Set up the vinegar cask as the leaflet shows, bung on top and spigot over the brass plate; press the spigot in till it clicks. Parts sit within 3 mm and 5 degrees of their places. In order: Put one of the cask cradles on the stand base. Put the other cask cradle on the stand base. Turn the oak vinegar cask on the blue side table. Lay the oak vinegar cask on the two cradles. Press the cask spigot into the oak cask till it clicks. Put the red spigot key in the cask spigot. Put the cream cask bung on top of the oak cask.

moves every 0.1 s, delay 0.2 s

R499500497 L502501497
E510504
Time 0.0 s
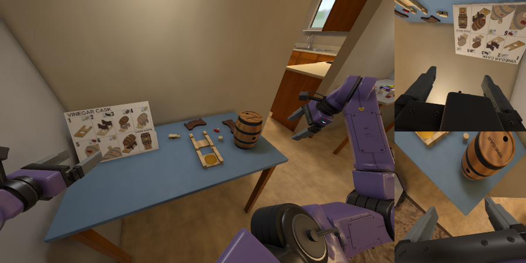C538 R603585368477591535522470593094e614590279 L418572319505527596400500505094e404522183 E459536

E535514
E569527
L496500497 E601540
E621548
E622548
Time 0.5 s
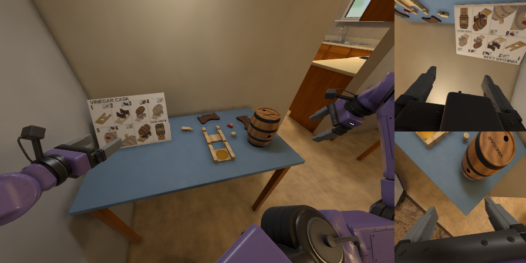C543 R631583344485591539542470586094e622589255 L439571337525528593403500526094e397521206 E471541

E604541
E569527
hold
hold
hold
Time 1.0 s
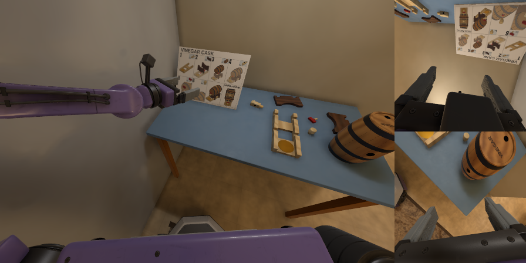C553 R669580273505591542577470556094e619585199 L496567357566528570427500568094e398517262 E499552

hold
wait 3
R499496498e509492516 L496497499e524492517
R499488498e509485516 L496489499e524485517
R499478498e510476516 L495480499e524476516
R498472498e510470516 L495473500e526470514
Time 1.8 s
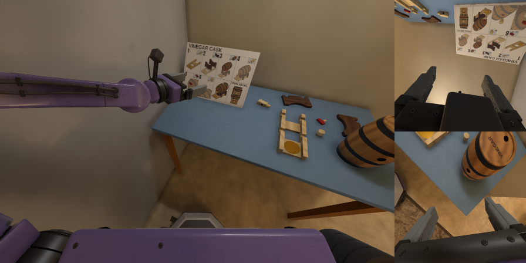C553 R669580270505591542578470555094e619585197 L498567357567528569428500570094e398517263 E500553

R498470498e510468516 L495471500e526468514
R498473498e510470516 L495474500e526469516
R499480498e509476516 L495481499e526472519
Le526481519
hold
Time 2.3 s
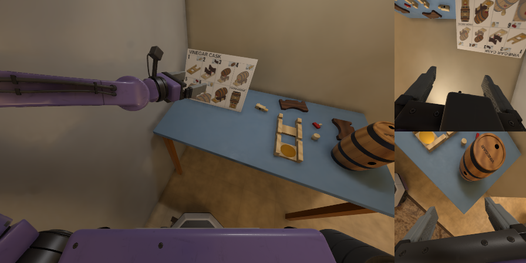C553 R669578270506591542578470555094e619584197 L498566357567528569428500570094e398516263 E500553

hold
hold
hold
hold
B500500497
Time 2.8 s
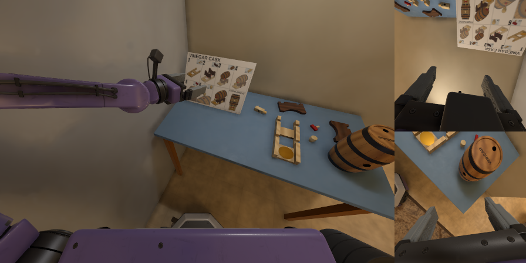C553 R669580270505591542578470555094e618585197 L498567357567528569428500570094e397518263 E500553

B500500490
B500500480
R499500497 L497501499 B500500470
B500500461
L497500499500500500500 B500500453
R499500497 L496500500 B500500446
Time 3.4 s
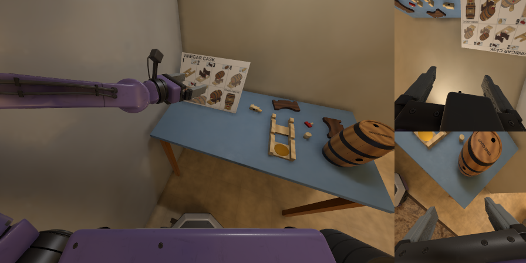C553 R669580270506591542578470555094e618585195 L498567357567528569428500570094e399518265 E500553

B500500439
R499499497 B500500433
L501500499 B500500427
L512499498 B500500422
R517512498 B500500418
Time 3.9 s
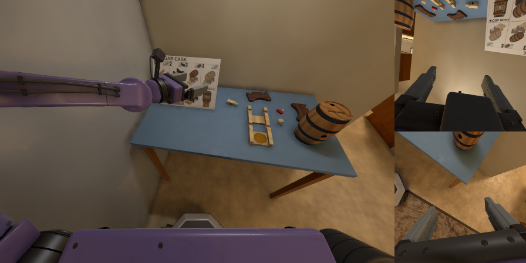C553 R675576269507591542578469555094e628584194 L503567358567527569428501570094e413515267 E500553

R511508498500501501500 B500499415
L499499496 B500499413
B500499413
R493496497 B500499413
R500502502 B498499411
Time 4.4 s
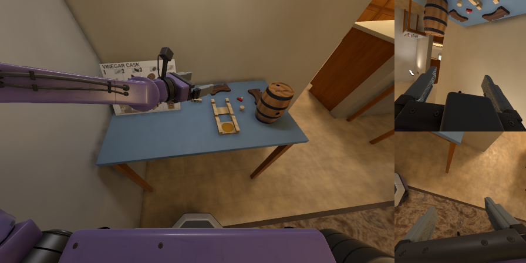C553 R676580269505591542579470554094e625585195 L505567357567528569428499570094e412514268 E500553

B498499412
B500499418
B501499423
B501499429
L494500499 B499499434
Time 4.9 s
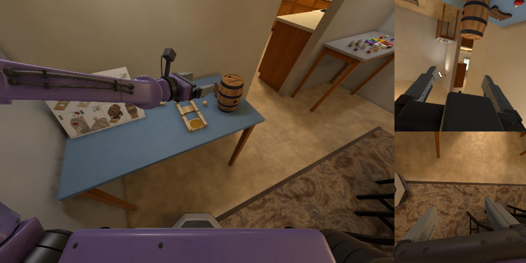C553 R678580273505591542579470554094e627586200 L506568361567528569428500570094e414516274 E500553

R495498503 B499499442
R498501505 B500499449
B500499457
R502503500 L502501498 B500499465
B500499475
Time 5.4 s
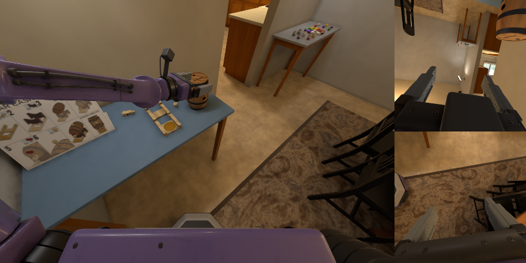C553 R677580275506591542578470554094e629586204 L505568363567528569428500570094e413517275 E500553

B499499484
R500502500500499500500 L499500499
B503499499
R499501501 B511499500
L500502502 B520499502
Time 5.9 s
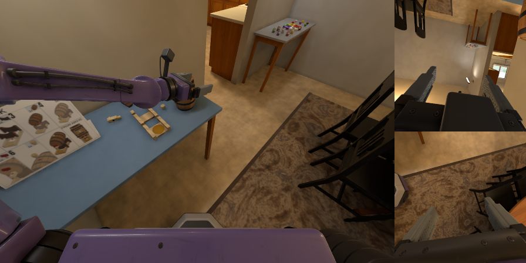C552 R676580275505591542578470555094e628586207 L504568363567528569428500570094e411518275 E500553

B529499507
B538500510
B547500511
B554501510
B560501509
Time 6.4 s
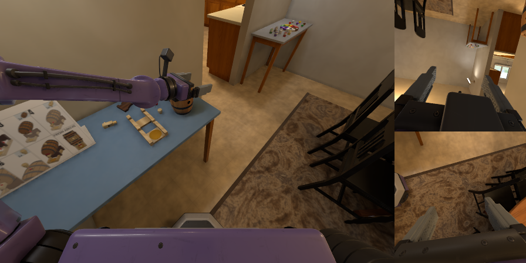C552 R676580275505591542578470555094e628586210 L504568363567528569428500570094e411518277 E500553

B565501509
B570501508
B573502507
B574502507
B574502505
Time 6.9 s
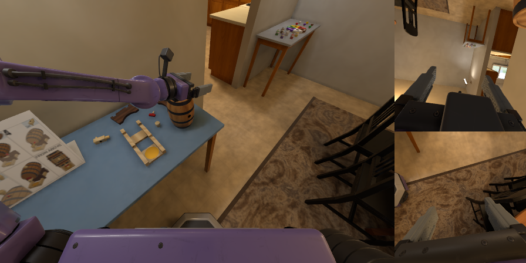C554 R676579272505591541578470555094e627584203 L504568359567528569428500570094e411515269 E500553

B573502502
B572502502
B569502501
B565502499
B560501498
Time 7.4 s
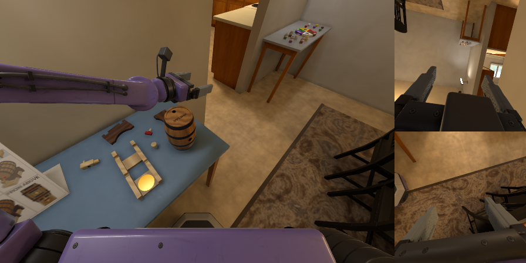C553 R676579270506591542578470555094e627585202 L504567358567528569428500570094e411514268 E500553

B554501497
B547501498
B538501499
B529501497
B521501497
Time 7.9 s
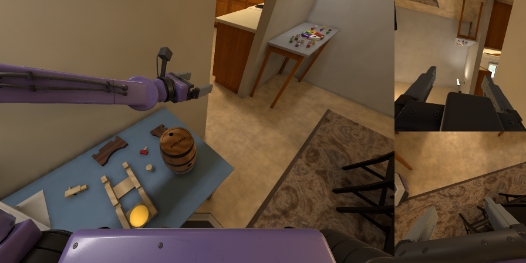C553 R676579270506591542578470555094e627584200 L504567358567528569428500570094e411514266 E500553

B513501498
B505501501
B500501508
B499501519
B500501530
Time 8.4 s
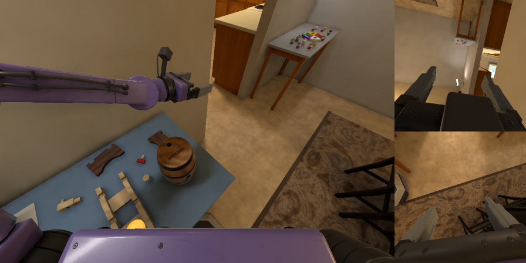C553 R676579271506591542578470555094e627584199 L504567358567528569428500570094e411514265 E500553

R499501501 L498501499 B500501539
R499501502 B500501546
B500501554
R500500498 B500501561
R499500499 B500501567
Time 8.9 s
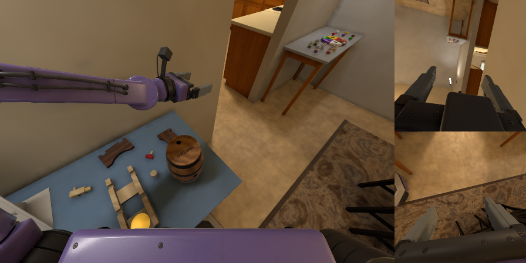C553 R676579271505591542578470555094e628584202 L504567358567528569428500570094e410514263 E500553

L499500498 B500501573
B499501578
B499501581
B499501585
R500501498 B500502587
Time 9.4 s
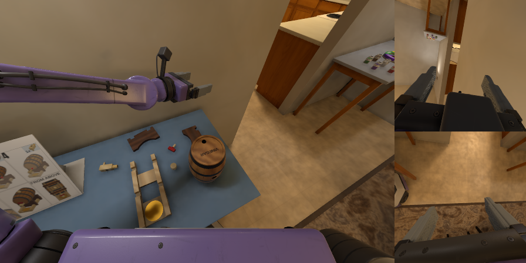C553 R676579271505591542578470555094e628584203 L504567358567528569428500570094e409514262 E500553

B500502587
B499502585
B498502583
L500501503500499500500 B498502583
L500503507 B499502580
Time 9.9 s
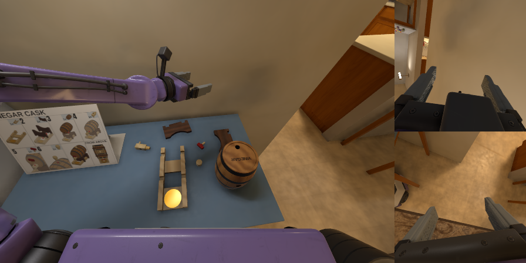C553 R676579274505591542578470555094e629584209 L504566361567528569428499570094e410515269 E500553

B500502574
B499502567
R497498496 B498502562
R495496490 L495496491 B498502556
B499503548
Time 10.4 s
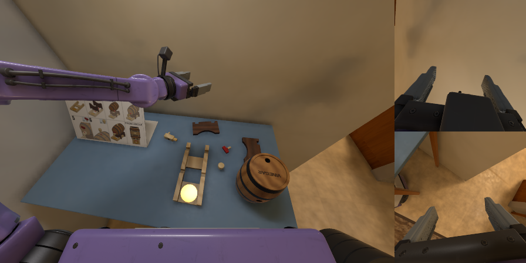C553 R675580275505591541578471555094e626584205 L503568362566529569428500569094e406516267 E500553

B499503538
R498500498 B499503527
L498502500500501500500 B500503517
R498499496 L498501499
hold
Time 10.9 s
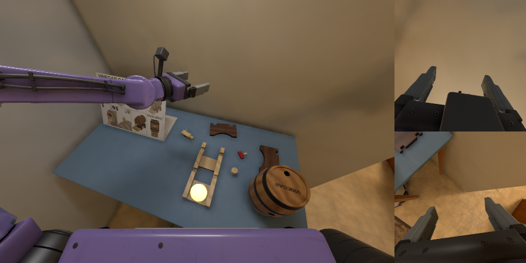C553 R673579273505591542578470555094e624584203 L501567360566528570428500569094e404517268 E500553

hold
hold
hold
L495501501
hold
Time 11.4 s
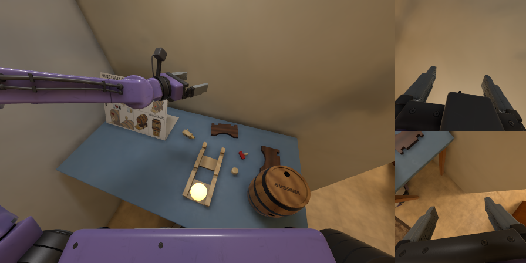C553 R671580274505591542578470555094e621584204 L499567362567528569428499570094e399519272 E500553

hold
hold
hold
hold
hold
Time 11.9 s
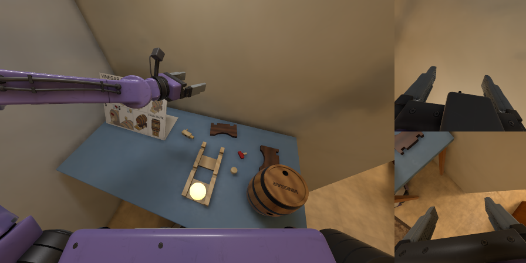C553 R669579275506591542578470555094e620584205 L498567363567528569428500570094e398520272 E500553

R496509503499502501500 L499501498 B500500500
R492517509499504502500
R487529517498506503500 L498501498
R484536524498508504500
R480545531497510505500
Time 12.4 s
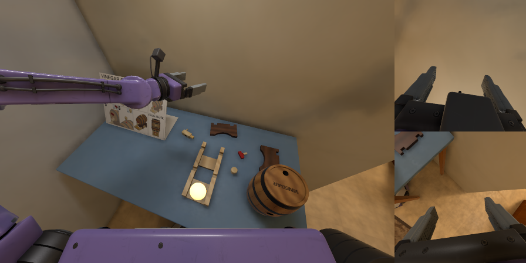C553 R668583277505591541580472553094e620587206 L498567362567528569428499570094e398520273 E500553

R478549535496512505500
R477552536496512505500
R477552536496512505500
R478553535497512505500
R479553535496513505500
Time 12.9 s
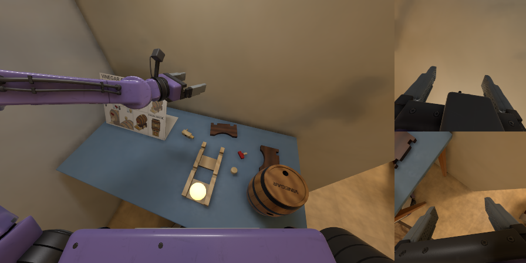C553 R660603291505594534589480540094e619597210 L498567362567528569428500570094e398520272 E500553

R479554534496513505500e499521523
R478552535496513504500
R475544537497512504500
R471534540498511503500
R464521540498510503500
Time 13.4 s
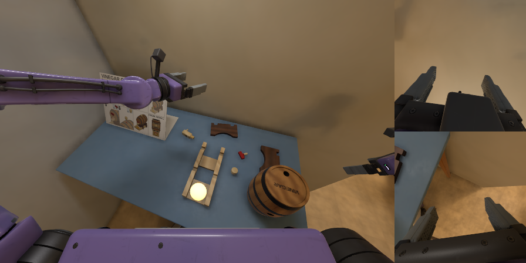C553 R652627306505596527597489523094e620605218 L499568362567528569428500570094e400519272 E500553

R457512537498510503500
R449509526497512503500e509491523
R442512513496514504500e507490515
R438516503495516504500e506491511
R437518498495517505500e506490513
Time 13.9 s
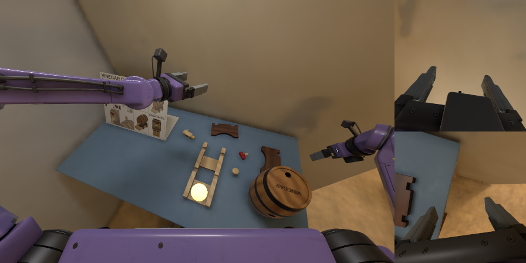C553 R636635321505598521600494507094e625603227 L500567361567528569428500570094e403518270 E500553

R438518497495517505500e509483517
R441518496495517505500e513472523
R447517495496515504500e514465529
R454515495497513503500e514458534
R463510497498510503500e511458534
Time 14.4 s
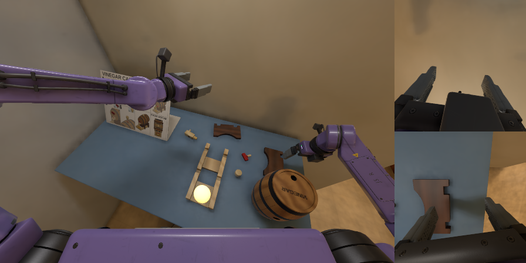C553 R612642320504599512598498482094e634596229 L505567358567528569428500570094e412515266 E500553

R472507497498507502500e508461530
R485503496499505502500e504473520
hold
hold
hold
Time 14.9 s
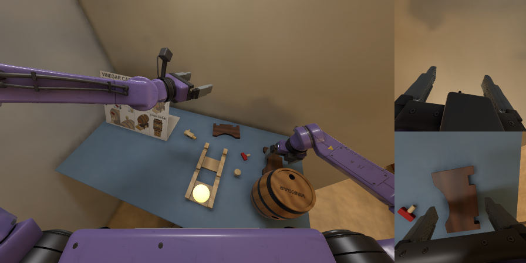C553 R597646321503600508595500469094e635582240 L504567358567528569428500570094e410515266 E500553

hold
R509501485500500500500 L507505491500504502460
R512505481 L511511486500508504460e494517520
R512515482499500499500e500503493 L520519477500514506476e492522525
R507524488e502485508 L527524469500519508500
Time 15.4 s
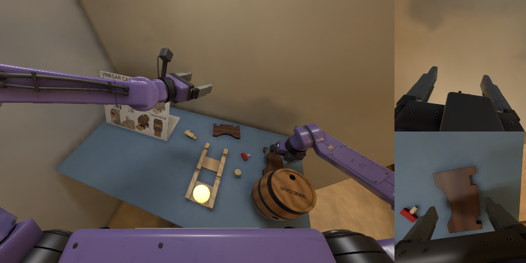C553 R599647320503600508595500469094e635585237 L506568357568529567430499571059e410516267 E500553

R503526494e505464521 L535529462501524510500
R502522495e504456525 L538533457502527511500
R502513494 L537532452504530510500
R503504492501500500460 L535530447506533509500
R503498491501500500460 L531526443509536508500
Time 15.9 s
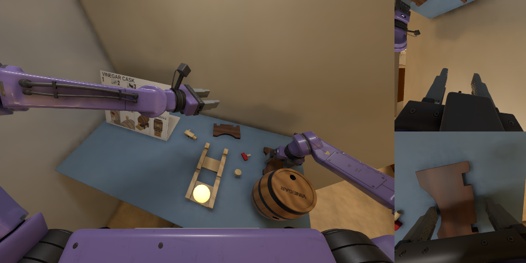C553 R601656319503600507595499469094e636577240 L519579343581538544456490589050e408524277 E500553

R504498491501500500460 L527524443511538506500
R505498491500500500490 L520519446515539504500
R504496491500500500490 L511516450518539501500
R504489491500500500490e501505496 L501514458522538498500
R502479491e501509493 L492516466525536497500
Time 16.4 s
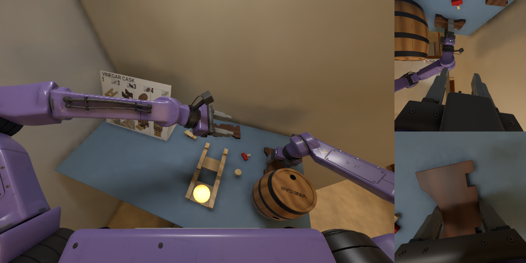C553 R600657319503600508595499469069e636575241 L532590320590544505509472595050e404546291 E500553

R497470494500497502500 L481520478529534496500
R487467499499493504500 L472525488532532496500e487553500
R472470511497486508500e495430546 L463532500532528497500
R459475520496481512500e486420562 L458537509530522498500
R446481525497478516500 L459536513525516500500
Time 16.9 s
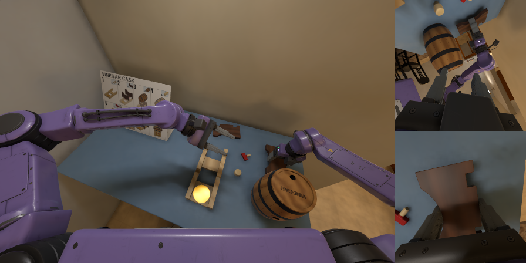C553 R597648321500600507596502473069e636574242 L526598310586546478549437560050e398568292 E500553

R439483525499476518500 L465532511519511501500
R436483516500475519500 L474524508514508502500
R436482506501474520500 L483517504510505502500
R435481493503474521500 L491510502
R436481483504475521500 L495505500502501501500
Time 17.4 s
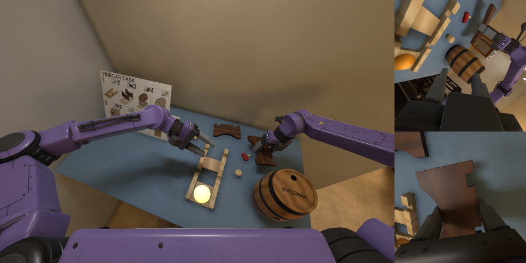C553 R575640330476597499597524506069e629555261 L512611314581553476558423526050e392575286 E500553

R439481472505477520500
R444483463504479519500
R449484457505481518500
R454485454505483517500
R460486456505486515500
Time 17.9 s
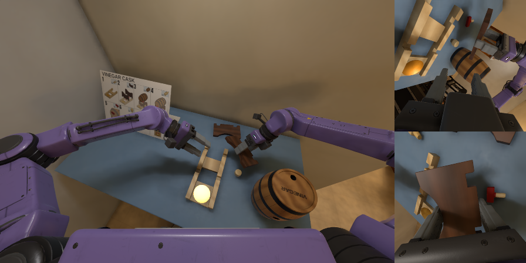C553 R548632321451587491578548540069e629558263 L510613315580555477559423522050e391575286 E500553

R466488461504489512500
R474491470503492510500
R481494478502494507500
R490497487501496504500
R495499493501498502500
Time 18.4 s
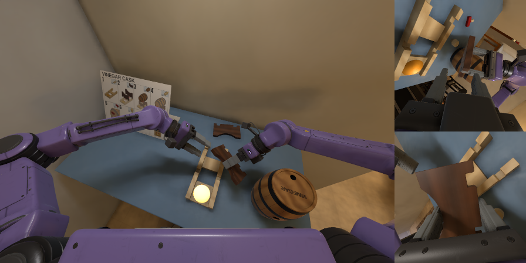C553 R533627305438577486559558556069e631562260 L510612315580555477559423522050e391575286 E500553

R499500497
hold
hold
hold
hold
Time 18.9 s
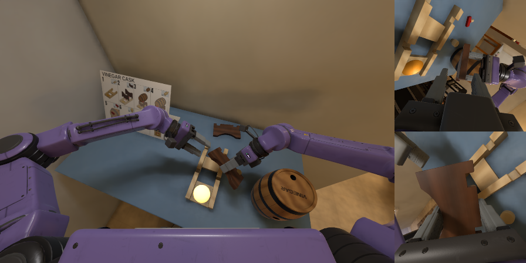C553 R531626304436575485556559558069e631562260 L510613315580555477559423522050e391575286 E500553

R500500497 L499501497
R500501496
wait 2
L500501498
hold
L501501498
L508504494501500500500
L516507490502500500500
L525512487503499500500e519507515
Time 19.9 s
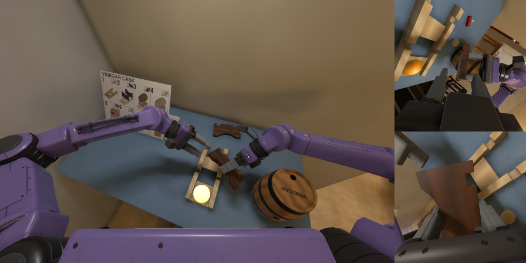C553 R531627303436575485556559558069e631562259 L510613314580555477559423522050e391575286 E500553

R501500498 L529514487
L527515489
L521514491
L512509495
L505504497501500500460
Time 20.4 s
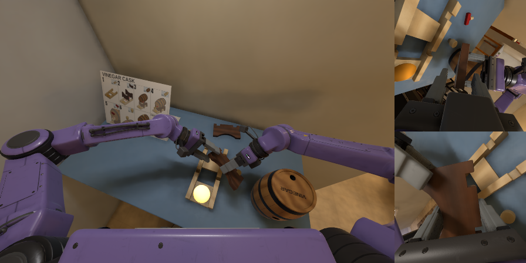C553 R531627303436575485556559558069e631562259 L521618310580556478559422521050e398577292 E500553

L500501498501500500460
L499501498500500500468
hold
R500500498500500500525
hold
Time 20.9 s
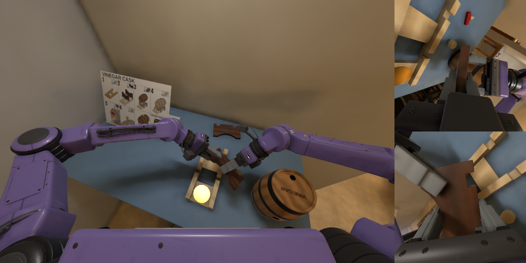C553 R531627303436575485556559558069e631562260 L523620310580555479559422521020e400577293 E500553

R500500498
hold
R501500498
R507494499
R513486501 L500500499
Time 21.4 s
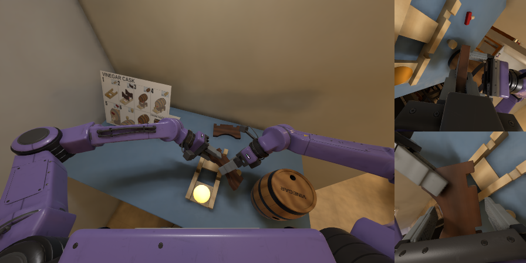C553 R531627303436575485556559558094e631562259 L523620310580556479559422521020e400577293 E500553

R518476502 L499500506498498501500
R519471502 L498501515495496503500
R514471501 L497503529491494504500e513506508
R508477500 L495504540487492505500e517508510
R503486499 L494505550484489506500e521506512
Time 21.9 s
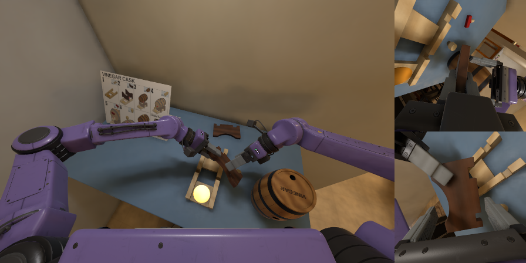C553 R537617305435575486556559558094e634564252 L522620315579557479561425527020e401576294 E500553

L493505555482487507500e526503514
L492506554479484509500e529500515
L491506549475482511500e530498514
L490507536471478513500e528494513
L489507521468476515500e521490509
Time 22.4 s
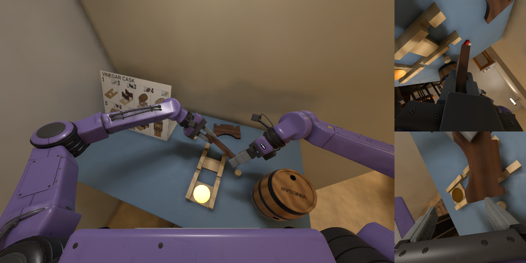C553 R538613305436575485556559558094e634564251 L519622337577559476560445559020e410576299 E500553

L488507498468475516500e509488504
L488509481471476515500
L491513475478482511500
L493519479485488507500
L496521487492494504500
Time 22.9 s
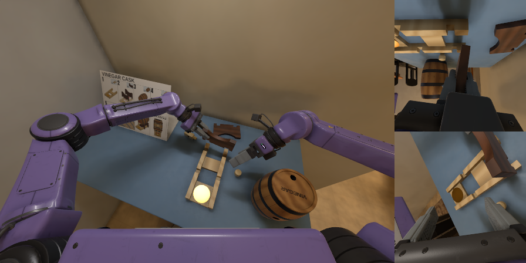C553 R538613305436575485556559558094e634564251 L515626338573564475540491591020e411569299 E500553

L498519493496497502500
L499512496
hold
L499501498
hold
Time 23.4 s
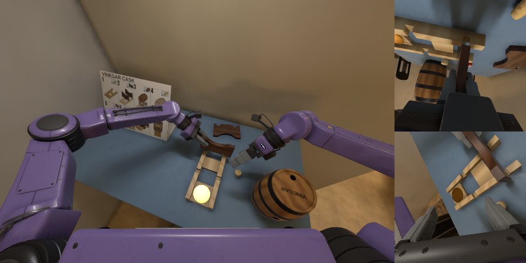C553 R538613305436575485556559558094e634564251 L514633335572564473535500594020e410570299 E500553

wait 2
L500502499
L500503499500500499500
L500505499
L500505499
L499505498
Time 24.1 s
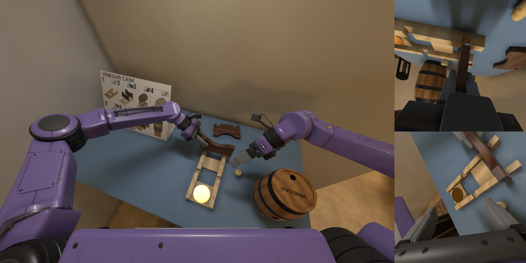C553 R538613305436575485556559558094e634564251 L515634336572564473535500594020e411571299 E500553

L499506498
L499506498
L499507498
L500507498
L500507498
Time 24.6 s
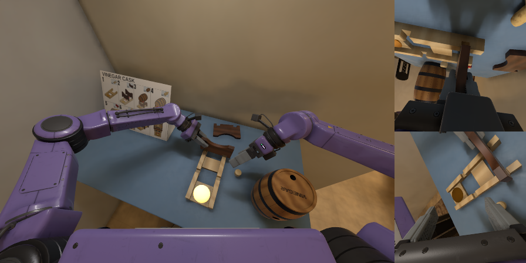C553 R538613305436575485556559558094e634564251 L514636336572564473535500594020e411572300 E500553

L500506498
L499506498
L499506498
L499506498
L499506498
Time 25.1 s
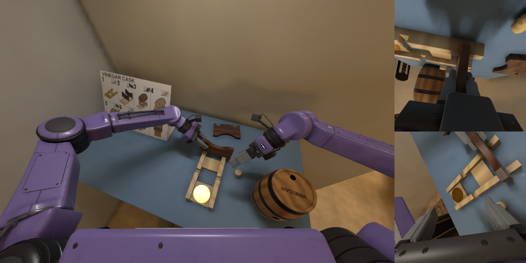C553 R538613305436575485556559558094e634564251 L515639336572564474535500594020e412574300 E500553

L499506499
L499507499
L499507498
L499507498e507512502
L499506498e505513501
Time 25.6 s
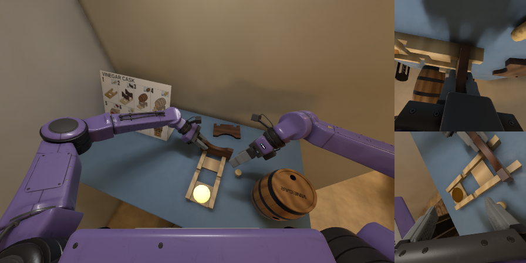C553 R538613305436575485556559558094e634564251 L515642336572564473535500594020e412575300 E500553

L499506498e507513502
L499506498e507510502
L499505498500500500500
hold
hold
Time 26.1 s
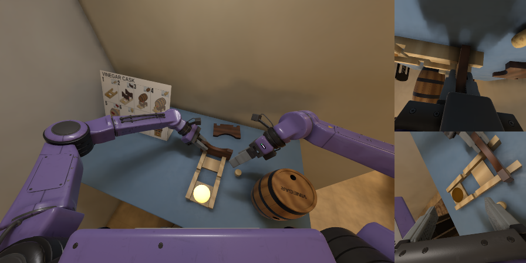C553 R538613305436575485556559558094e634564251 L515644336573563474535499594020e412578300 E500553

hold
L499501499500500500500
hold
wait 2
L499500498
hold
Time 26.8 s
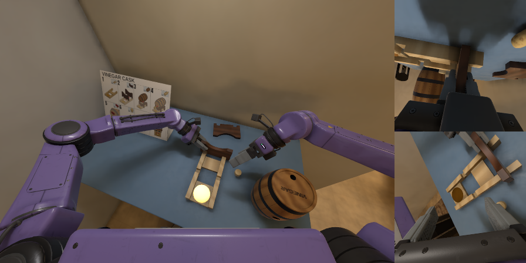C553 R538613305436575485556559558094e634564251 L514643336573563473535500594020e412577300 E500553

hold
hold
R502499507503498500500 L500500498500500500526
R504497518506496501500 L499499498
R507495532510493502500 L495494500
R509495543514491503500 L490487502
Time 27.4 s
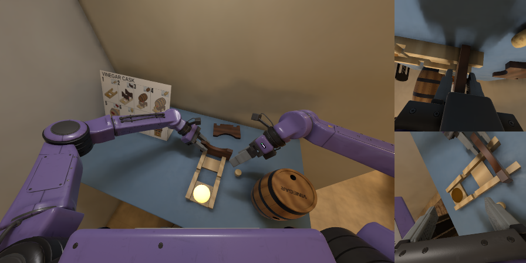C553 R539613307436575486554558561094e634563253 L514643336573563473535500594046e412577300 E500553

R511497553517489503500 L485474504
R511502558519488503500 L482463504
R512510560520487503500 L484457504e493485497
R512518559520488503500 L488458502e495486497
R512527557519488502500 L494465501e501489500
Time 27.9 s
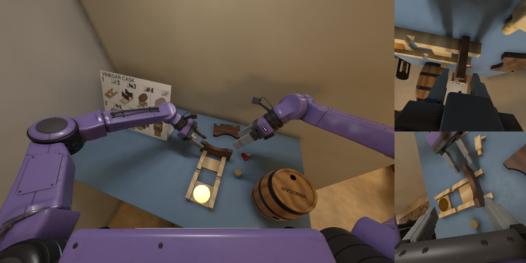C553 R543612330434575493540543581094e629558263 L509631338573563474534499594046e407571298 E500553

R511533554518489501500 L497474500e505491502
R510539550517490501500 L499485499e506499503
R510543547517491501500 L499494498e507503504
R509546544516492501500
R509548540515493500500
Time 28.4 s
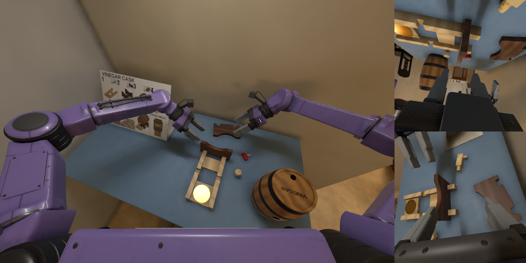C553 R548626354432573501523521595094e621561278 L507620338573563473535500594046e405566296 E500553

R507543534512494500500
R506537528511495500500
R505528521508496500500
R504521514506497500500
R502512507
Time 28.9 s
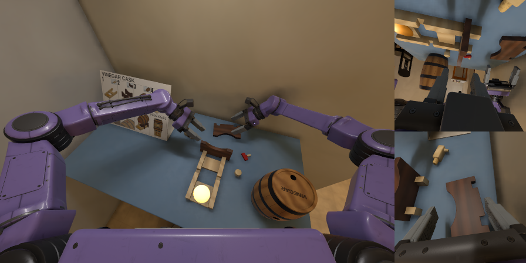C553 R551643370431572506513503599094e613572288 L507621338573563473535500594046e405566296 E500553

R500505501502500499500
hold
R500500497
hold
R499501498 L499500499501500500504
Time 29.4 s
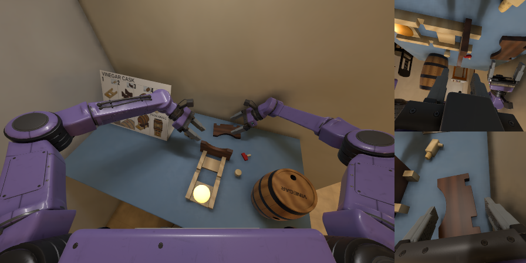C553 R551646372431572508511500599094e611574290 L507621338573563473535500594046e405566296 E500553

R495506498 L497497504506501498500
R489511499 L494492509512502494500
R484516499 L490485516521503490500
R481518499 L487480522529504487500
R482517498 L484476528537504486500e482515489
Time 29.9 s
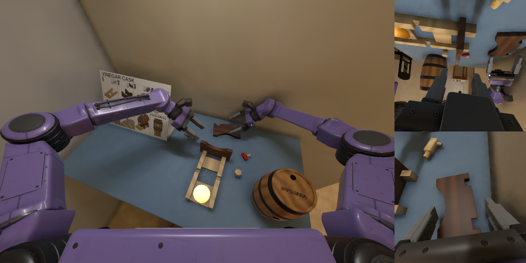C553 R548649373431572508512500599094e609575291 L506618341576562480536486592050e402566295 E500553

R486513498 L483473531541504486500e481519488
R492508498 L481471533544503488500e483519488
R497503498501500501460e487508508 L481470533545503490500e486517489
R499501497501500501460e488506508 L481471532546501494500e488517491
R500499497500500500460e489505507 L482471531544500496500
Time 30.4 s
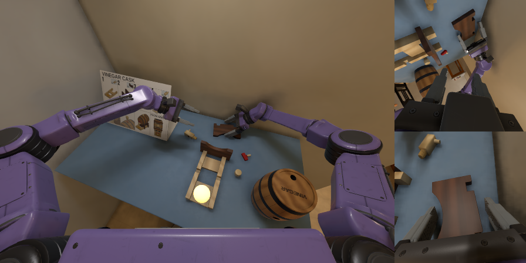C553 R543654373431572508511500599089e606578293 L498606355586550510533430563050e392571287 E500553

R500500497500500499490e489505507 L483474528540499498500
R499499498500500500490 L485477524534498499500
R500492498500500500490 L488483518526498500500
R499483498 L492488512519498500500
R496471498500501501500 L495493506
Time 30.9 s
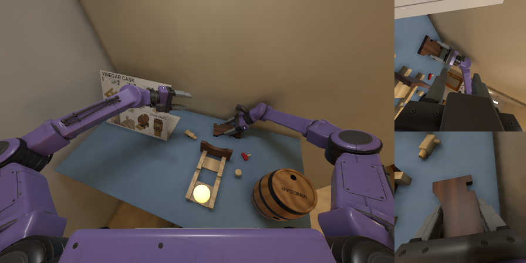C553 R543654373431572508512500599069e606578293 L491595368587534536531406515050e387576282 E500553

R492462499500502502500 L498496501505499500500
R483455500499504505500
R474450501498506507500
R467449502497507509500
R465448503497508509500
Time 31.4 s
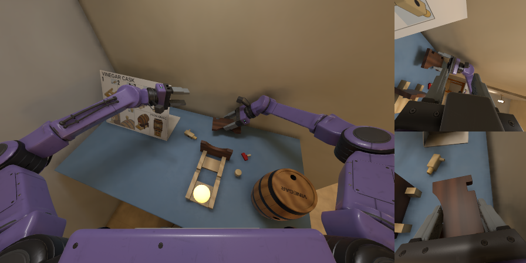C553 R538638373428569510516502599069e609571291 L490593370586531540531405506050e387577281 E500553

R464449503497508510500
R464449503497508510500e485489511
R465450503497507510500e484490511
R467452503497507510500e483491512
R471459502497506509500e484493510
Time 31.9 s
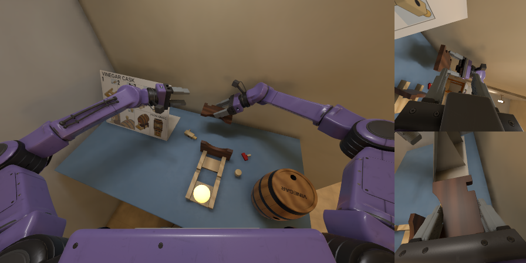C553 R523616376420558516527510596069e608565292 L490593370586531540531405506050e387577281 E500553

R476466501497505507500e485495509
R482474500498503505500e485499510
R487481499499503504500e488503509
R493489499
hold
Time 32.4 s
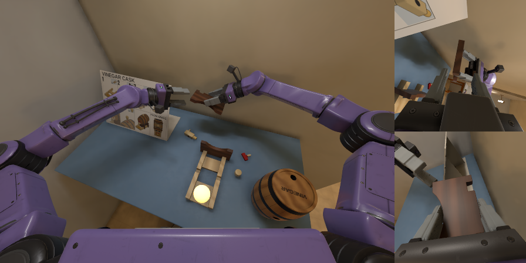C553 R513601377416551520532517593069e605561293 L490593370586531540531405506050e387577281 E500553

hold
hold
B500500499
B500500492
R500500497 B500500482
B500500478
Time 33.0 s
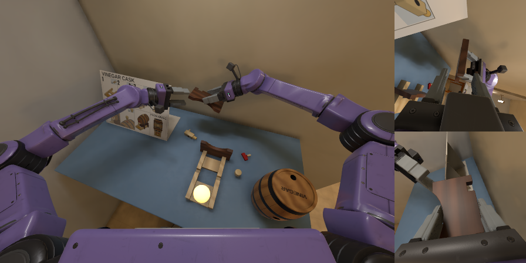C553 R512600377416550520533517593069e605561293 L490593370586531540531405506050e387577281 E500553

B500500485
B498500489
B495500482
B491500468
B487500454
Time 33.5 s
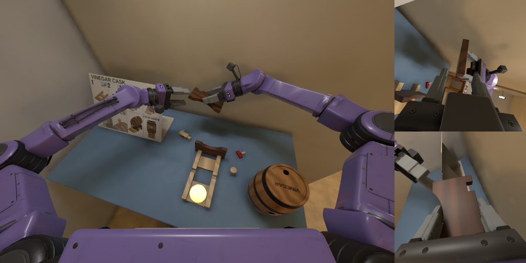C553 R512600377416550520532517593069e605561293 L490593370586531540531405507050e387577281 E500553

R505499496 L505499497 B484501442
B482501432
L502500497 B480501425
R500500497 B478501422
L499500497 B477501418
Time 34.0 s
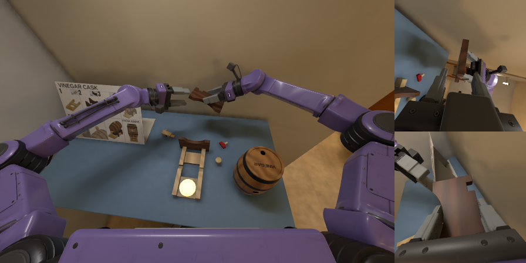C553 R512600377416550520533517593069e605561292 L490593370586531540531405507050e386577281 E500553

B478501418
B479501420
B480501426
B482501434
B485501444
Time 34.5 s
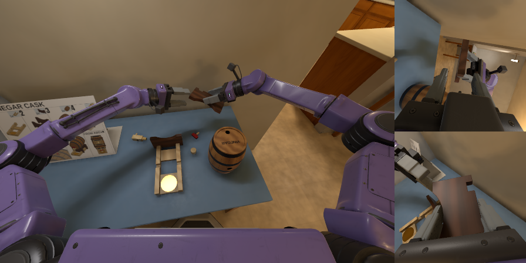C554 R513600376416550520533518593069e606561291 L490593369586531540531405507050e386577280 E500553

R498500498 L498500498 B488500457
B492500471
R498501499 L498501500 B496500486
R497500498 L497501499
hold
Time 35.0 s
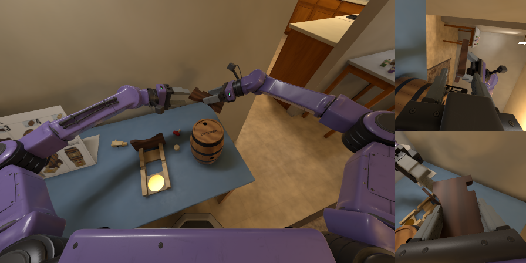C553 R512600376416550520533517593069e606561292 L490593369586531540531405506050e386577280 E500553

hold
hold
L502499497
hold
hold
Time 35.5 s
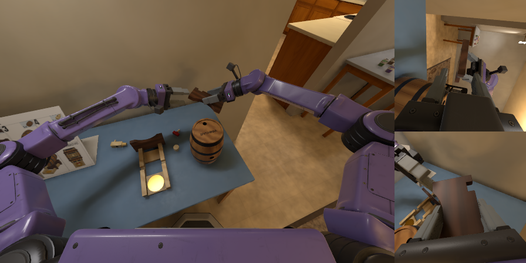C553 R512600376416550520533517593069e606561292 L490593369586531540531405506050e386577280 E500553

hold
R500500497 L508502501
L516504506501500499500
L525507510
L528509512
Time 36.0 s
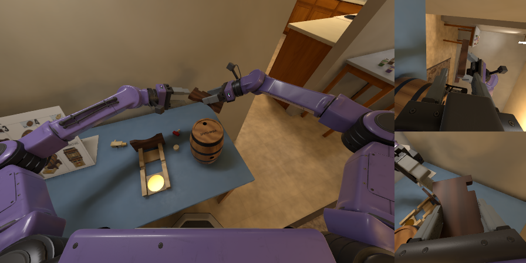C553 R512600376416550520533517593069e606561292 L492594370586530540530405506050e388577282 E500553

L525508510
L520506507
L511503503
L505501500501499500460
L501500499501499500460
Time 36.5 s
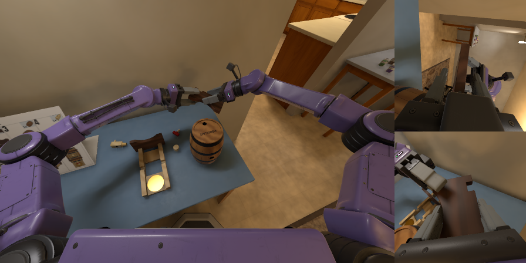C553 R512600376416550520533517593069e606561291 L501597375587529540530405506050e395578288 E500553

L500500498500500500461
L500500498500500500500
R501500497500500500525
hold
hold
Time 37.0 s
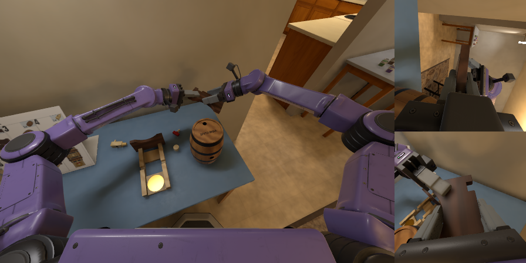C553 R512600376416550520533517593070e606561291 L502597375587529540529405506020e396578288 E500553

hold
R501500497
R508496496
R517490494 L500498497
R524483492 L493497494499499500500
R526477491 L485494489497499500500
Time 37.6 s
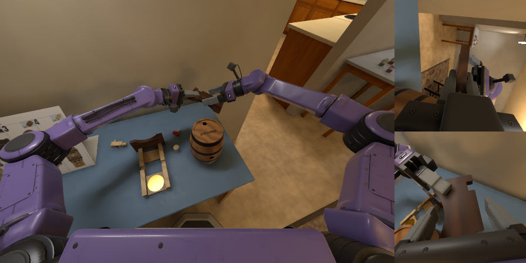C553 R514598375416550520533517593094e608560290 L502597375587529540529405506020e396578288 E500553

R519477492 L472491484494498499500e488500490
R510479494 L462488479492498499500e481500482
R503487497 L452485476490497499500e477497477
L447483473489497499500e476494473
L445483472488497498500e476495469
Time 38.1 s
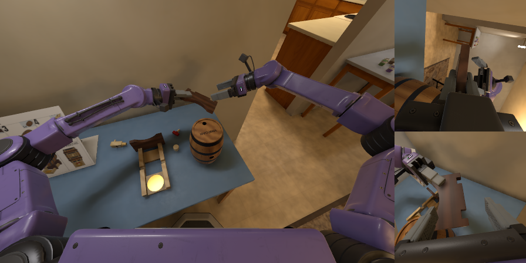C553 R521589374416550520533517593094e612557286 L489593369586532540528405515020e386575280 E500553

L445482471487496498500e479495469
L444483471487496498500e481496469
L444483471487496499500
L443483471488496499500
L444482471488496499500
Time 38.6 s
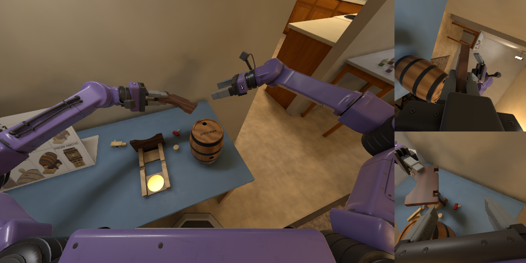C553 R521589374416550520532517593094e612557286 L465586357584537539525409534020e374572260 E500553

L444482471488496498500
L444483471487496498500
L445486470486495498500
L446491468484494499500
L448497464481492499500
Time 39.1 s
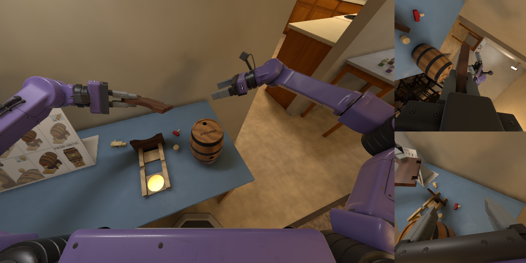C553 R521589374416550520532517593094e612557286 L441579345583543537520417552020e369570242 E500553

L450503461478490498500
L453511459475488498500
L458517458473486498500
Re489504510 L468524460473486499500e502498481
L481529463474486499500
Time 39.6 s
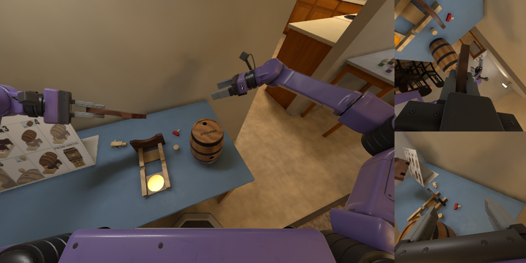C553 R521589374416550520532517593094e612557286 L420581329578552534508438578020e369572225 E500553

L497536469476487499500
L510541475478487499500
L522547481480488500500
L530550484482489500500
L536552486483489500500
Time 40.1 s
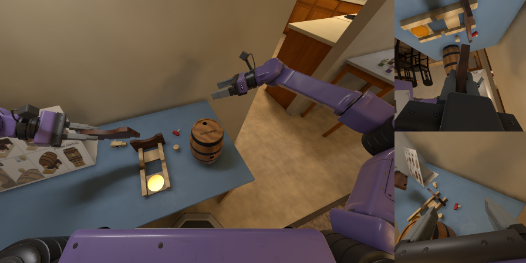C553 R521589374416550520532517593094e612557286 L418596317573562529489470595020e371571213 E500553

L537552486484488500500
L536551486485488500500
L533549487486489501500
L525545490489492500500
L517540493493494500500
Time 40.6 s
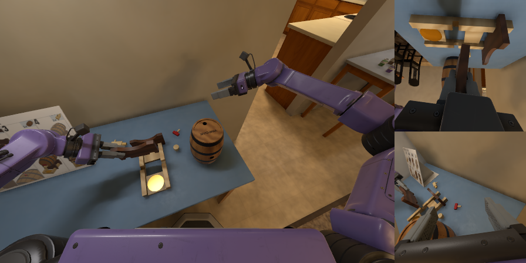C553 R521589374416550520533517593094e612557286 L434619312568569525472493596020e371569215 E500553

L509532495496497500500
L504524496
L501514497
L500507498
hold
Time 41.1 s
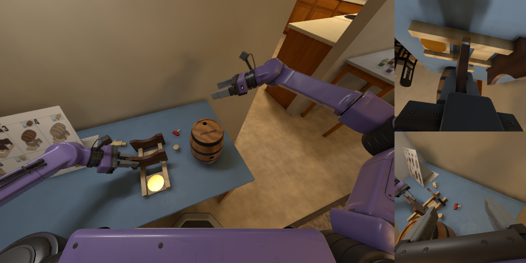C553 R521589374416550520533517593094e612557286 L438632310567571523467500595020e370570219 E500553

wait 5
L501499498
hold
hold
hold
L500501499
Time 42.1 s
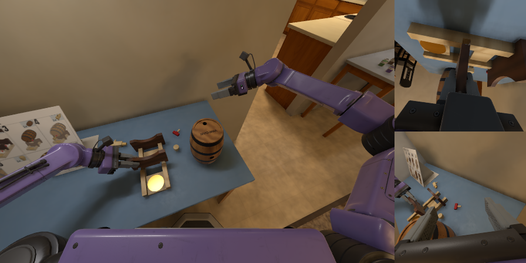C553 R521589374416550520532517593094e612557286 L439632310567571523467500595020e370570219 E500553

L500502499501499499500
L500503499
L500504499
L500504499501500499500
L500505499
L500506498
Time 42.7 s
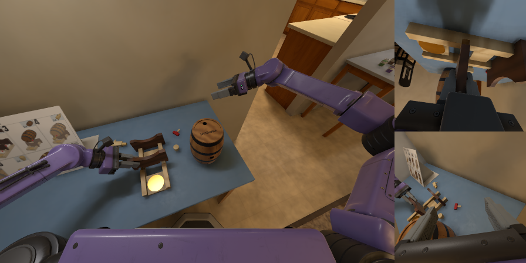C553 R521589374416550520532517593094e612557286 L439633311567570524467499594020e370570220 E500553

L500507498
L500507498
L500507498
L500507498
L500507498
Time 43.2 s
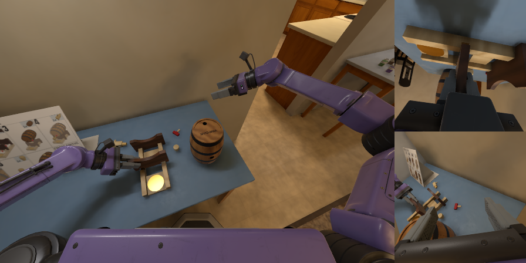C553 R521589374416550520533517593094e612557286 L439636311567570525467499594020e369570220 E500553

L500506498
L500506498
L500506498
L500507498
L500507498
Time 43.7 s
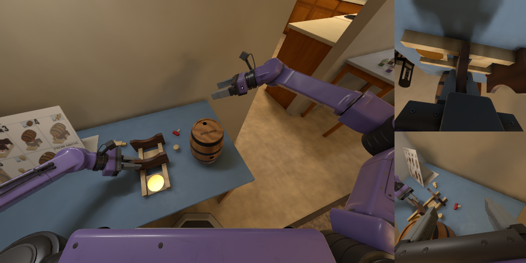C553 R521589374416550520533517593094e612557286 L438639311567570525467499594020e369571221 E500553

L500507498
L500507498
L500506498
L500506498
L500506498
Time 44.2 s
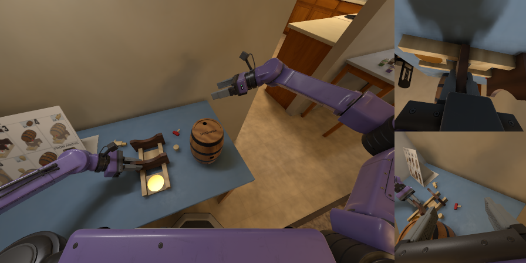C553 R521589374416550520533517593094e612557286 L438641310567570525466499594020e369571222 E500553

L500507498
hold
hold
hold
hold
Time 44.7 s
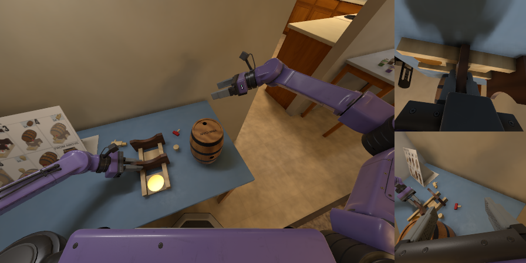C553 R521589374416550520532517593094e612557286 L438643311567569525466499594020e369571223 E500553

L500500499500500500500
hold
hold
hold
hold
R502501489499501498500 L501501498500500500526
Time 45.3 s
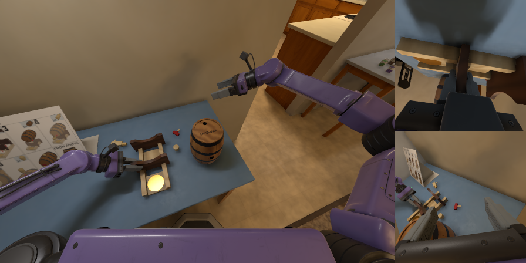C553 R521589374416550520533517593094e612557286 L438643311567570525466499594020e369571223 E500553

R502501479498501497500 L500500498
R503501465497502494500 L496494496
R504500455496503492500 L491485494
R505500445495504490500 L486471493
R505501439495504488500 L483460493501501500540
R506502436494504487500 L485453496505506503540
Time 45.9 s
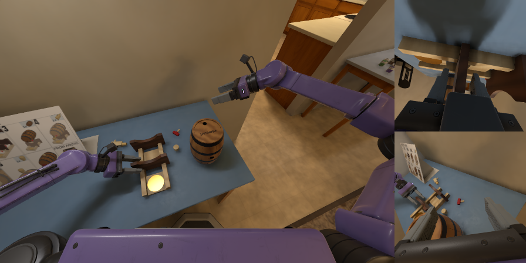C553 R522589362420556521537518591094e618552277 L437640310567570525466499594046e370570219 E500553

R506503435494505487500 L488453501510513506518
R507506436493506485500e504479478 L491459508517523511500
R508511437492507483500e500477481 L493465513523532514500
R509517439491508480500 L494469517526537516500
R510523442491510478500 L495471517527540516500
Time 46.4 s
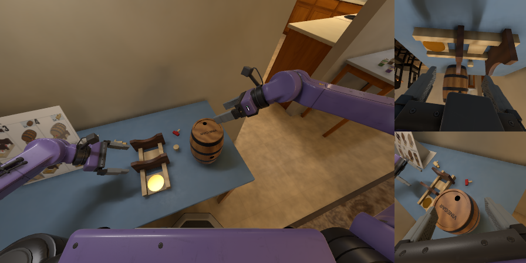C553 R524590336434572521547518586094e625544263 L431621311565572523484484597094e370570216 E500553

R511531451491511476500 L496472517526541515500
R512537462491512476500 L497473517525542515500
R512539477492511477500 L499475517524543514500
R511537487493510479500 L501477518523543513500
R509531494495508483500 L504479518522543512500
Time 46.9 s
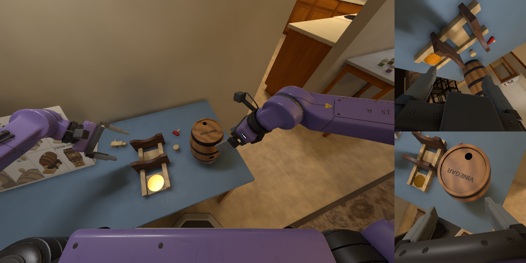C553 R529602315464591519565510576094e619532260 L429608319558580515548452573094e368571230 E500553

R507523497496506488500 L506481517522544512500
R504513498 L509484516521544512500
L511486517521545511500
R502502498500500499500 L514488517520545510500e513497553
L517490517519546509500
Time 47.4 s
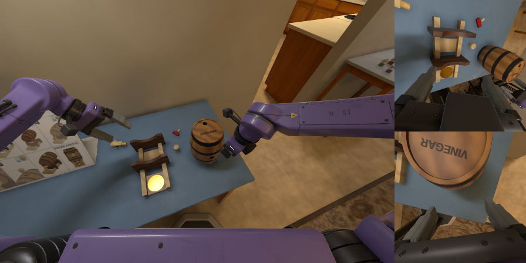C553 R532613313485598515573500569094e610526266 L431599327549587506586450509094e370569246 E500553

L520494516517546508500
R500500498 L524497516515546507500
L529500516514546507500e527499555
L534503516513546506500e530503554
L539506516513546506500e536505556
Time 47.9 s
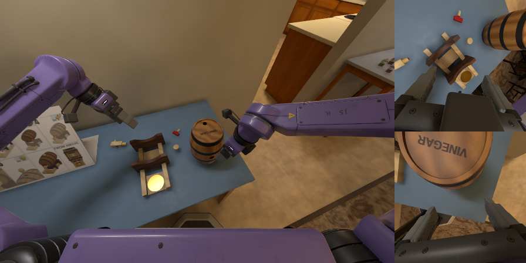C553 R532613313486598515573500569094e609525266 L439596335540592499572468438094e376568264 E500553

L543510516512545505500e539507553
L548513516512545505500e544509552
L552517515511544504500e549512551
L557519515509544503500e556513549
L559521515508544503500e562516546
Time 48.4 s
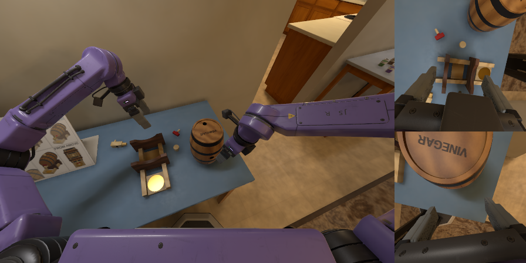C553 R532613313486598515573500569094e609525266 L457599342528596492515487402094e390570284 E500553

L559522514507543502500
L557521513506542501500
L551519511504537501500
L544516510504532501500e561512521
L533512507503524500500
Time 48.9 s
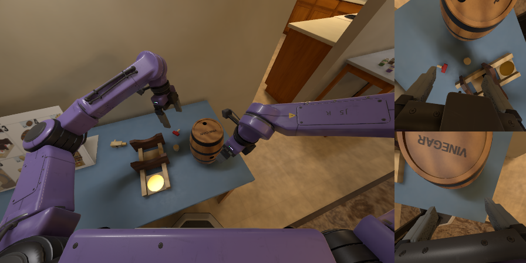C553 R532613313486598515573500569094e609525266 L482608350518597486452497413094e414575299 E500553

L524509505502518500500
L513505502
L505503500501504500500
hold
L499500498
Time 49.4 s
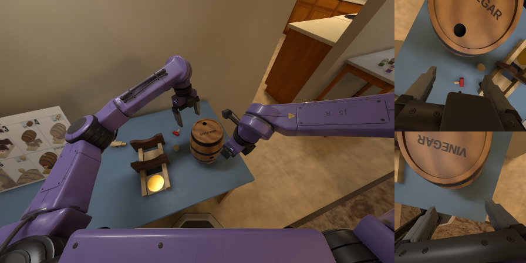C553 R532613313486598515573500569094e609525266 L494613353513598484427499432094e426577303 E500553

hold
hold
hold
R497507502 L503506495
R494514505 L506513492501500499500
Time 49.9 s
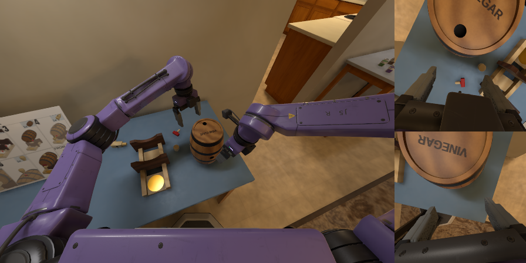C553 R532613313486598515573500569094e609525266 L494613353513598484427499432094e426578303 E500553

R490520509500501500500 L510520488
R489522511 L511522486500499498500e509521499
R487518512 L513518484e511517500
R487513512 L514513483
R489506511 L512506485
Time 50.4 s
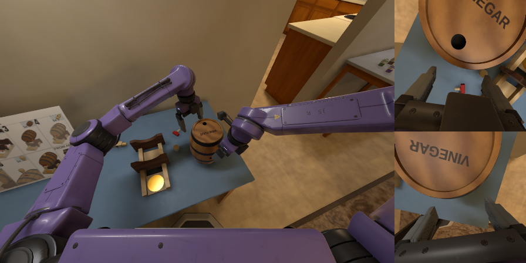C553 R528620317486598515573500568094e603526273 L498620349515598485427500431094e425583302 E500553

R491503508 L510502487
R493501507 L508501490
R493500507 L509500490
R494500508501498501500 L509501490500499499500
R495500509502496502500 L508501489499497498500
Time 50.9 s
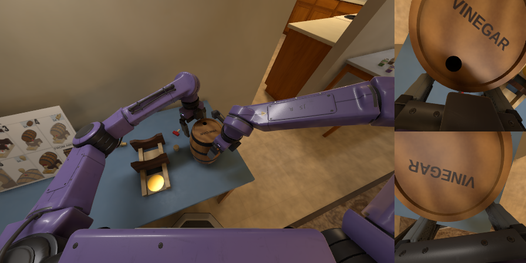C553 R525622320487598514573500568094e599526278 L500622346514598486427500431094e426584303 E500553

R496501510503493503500 L507501488498493497500
R497501511503489503500 L506501486497490497500
R498501512503485503500 L505501485498486496500e497507498
R499500514503482503500 L505501484498482496500e496507498
R499500515503480503500 L505501483498480496500e494507497
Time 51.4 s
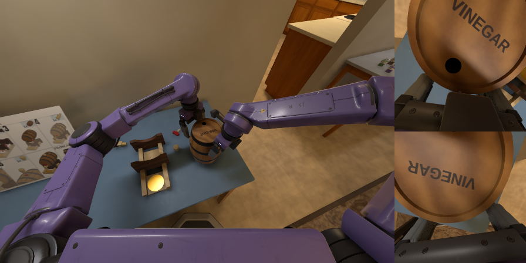C553 R526622322487599511566500575094e600528279 L499621345514598489435501424094e423583302 E500553

R499500515503479504500 L505501482497479496500e493505497
R498500514503478504500 L506502481497478496500
R497500514503477504500 L507502481498478495500
R495500514502478504500 L507502482498478495500
R494500513502478504500 L508502482498478495500
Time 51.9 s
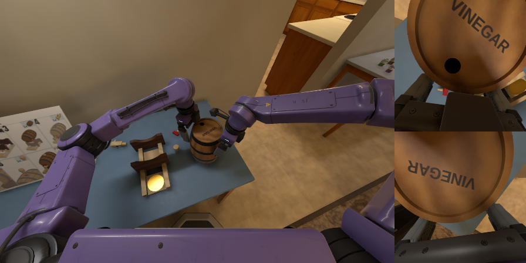C553 R529622326484598507541501591094e604532279 L496621340516599494460501408094e416582300 E500553

R493500513502477504500 L510502483498478495500e497505498
R493500512502477504500 L511502483499477496500e500506499
R492500511502477504500 L512502483499477495500
R491500510502477504500 L512501483500478495500
R490500509502478504500 L513501484500478495500
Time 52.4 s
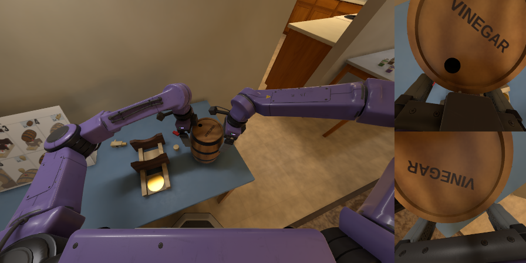C553 R530622332483598501510501599094e604535282 L495621335517599499491501400094e411581298 E500553

R489500508501478504500 L513501485501478495500
R488500507501478504500 L514501487501478495500e503503501
R487500507501478505500 L514501488502478495500e503505501
R487500506501478505500 L515501489502478495500
R486500505500478505500 L515501490502478495500
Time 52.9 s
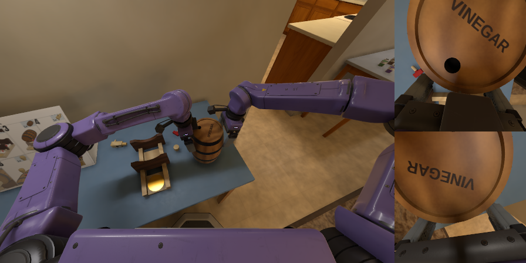C553 R530622338484599495479501598094e601538286 L496621329517598504522500402094e408578297 E500553

R486500504500478504500 L516501491503478496500
R485500503500478504500 L516501492503478496500
R484500502499478504500 L516501493503478496500e511502505
R484500501499478505500 L516501494503478497500
R483501499498479505500 L515501496504478497500
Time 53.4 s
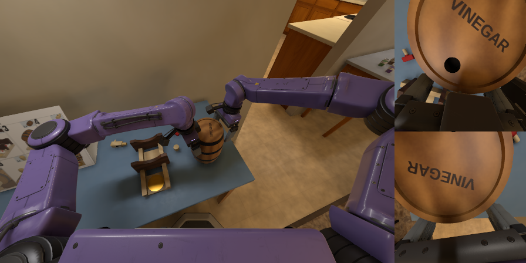C553 R528621343486599491449501586094e596540290 L498621324515598509552500414094e409574297 E500553

R483501498498479505500 L515501497504479497500
R483501497498479504500 L515501498504479497500
R483501497497479504500 L515501499504479498500e516499508
R483501495497478504500 L515501500505478498500
R484501495497478503500 L515501502505478498500
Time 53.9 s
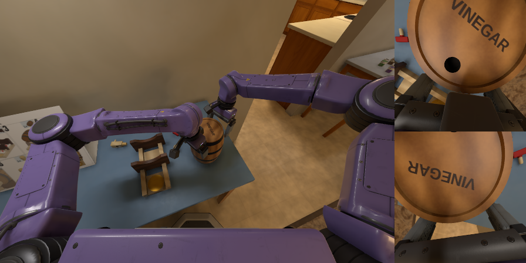C553 R524622347489599487425501566094e589542294 L502622320512598513576500435094e412570299 E500553

R484501494497479503500 L515501503505479498500
R485501492496480503500 L514500505505480499500
R486501491496482503500 L512500506505482499500e516498505
R488501490496485502500e477509509 L510500507505485499500
R490501489496489502500 L508500508505489500500
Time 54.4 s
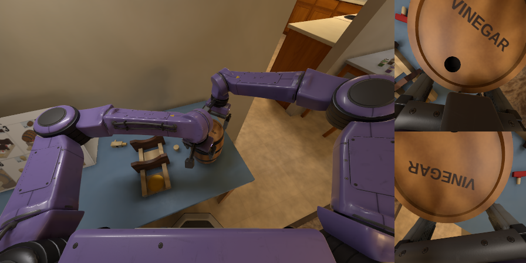C553 R520622350493599484408500540094e582543297 L506622317507598516592500460094e419565301 E500553

R492501488496492502500 L506500509505492500500
hold
hold
hold
R497501491 L501500508
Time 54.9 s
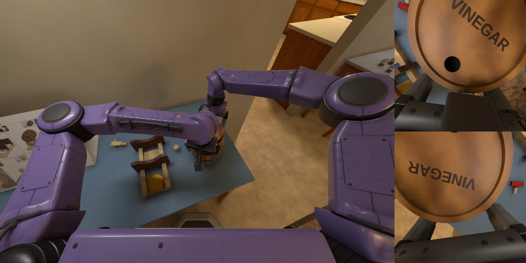C553 R518621350495599484405500530094e579543298 L508622316505598517595500470094e422563302 E500553

R498500494 L500499504
R499500498 L499499500
R501499502 L498498496504499500500
R502499504 L497498493
R503498506 L497497490
R504492506499500500500 L498490489e496500499
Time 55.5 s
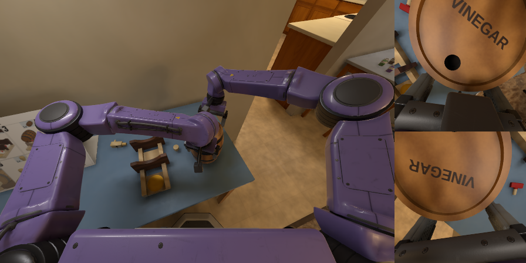C553 R518621351494598481405500530094e578544299 L507621315505598520596501471094e420562301 E500553

R505482507 L498482489500500500500e496496498
R506470507500502500500 L495471488499499499500e492491496
R506460504501506500500 L489464489498496497500e482487492
R508452496503516501500 L477464496494490491500e466497486
R511448486504526502500 L464469504490484486500e449509478
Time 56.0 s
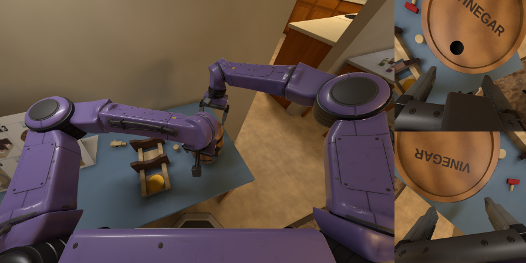C553 R519614355493598480405500531094e576541297 L505614311506598520596500472094e418557299 E500553

R514447476504534504500 L454474513485479483500e437517470
R515452471503538506500 L449477516482477482500e439521465
R515462468502541507500 L450481519479476482500e449520465
R516476467501542508500 L454485520477475482500e461520469
R517494466499543510500 L461491521475475483500e474518477
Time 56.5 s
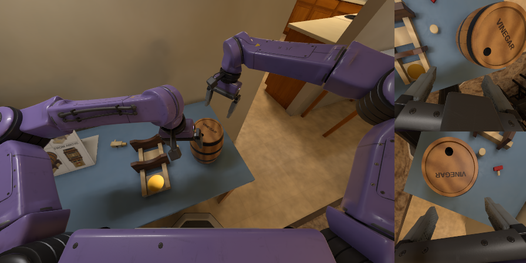C553 R524592348482598491427492568094e594530285 L489601315524597506597476499094e393561285 E500553

R517509466498543511500 L468497522473475484500
R517524468497541512500 L477505523471475485500
R515534470497538512500 L485512523469475486500
R514545473496533512500 L494519523467476488500
R512552475496529511500 L502525523466478490500e518519523
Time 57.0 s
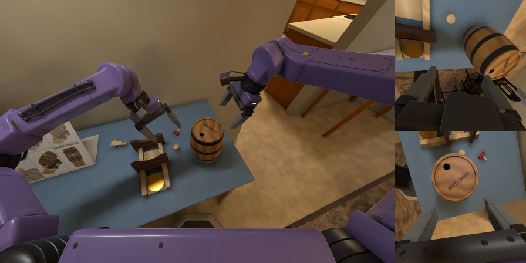C553 R531592335466594507483486598094e615535269 L474598325550585484580462547094e384567276 E500553

R511556477495526511500 L512532522467481491500
R510555479495524511500 L520537521467483492500
R509550480495521510500 L527542519468485493500
R508542482496518508500 L531543518469486495500e545532536
R507532486497514506500 L530540515472489496500
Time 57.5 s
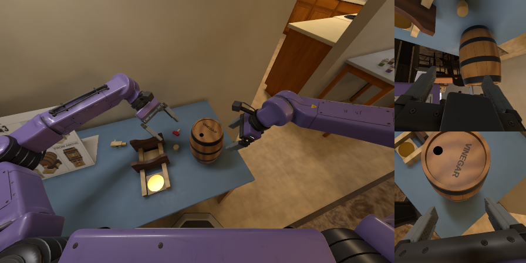C553 R536615325456588518527494596094e627548261 L476610336569562463555486582094e391575284 E500553

R505524490498510505500 L526535512476492497500
R504514493 L519526509482495498500
R502507495 L514519505487496499500
L509510501
hold
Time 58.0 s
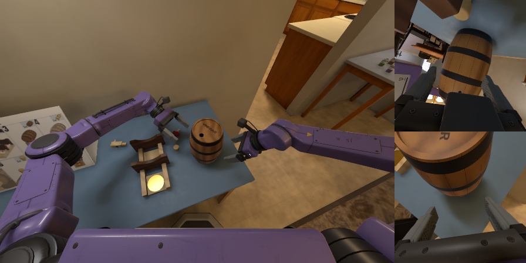C553 R538627321452585523543500590094e630554258 L487626343578542453544517588094e404585293 E500553

hold
hold
hold
hold
hold
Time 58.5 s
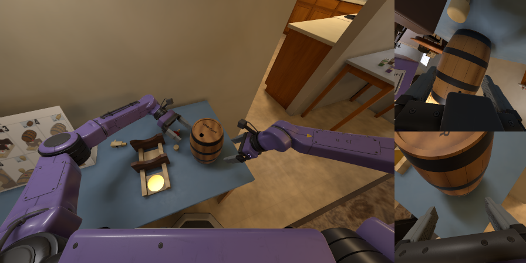C553 R538627321452585523543500590094e630554258 L488628344579540453543521588094e406586294 E500553

R502501498
hold
hold
R502501497
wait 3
R497507499500502500500 L504507497500501500500
R492514500500503500500 L509514496499502500500
R487521502500504499500 L514521495499504500500
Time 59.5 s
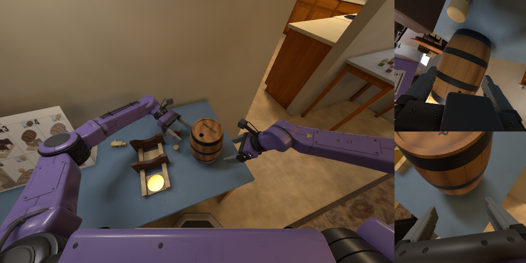C553 R538627321452585523543500590094e630554259 L488628344579540453543521588094e406586294 E500553

R484523504500504499500 L517523494500504500500
R483519505 L518518492
R483513505 L518512489
R485506504 L515506489e518510505
R487503503e482495523 L512502490
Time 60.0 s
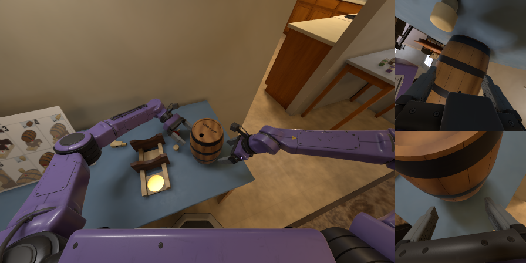C553 R532635323454585525548500588094e623550270 L495636342577539449547521586094e413589296 E500553

R490501503 L510500492
R491501503 L510500491
hold
L511500491
hold
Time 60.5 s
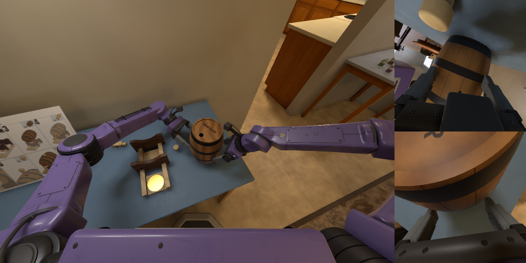C553 R528635325455586525548500588094e619547274 L497637341577540450546520586094e412590297 E500553

hold
R491492504 L512492490
R490484504 L512484490
R490475504 L512475489
R490471502 L512470487
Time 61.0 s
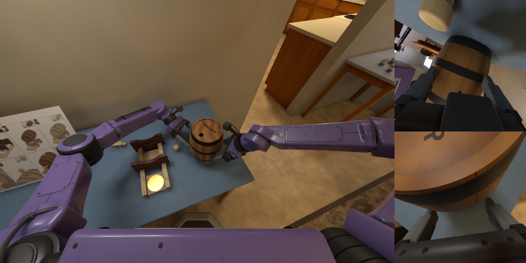C554 R528634325456587523548501588094e618546273 L497635341576540450546521586094e412589296 E500553

R488470500504499504500 L511470485500500499500
R486471501 L509472485501499499500e502496502
R484473501505498504500 L506475485
R481474500505498504500 L503475484501499499500
R476473496507497505500 L498474480502498499500
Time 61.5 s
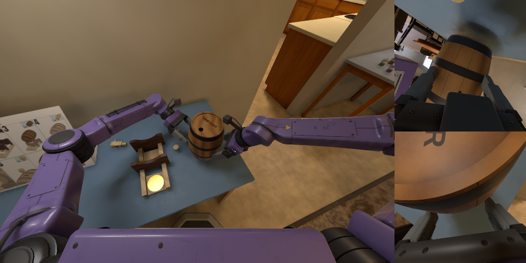C554 R526624324456587523548500588094e619543271 L495624340576542451545520587094e407584295 E500553

R471472492508497505500 L493471476504497500500
R465472489509496506500 L486472472505496500500
R459474487509495506500 L480473470505496500500
R456476486510494506500 L477475468506495500500e470492475
R455477486510493506500 L475477468506495500500e471494472
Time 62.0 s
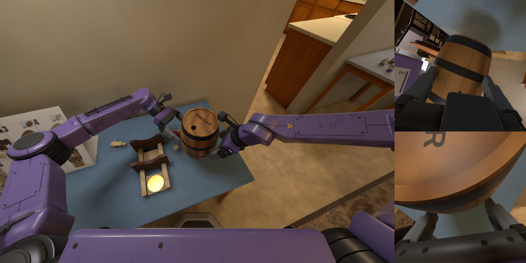C553 R517615320454584527544495590094e616538271 L486613334578546457541515590094e394578287 E500553

R455477486511493506500 L476478469507495500500
R456478487512492506500 L477479470508495500500
R457480489512491506500 L478481472509494500500
R458482491513490506500 L479483473510494500500
R458483494513490506500 L480484476510494500500
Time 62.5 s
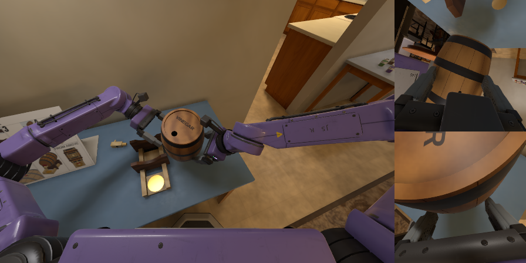C553 R503608313450580534537485591094e606530275 L470604325580552470533505594094e378573268 E500553

R459484496514489506500 L481486478511493500500
R461486498514489506500 L483488480512493500500
R463487500515488506500 L486490482512493500500
R466488501515488506500 L489491485512493500500
R468489503515488505500 L491493487512493499500
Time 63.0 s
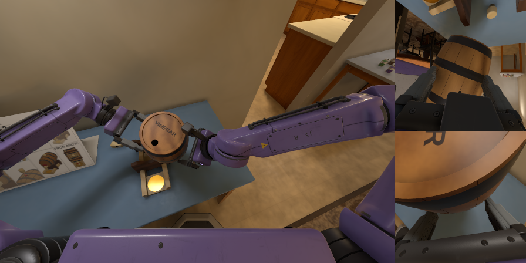C553 R490604312444572541527469591094e597527280 L457598319581558489521489597094e371571248 E500553

R469489504515488504500 L493495488513493499500
R469489504516488503500 L493496489514493498500
R469489504516488503500 L493497490514494498500
R468489504517488503500 L493498491515494497500
R468489505518488502500 L493499492516494497500
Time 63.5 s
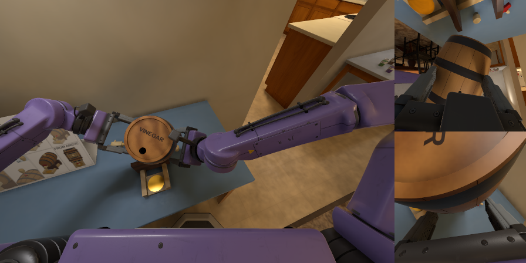C553 R481602314438562547516452586094e590528285 L447595316580559511510469595094e369572229 E500553

R469489505519488501500 L494500494517494496500
R470489506519488500500 L495501495517494496500
R471490506519488500500 L496502497517494496500
R472491507519488500500 L498503499517494496500
R474491507519489500500 L500504501517494496500
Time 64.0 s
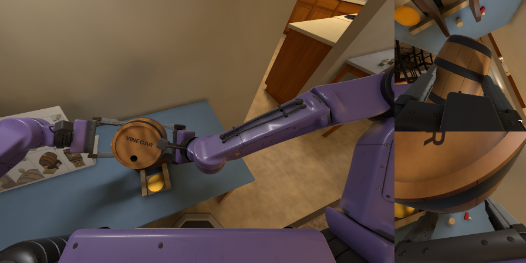C553 R472601318433552553504431573094e582529289 L439595315580551533499446584094e372574212 E500553

R475492507519489500500 L502505502518494496500
R477493507519489500500 L503506504518494495500
R478494508519489500500 L504507505518494495500
R479495508519489499500 L506508507517495495500
R481496508519490499500 L507508509517495495500
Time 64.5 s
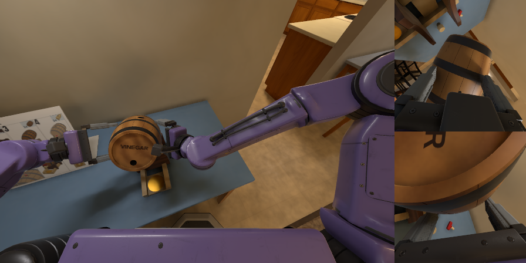C553 R466600325429541558493415552094e576531292 L433598316577535553488426566094e377579200 E500553

R483496507519491499500 L508508510517496494500
R484496506519491498500 L509508511517497494500
R484497505518492498500 L509508512517498494500
R485497505519493498500 L509508513517498494500
R485498505519493497500e483513508 L509508513517499494500
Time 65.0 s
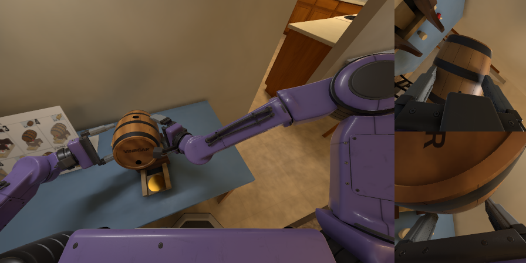C553 R463600332427530561484405527094e572534294 L430602321574515565479412544094e380588198 E500553

R485498504519494497500 L509507513518499494500e496530530
R485499503518494497500 L508507513517500494500e499533531
R486502501516495497500 L509508511515500494500e500531531
R487507499513496498500 L510510509512501495500
R489512497510496499500 L511512506509501496500
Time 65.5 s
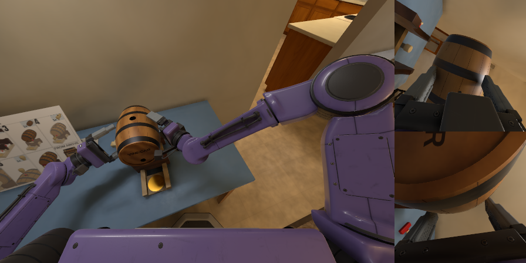C553 R460601337426518565477403502094e565534295 L428608327573493569473406520094e383602202 E500553

R490515495506496500500 L511513504506501497500
R491516493504496500500 L512513503
R492516492 L512511501
R491511491 L512505500
L512499500
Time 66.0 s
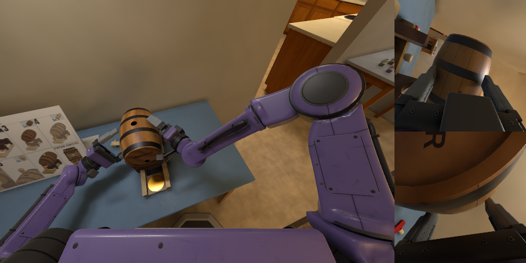C553 R460607339426515566475404493094e561539298 L428616329572485568470405511094e385609205 E500553

hold
hold
hold
R491504490502497502500 L511498500501503499500
R492510490502498503500 L511503500502504500500
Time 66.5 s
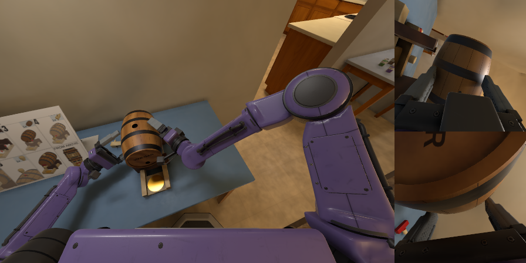C553 R459609338426515566475404493094e559540298 L427618328572486568470405511094e385609205 E500553

R492513490502498503500 L511506500502504501500
R491512491502498503500 L511506500
R491510491 L512504500
R492509491 L512503500501502499500
R492508491 L513502500
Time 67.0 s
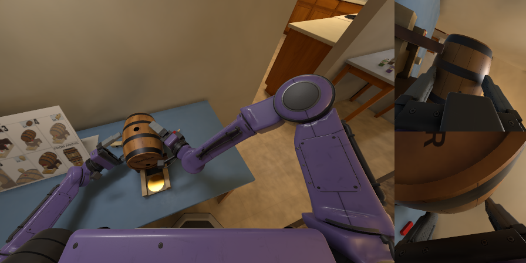C553 R459614338428512568477403492094e557545300 L427623328574486566473404511094e385610207 E500553

R491507492 L512502500
R491504492
R491501492 L512496500
hold
L512496500
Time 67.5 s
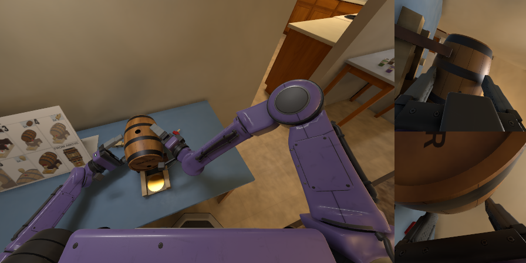C553 R459617338428511568477403492094e555548301 L427625329575486565473404510094e385611208 E500553

hold
R492501492501496501500 L511496500
R495500493 L507497498
R498498494 L501497496e500506512
R502497496 L496498495e499504510
R505495498 L491499493
R508494500 L485499489
R511494500 L480499485500500500462
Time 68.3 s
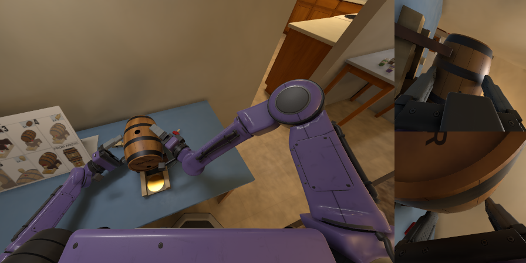C553 R459617337426511566477403491094e556547301 L426625328575485564472404511094e385612207 E500553

R515493497 L476499483501500503500
R519491492500500501460 L474500483503499508500
R523486489497500502460 L479504490506499519500
R522481488493499505460 L485508500508499530500e488488511
R510474496483497511460 L492511509510501538500
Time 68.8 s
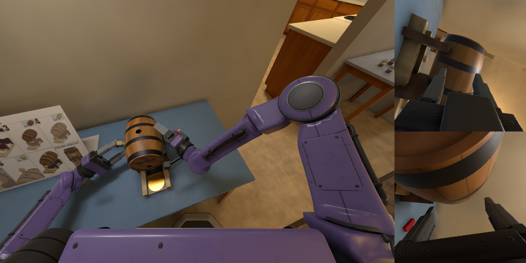C553 R466613337426511566478403491073e565544301 L417625323575488565478403509056e386608204 E500553

R495469505474495518460 L494512512511502541500
R481466513465495521480 L494512513512505542500
R474466517461495522500 L492513512512508543500
R471468517458495521500 L491512512511511542500e479476532
R471471517457495520500 L491512510509513541500e480475535
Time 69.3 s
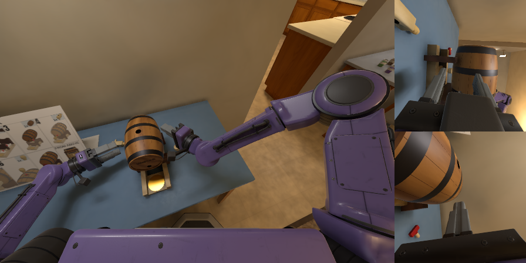C553 R465601338420516558498403523000e578543299 L412630327574523563534406493056e379600208 E500553

R471476517456495519500 L491511510508516540500
R471480517456496518500 L491511510508519540500
R471487518455498516500 L491511510507521539500
R471492518454499514500 L491511510505523537500
R471498517453499512500 L491510509503525536500
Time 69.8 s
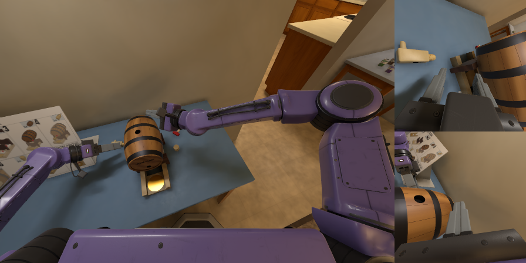C553 R452591346411524539519440578000e578550302 L407636332562558552578446468056e373591218 E500553

R471502516453499511500 L490510508502527535500
R472509516453500509500 L490509508500530533500
R472514516453500508500 L489508508499531532500
R474518516454501505500e440521500 L489508508496532531500
R476520514456501503500e438530497 L489507508495533529500
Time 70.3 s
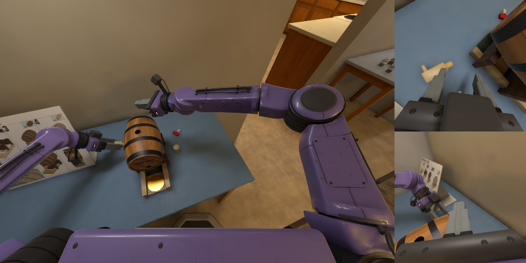C553 R439591354407530519523509597000e561553303 L403641337541585534575490434056e369577235 E500553

R482520507464501501500 L489507508493534527500
R489519499474501500500 L489506508491533524500
R497516492485501500500 L490505506491530521500
R502514489493501500500 L492503505491526517500
R504509490 L494502503493520512500
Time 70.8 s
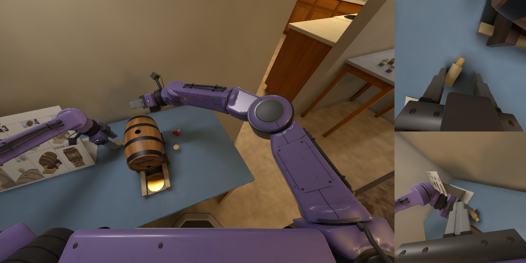C553 R430599359406533502522559577000e545560302 L398644342514598511533506406056e374561256 E500553

L496501501494514509500
L497501499
hold
hold
L499499497500500500500
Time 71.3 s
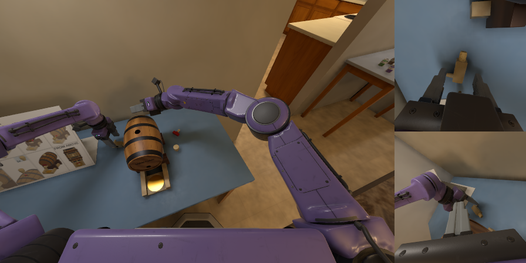C553 R430602357406533501523562575000e546560302 L396645344500600500508500400056e378557264 E500553

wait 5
R502500497
hold
hold
hold
L500507497
L500514497
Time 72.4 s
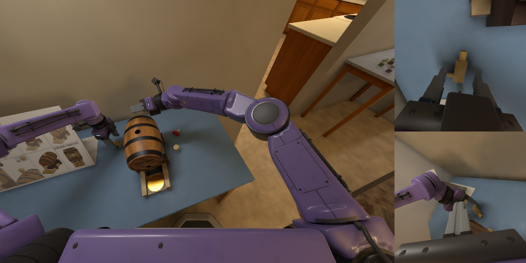C553 R430602357406533501523562575000e546560302 L396645344500600500508500400056e378557264 E500553

L501522498500500501500
L501525498
L501523498
L500518497
L500510498
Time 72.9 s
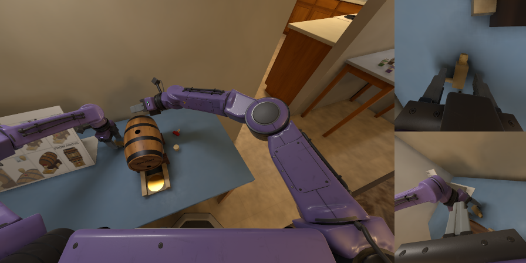C553 R430602357406533501523562575000e546560302 L396653344500600500508500400056e379559268 E500553

L500504497500501500460
L500500497500501500460
L500499497500500500460
L500499497501500500475
hold
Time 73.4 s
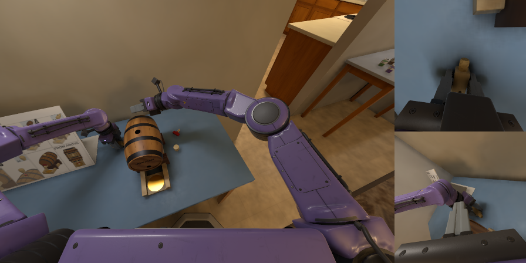C553 R430602357406533501523562575000e546560302 L396657344500600500507500400025e380560269 E500553

hold
L500498497
L500490496
L500480494500498500500
L500469486501495497500e496496492
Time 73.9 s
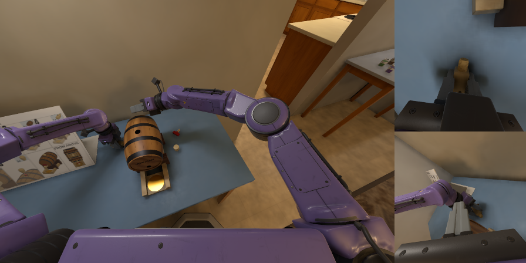C553 R430602357406533501523562575000e546560302 L396656344500600501507501400025e379559268 E500553

L500461476501492494500e488500476
L500457463502488491500e480510457
L500455453502485488500e478525444
L502455446501483485500
L504455445500483483500
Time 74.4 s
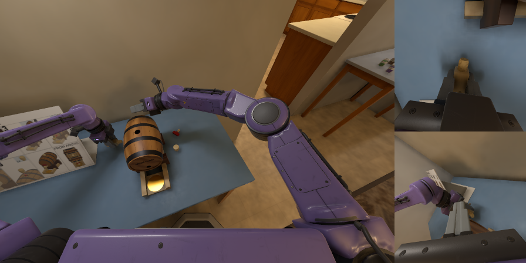C553 R430602357406533501523562575000e546560302 L396642337507600504518503402025e371564248 E500553

L505455446500483483500
L505456448499483483500
L506456448498483483500
L507456449497484483500
L509457450496483481500
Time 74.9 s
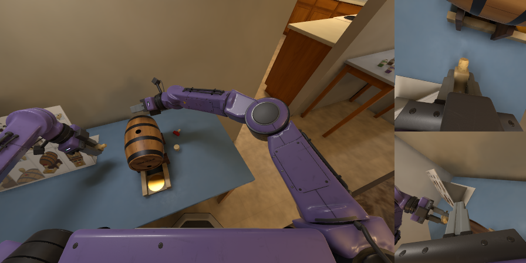C553 R430602358406534501523562575000e547561303 L398622316529595513544498410025e373592223 E500553

L512460452494482479500
L515464453493481475500
L518469455492480473500
L522474457490478470500e516508470
L526479460488478468500e520511470
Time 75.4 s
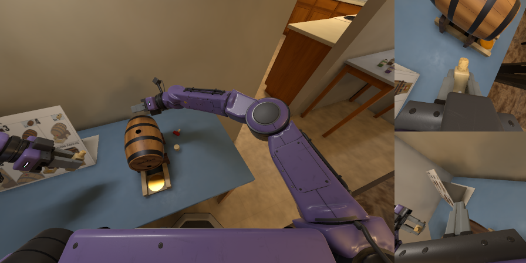C553 R431602358406533501523562575000e547561303 L402604295552583519563477426025e380599206 E500553

L531486466487480467500
L536494473486482467500
L540504480486485469500
L543513487486487471500e521496473
L547523495487489474500e510471472
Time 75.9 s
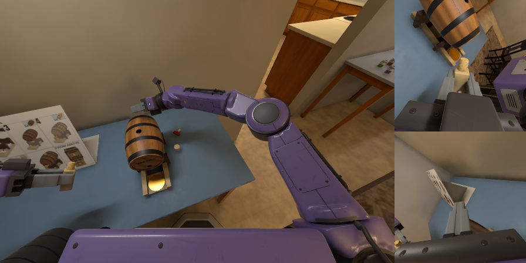C553 R431602358406533501523562575000e547561303 L415598281578556527562436454025e394605189 E500553

L550531501488491476500e499460478
L552537506488492478500e487462493
L552539508488493478500e478472507
L552541508488494479500e466474522
L551541508488495480500e459483535
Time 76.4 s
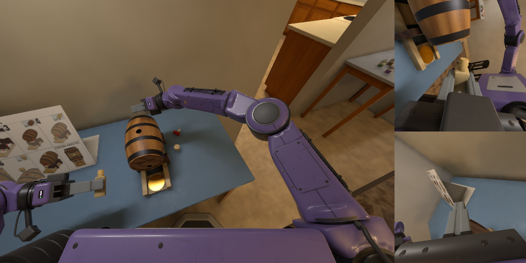C553 R431602358406533501523562575000e547561303 L435608282591529531537410476025e398592179 E500553

L551542507487496481500e460500544
L548540508487497481500
L537533510489499485500
L524525514492499490500
L511516516495500495500
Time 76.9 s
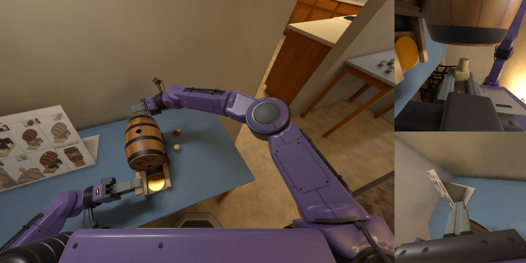C553 R431602358406533501523562575000e547561303 L457625287594505533507400494025e386593191 E500553

L503509515
L499504510
hold
hold
hold
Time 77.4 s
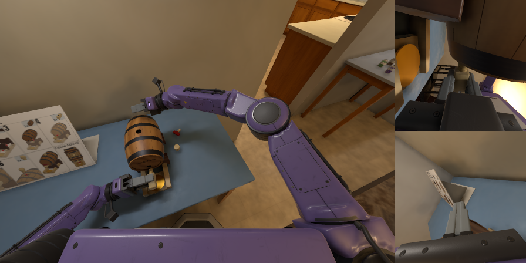C553 R431602358406533501523562575000e547561303 L461630293594500533500400500025e382597200 E500553

R504503494500501500500 L497500500
R505505492 L495499503
R505506491 L494499505
R504505492500501500500 L496499507
L497500507
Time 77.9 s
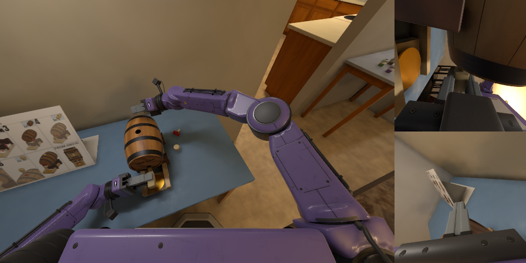C553 R431603357406534502524562575000e548560303 L459630294594500533500400500025e381597200 E500553

R503502495 L497500507
R502502496 L497500507
R502502495 L497500506
L498500505
R502501495 L498500503
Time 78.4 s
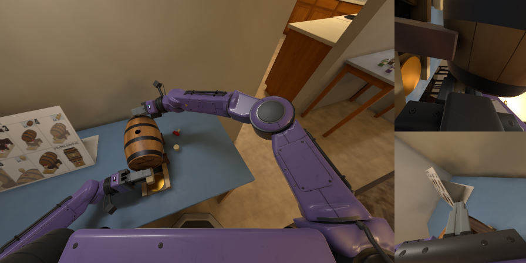C553 R431604355406534503524562574000e549560303 L457630298594500533500400500025e380598204 E500553

R503503495 L499500503
R503505493 L498500502
R504508491 L498500504
R504510489 L497500505
R504511488
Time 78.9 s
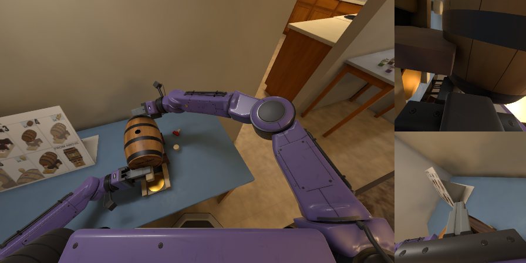C553 R431605355406533503525562575000e550560304 L456630300595500532500400500025e379598206 E500553

R504510488
R503508490 L498500503
R502506492 L499500501
R501503495 L499500500
R500500497 L500500499
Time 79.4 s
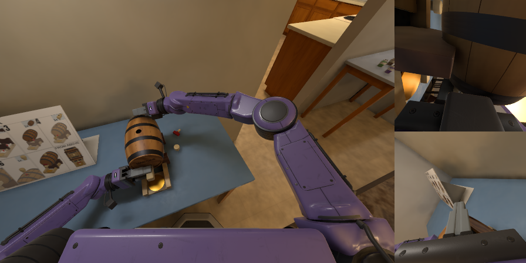C553 R432605356405532505525562575000e551561304 L457630301595500532500400500025e379598207 E500553

R500498500
R500496501
R501496501
hold
hold
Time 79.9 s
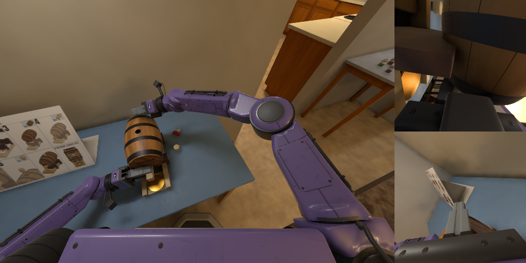C553 R431604356406534502524562574000e548560303 L457630300595500532500400500025e379598206 E500553

hold
L500500498500499501519
hold
hold
hold
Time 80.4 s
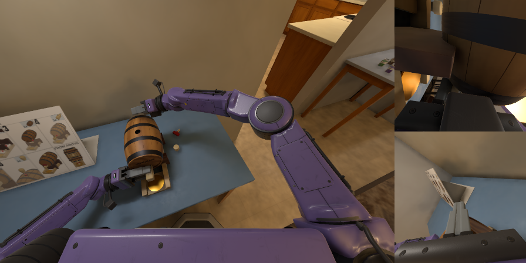C553 R431603356406534502524562574000e548560303 L456630300595500533500400500044e379598205 E500553

R501499498 L499500497
R500492501 L491500494e499503506
R499484506 L482499491e500501501
R499474509 L474496489
R498469509 L473492488
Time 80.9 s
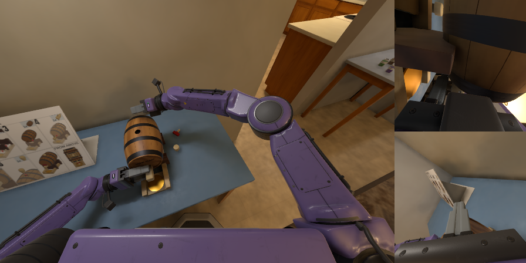C553 R430601358406534502524562574000e546559302 L453630299594501533501400500044e380598203 E500553

R499470505 L480488491
R501476501 L490486494
R503486498 L498489497
hold
L503498499
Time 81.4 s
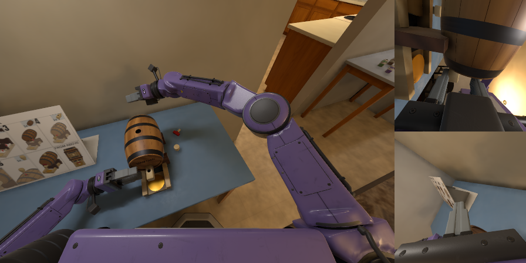C553 R429589362406534502524562575000e544555301 L446626297594501533501400500044e382594199 E500553

hold
hold
B500500501
B498500506
B494500518
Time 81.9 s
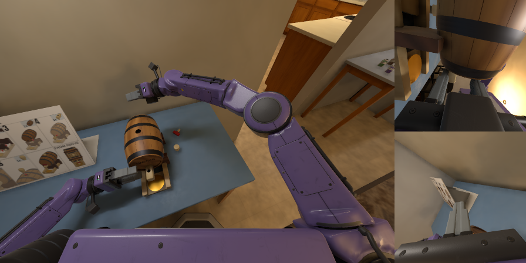C553 R429589362406534502524562574000e543555301 L446625297594501533501400500044e381594198 E500553

B490500531
R499499492500500500500 L498499495 B486499544
B482499555
L498500496 B479499564
R502500494 B477499570
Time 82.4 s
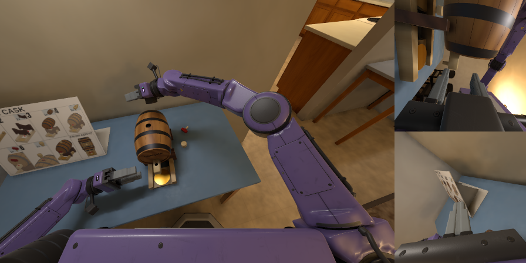C554 R428589361406534502524563574000e542554300 L445625296594501533501400500044e381594197 E500553

R502500495 L500500497 B475498577
B474498581
R501500494 B473498581
B474499578
B475499577
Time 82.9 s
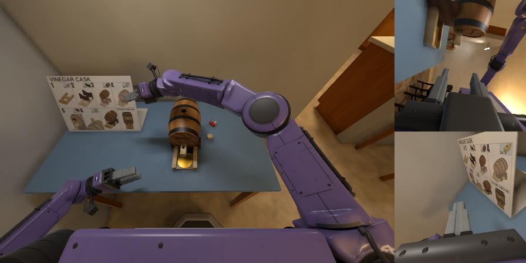C553 R428589361406534502524563574000e542555300 L445625296594501533501400500044e382594197 E500553

B476498573
B479499563
B483499552
R504501497 B487499540
R505501499 B491500528
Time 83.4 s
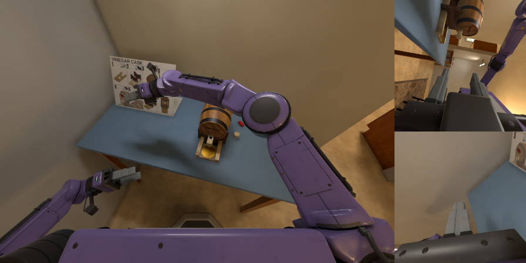C553 R428589361406534502524562574000e542554301 L445625296594500533501400500044e382594198 E500553

R505501499 L502500500 B496500514
R505501498 L502500499
hold
hold
hold
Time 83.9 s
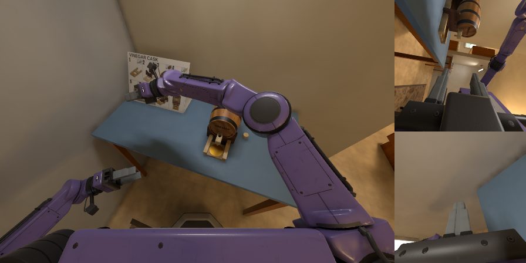C553 R429589361406534502524563574000e542554300 L445625296594501533501400500044e381594197 E500553

hold
hold
hold
R504500496501500500540
R510498493505499499540
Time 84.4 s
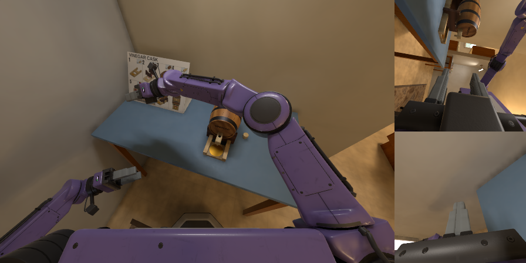C553 R429589361406534502524563574000e542554300 L445625296594501533501400500044e381594197 E500553

R519495490510497497540
R532492487516494495540
R543488484521491493500
R552486482526488491500
R557484479529486489500
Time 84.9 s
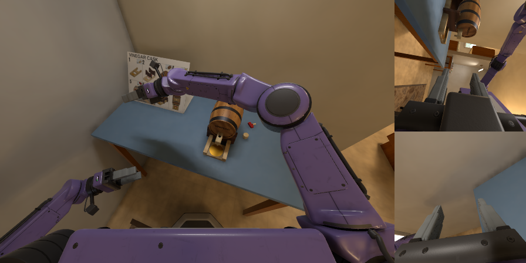C553 R438587358407538503522548585070e553547300 L445625296594501533501400500044e381594197 E500553

R560483478530484489500
R561483478530483488500
R562484478530482488500
R562484478529481488500
R562485479528479489500e539492484
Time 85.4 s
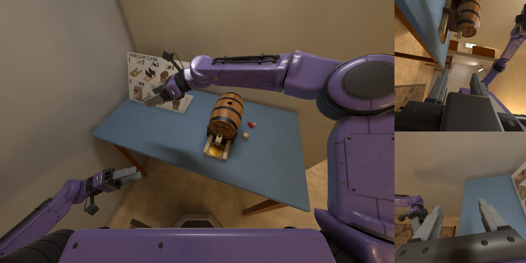C553 R463579350414551503505503600070e574531292 L445625296594501533501400500044e381594197 E500553

R561486480527478488500e537498485
R561489482527476488500e534502487
R562492484528475488500
R562497487528473488500
R562501490528471487500
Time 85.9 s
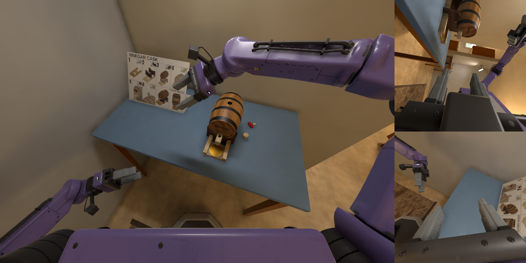C553 R489573343423563500471464589070e594526281 L445625296594501533501400500044e381594197 E500553

R562506494528470487500
R562509497529469486500e521517498
R562514500529468486500e520520500
R562517502529466486500
R560522504526464486500
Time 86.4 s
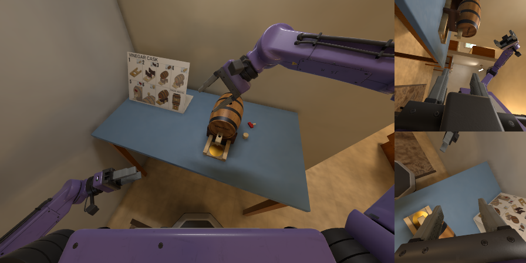C553 R516575341436577500431442544070e608530273 L445625296594501533501400500044e381594197 E500553

R559524507524462486500
R556528510521461486500 L500500498500500500500
R554531512520461486500
R551535515518462486500e498521520
R548537517517462487500
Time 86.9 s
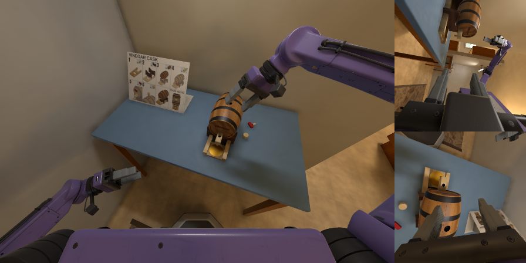C553 R540585345452588498414453479070e616538272 L445625296594501533501400500044e381594197 E500553

R544541520516463488500
R541544523515464488500
R537547525514465488500
R534549527513465488500 L499500498
R531551529511465489500e480527533
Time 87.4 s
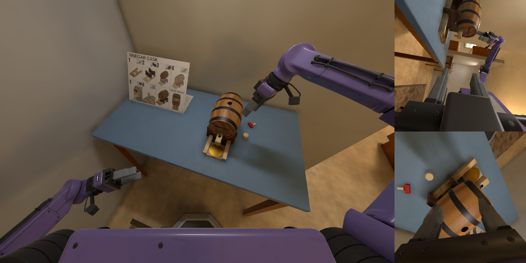C553 R559602354469595498436478427070e617547277 L445625296594501533501400500044e381594197 E500553

R530553530509466489500e476529535
R530554530507466489500e472531537
R530553530506466489500e469531535
R529552529505466489500e465534536
R527550527504467489500
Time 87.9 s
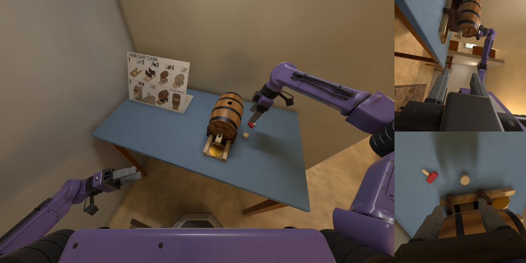C553 R572624368485599499480496402070e611557286 L445625296594501533501400500044e381594197 E500553

R524545523503470490500
R520537519503475492500
R516528514502481494500 L500500498
R512520508501486495500
R507512503501492497500
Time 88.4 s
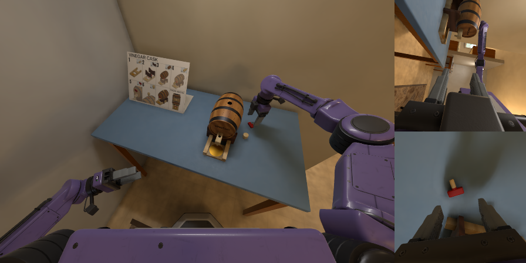C553 R582642379498600499522499402070e601568295 L445625296594501533501400500044e381594197 E500553

hold
hold
R501500496
hold
hold
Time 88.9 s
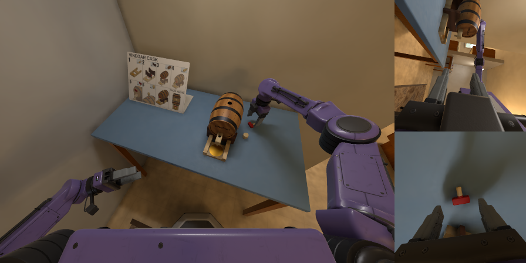C553 R583645381500600499529499404070e599570297 L445625296594501533501400500044e381594197 E500553

hold
hold
R500500497
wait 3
R500506495
R500513495
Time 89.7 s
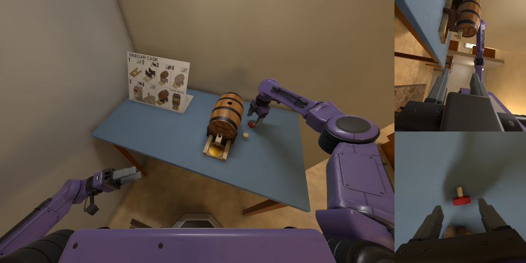C553 R583646381500600499529499404070e599570297 L445625296594501533501400500044e381594197 E500553

R500522494
R500525495
R500523494
R500517495
hold
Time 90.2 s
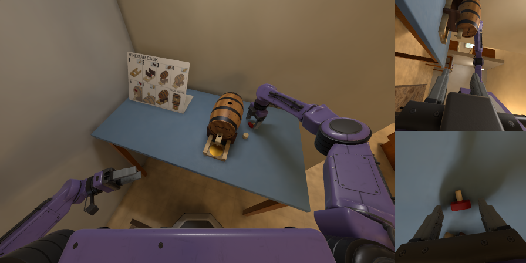C553 R583654381500600499529499404070e598573297 L445625296594501533501400500044e381594197 E500553

R500503495501500499460
R500500495500500499460
R500500496500500499460
R500499496500500500490
R500499496500500500490
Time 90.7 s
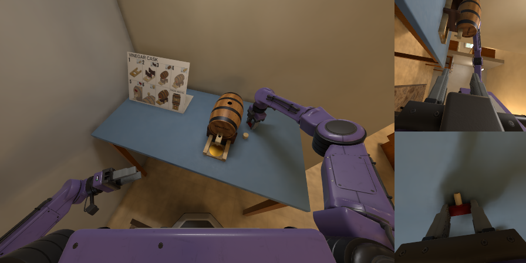C553 R583657381501600499529499404041e597575298 L445625296594501533501400500044e381594197 E500553

R500499495500500500490
R501498496
R500490495501499499500
R500480495502497499500
R499468493504490498500e503492499
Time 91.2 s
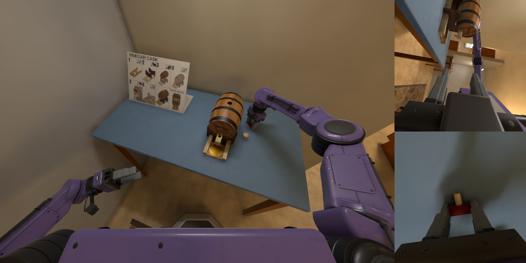C553 R583656381500600499529499404041e597574298 L445625296594501533501400500044e381594197 E500553

R498461489506481497500e512489492
R496456485510470494500
R494454481512462491500
R493453479513457488500
R493452478512455486500
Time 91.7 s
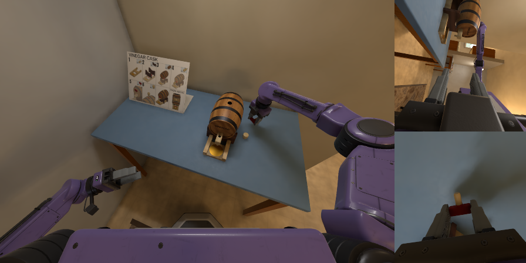C553 R581639377505599512558507419041e609565289 L445625296594501533501400500044e381594197 E500553

R493452478511455483500e517489481
R493452478511456481500
R493453478510457479500
R493452477509458477500
R492452477508459474500
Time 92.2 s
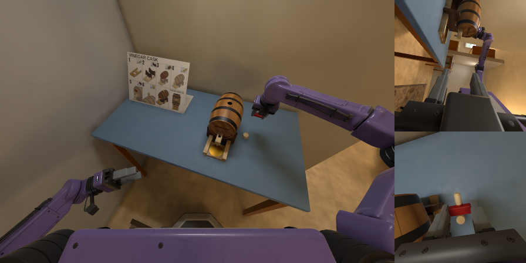C553 R578619368513592536596497473041e621559276 L445625296594501533501400500044e381594197 E500553

R492451477508460472500e505494490
R492452477507462470500e503494492
R492452477506464469500e500492495
R489452477504467468500e497489499
R484452477504470468500e494487504
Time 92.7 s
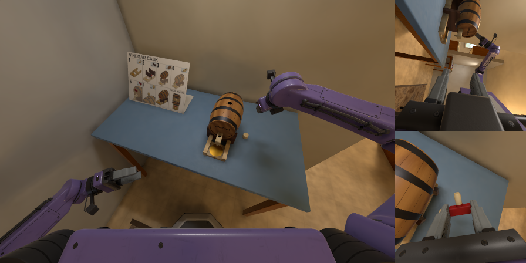C553 R575597359521579558586457528041e626556267 L445625296594501533501400500044e381594197 E500553

R478452477503472469500
R472453476503475470500
R467454476502477472500
R462456475502480474500
R458461476502482474500
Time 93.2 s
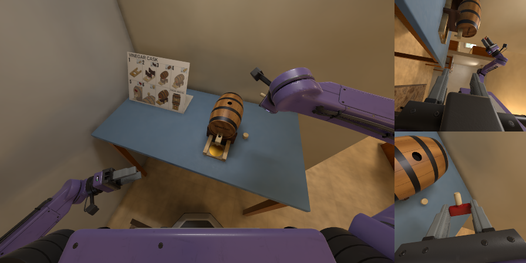C553 R565576349527564572540424552041e625548265 L445625296594501533501400500044e381594197 E500553

R457469477502484474500e467469523
R459482479501485472500e466474525
R462495481501485470500
R466510484501484468500
R470524487501484466500
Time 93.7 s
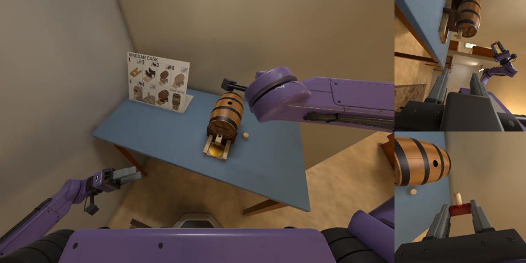C553 R548564340531550581493416554041e613534271 L445625296594501533501400500044e381594197 E500553

R474539490501484464500e464501535
R476550491500485462500e458506540
R477558492500486460500e448509543
R477560492500488459500e436510542
R476561491500490458500e425514540
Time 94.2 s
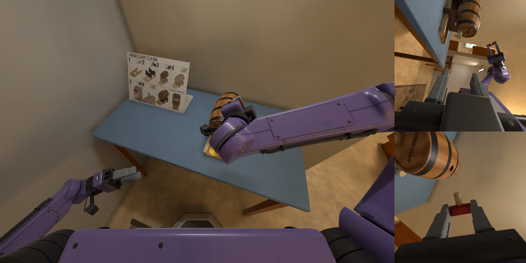C553 R537581336534530589438436545041e595529283 L445625296594501533501400500044e381594197 E500553

R476560491499492458500e412516532
R478559493499494459500e409521523
R481555496499496463500e420532517
R488545503499497472500e453539517
R496533510499498482500e487539519
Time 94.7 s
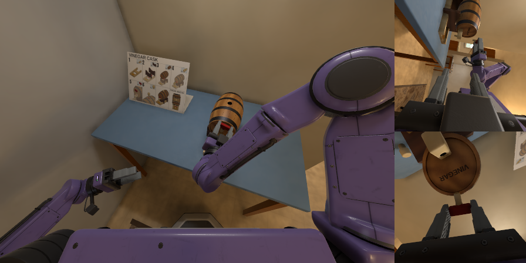C553 R528606335535507593408486536041e554532293 L445625296594501533501400500044e381594197 E500553

R502520514499499491500e513531520
R505513513
R503506508499500499500
R501503502
hold
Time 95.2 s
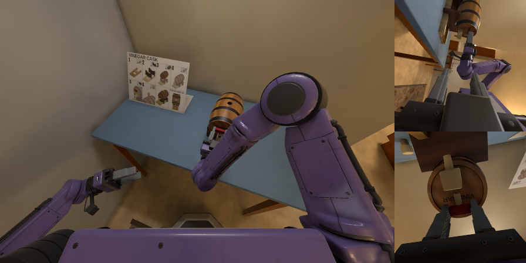C553 R528616341535501594406503535041e549542297 L445625296594501533501400500044e381594197 E500553

hold
hold
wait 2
R498501495
hold
hold
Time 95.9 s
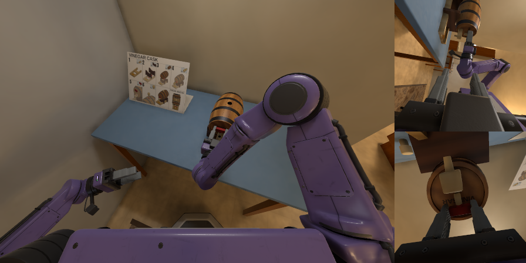C553 R528616342535502594406503535041e550542297 L445625296594501533501400500044e381594197 E500553

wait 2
R500501497501500500500
R500503497
R500504496
R499506496501500500500
R499506495
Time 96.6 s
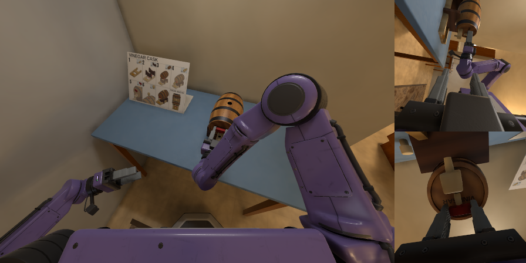C553 R528616341535501594406503535041e548542297 L445625296594501533501400500044e381594197 E500553

R499507496
R500507496
R500507496
R499507496
R499507496
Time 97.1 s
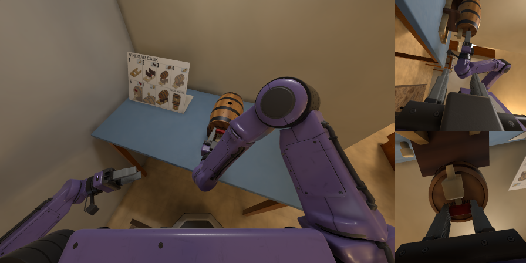C553 R528619341535500594406503535041e546544297 L445625296594501533501400500044e381594197 E500553

R499507497
R499507497
R500507497
R500507496e512515508
R500507496
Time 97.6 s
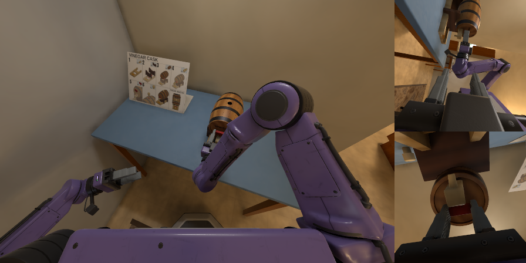C553 R528621341535500594406503535041e544546298 L445625296594501533501400500044e381594197 E500553

R499507497
R499506497
hold
hold
hold
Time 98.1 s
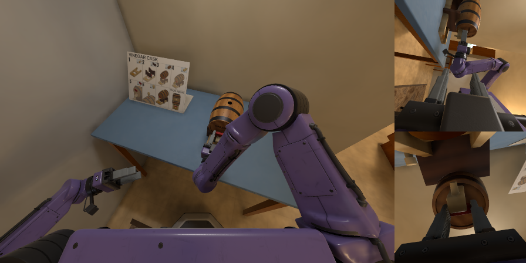C553 R528623341535500594406503535041e544548298 L445625296594501533501400500044e381594197 E500553

R499502497500500500519
hold
hold
hold
R499500494
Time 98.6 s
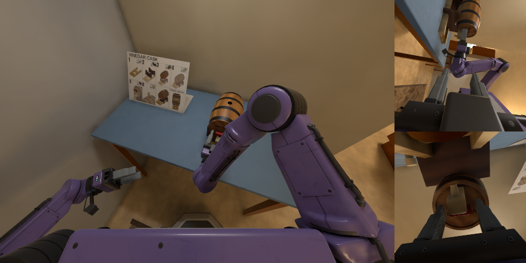C553 R528624341535499594406503535060e544548298 L445625296594501533501400500044e381594197 E500553

R496499488
R494496479500500501500
R494491472498502505500e501493498
R499486469496506511500e513487499
R511480475493512520500
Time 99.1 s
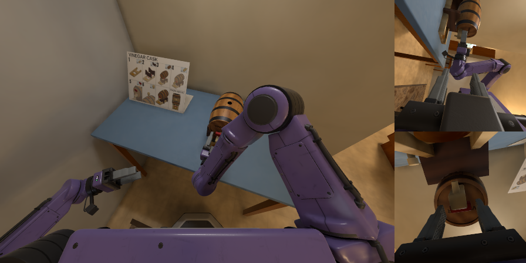C553 R527622336535501594406502535060e539545296 L445625296594501533501400500044e381594197 E500553

R523476482492518527500
R531472487491523531500
R533471487491525532500e585481497
R530471486492526533500e586487492
R527471485493525534500e585493486
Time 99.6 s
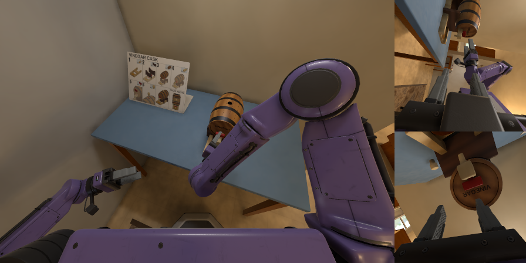C553 R536612328553528580423475559060e559532293 L445625296594501533501400500044e381594197 E500553

R524471484494524535500e584499480
R522471483494523536500e582506475
R520471482494523537500
R519472483494524536500
R523478492494524536500
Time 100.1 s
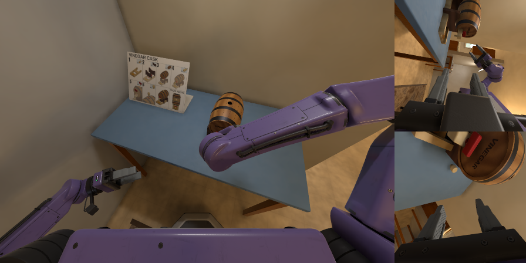C553 R547599322552564556468454583060e594528282 L445625296594501533501400500044e381594197 E500553

R527486504495523536500
R535495521497522537500
R540500533500521537500
R541501541502520536500
R538500543504518534500
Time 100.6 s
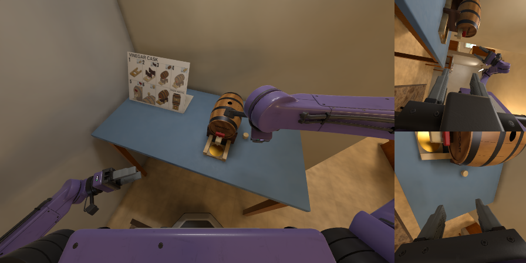C553 R559594326524590537524458588060e622543266 L445625296594501533501400500044e381594197 E500553

R529510539506516531500
R519524533507515528500
R507542525507513526500
R499554519508512524500
R496562515509512523500
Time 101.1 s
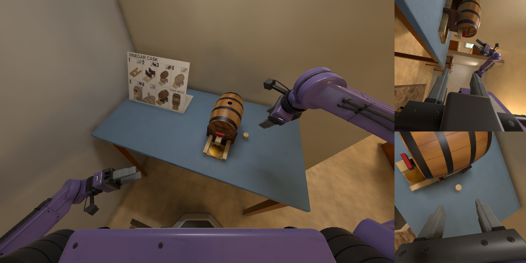C553 R571601343490591541561473574060e633561254 L445625296594501533501400500044e381594197 E500553

R496564513509512523500
R499563512510511523500
R502561512511511522500
R504554510510510520500
R505546507509509517500
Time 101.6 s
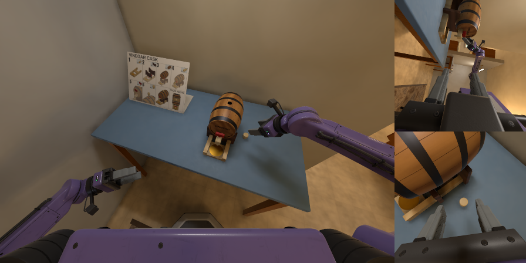C553 R570627350470577556580489559060e635571248 L445625296594501533501400500044e381594197 E500553

R503535504507506513500
R501526502505504510500
R499515500503502506500
hold
hold
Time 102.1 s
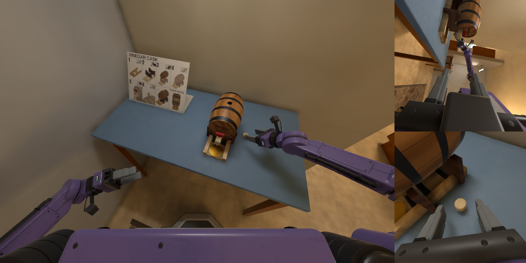C553 R572642353462565566586500550060e635574247 L445625296594501533501400500044e381594197 E500553

hold
R496506503
R493511508
R490516513e489502537
R489518514
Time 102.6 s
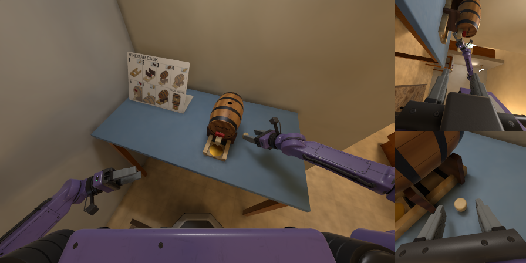C553 R571644355462564566587500550060e635574250 L445625296594501533501400500044e381594197 E500553

R490516512
R492513509
R495508504
hold
hold
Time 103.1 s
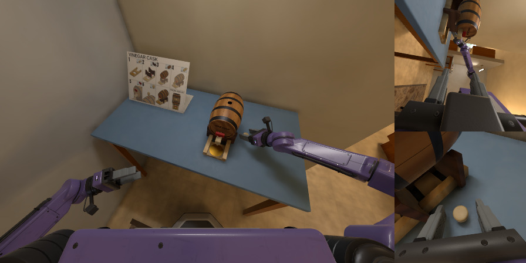C553 R568649360461565566586500550060e632575258 L445624296594501533501400500044e381594197 E500553

hold
R499501498501500500460
R498501498500500500460
R498501497500500500460
R499501497500500500472
hold
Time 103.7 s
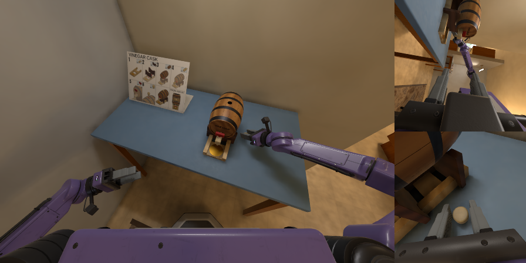C553 R568649361461564566586500550028e632575259 L445624296594501533501400500044e381594197 E500553

hold
R499500498
R499493498
R500483498
R503470499
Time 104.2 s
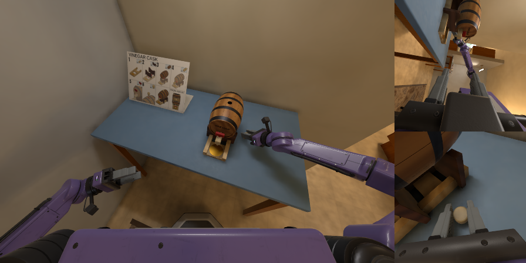C553 R568649361461564566586500550028e632575258 L445624296594501533501400500044e381594197 E500553

R507460500
R513451502500501500500
R517446503
R521442504500501500500
R521441504500501500500
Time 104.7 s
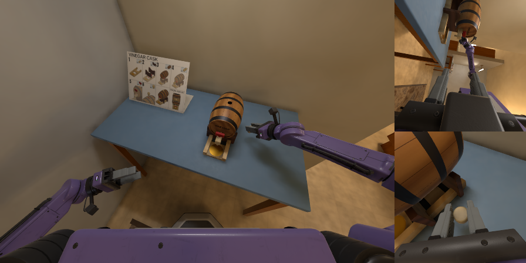C553 R572631362462564567587500549028e634571252 L445624296594501533501400500044e381594197 E500553

R519441505500502500500
R515441505
R506442506499502499500
R496444507500502499500e493481525
R482448509500502499500e490478533
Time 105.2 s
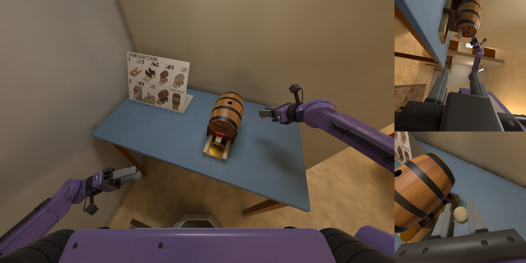C553 R580605365464564568588500547028e635568247 L445624296594501533501400500044e381594197 E500553

R471454509500502500500
R459465508500502500500
R451476507500502500500
R444488506500502500500
R441496506500502500500
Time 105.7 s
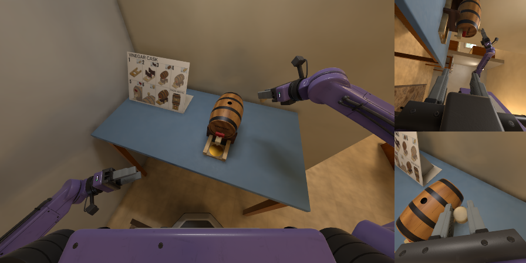C553 R567587369466565568590499545028e632560257 L445625296594501533501400500044e381594197 E500553

R440501505e469477547
R443503504501501500500e468482545
R454508502
R468513501
R483517499
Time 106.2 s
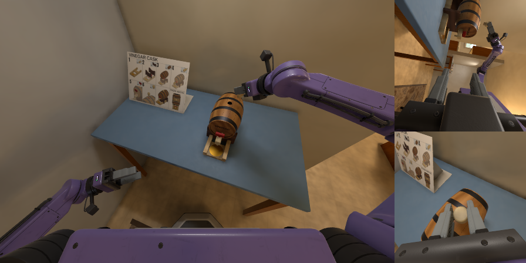C553 R542586372468565569590499543028e622551272 L445625296594501533501400500044e381594197 E500553

R493517498
R498512498
hold
R500502498500501500500
hold
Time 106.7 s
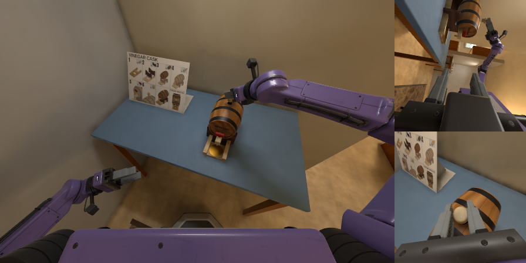C553 R537592373468564569590499543028e619551275 L445625296594501533501400500044e381594197 E500553

hold
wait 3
R500502498
R500504498
R500506498
R501506498501500501500
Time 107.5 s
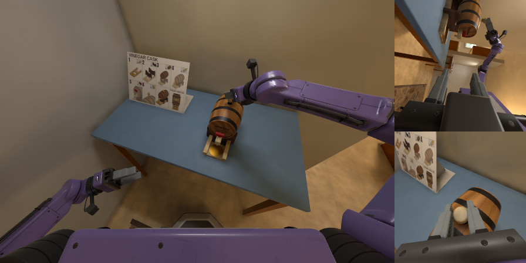C553 R537592373468564570591499542028e619551276 L445625296594501533501400500044e381594197 E500553

R501506498
R501506498
R500507497
R500507497
R500507498
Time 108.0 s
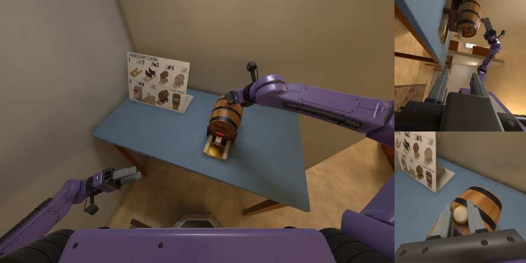C553 R538595373468563570591500542028e620552275 L445625296594501533501400500044e381594197 E500553

R500507498
R500507498
R500506498
R500506498
R499507498
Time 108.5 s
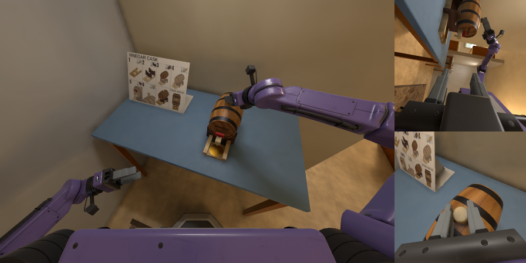C553 R538598373468563570591500542028e620553276 L445625296594501533501400500044e381594197 E500553

R499506498
hold
hold
R500501498500500500500
hold
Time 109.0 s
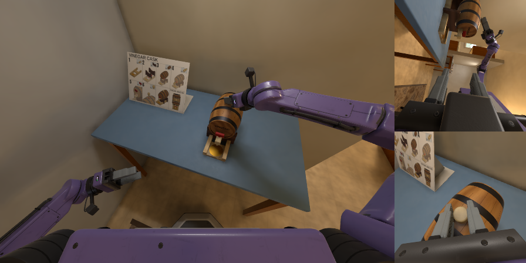C553 R538599372468563571591500542028e620553276 L445625296594501533501400500044e381594197 E500553

hold
hold
R499501498500500500520
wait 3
R500500498
R502496494
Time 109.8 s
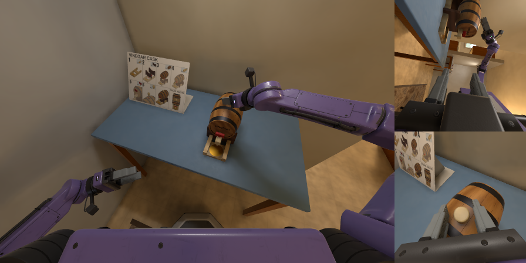C553 R537599372468563570591500542048e620553276 L445625296594501533501400500044e381594197 E500553

R505491488500500500540
R510480482500500500540
R515470479500500500516
R521459482
R526452488
R530448494
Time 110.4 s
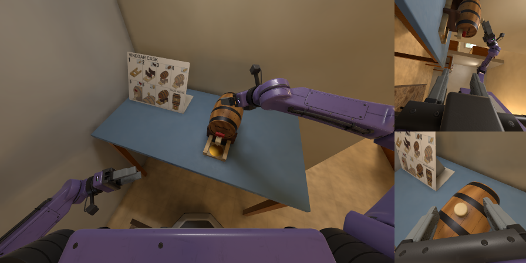C553 R541591367468563571591500542094e624552269 L445625296594501533501400500044e381594197 E500553

R531448497e501495495
R528453498e499495499
R524459498e497494502
R519468499e495493505
R514476499e494494508
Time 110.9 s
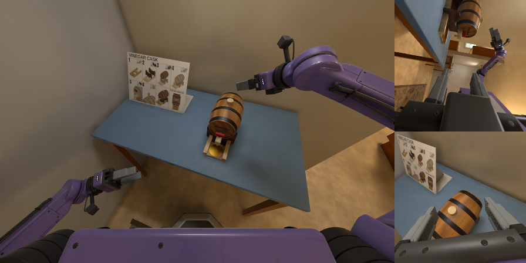C553 R553570365468563570591500542093e628551261 L445625296594501533501400500044e381594197 E500553

R508486498
R504494498
hold
hold
hold
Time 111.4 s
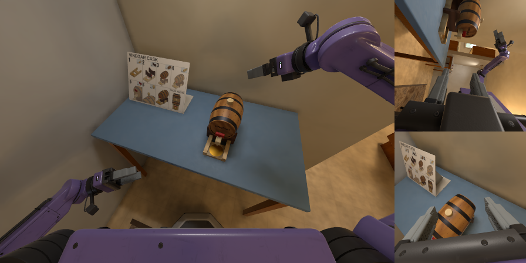C553 R558562366468563570591500542093e628550260 L445625296594501533501400500044e381594197 E500553

hold
hold
hold
hold
hold
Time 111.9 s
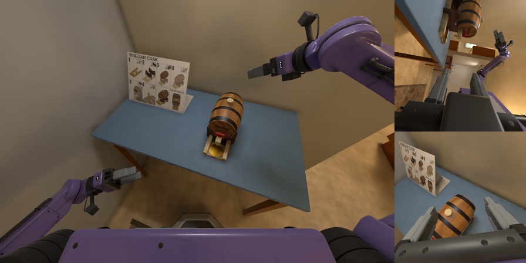C553 R558562366468563570591500542093e628550260 L445625296594501533501400500044e381594197 E500553

hold
hold
hold
hold
hold
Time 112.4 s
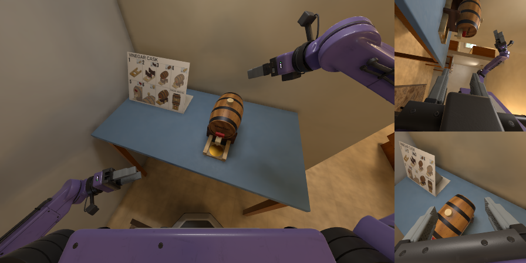C553 R558562366468563570591500542093e628550260 L445625296594501533501400500044e381594197 E500553

done
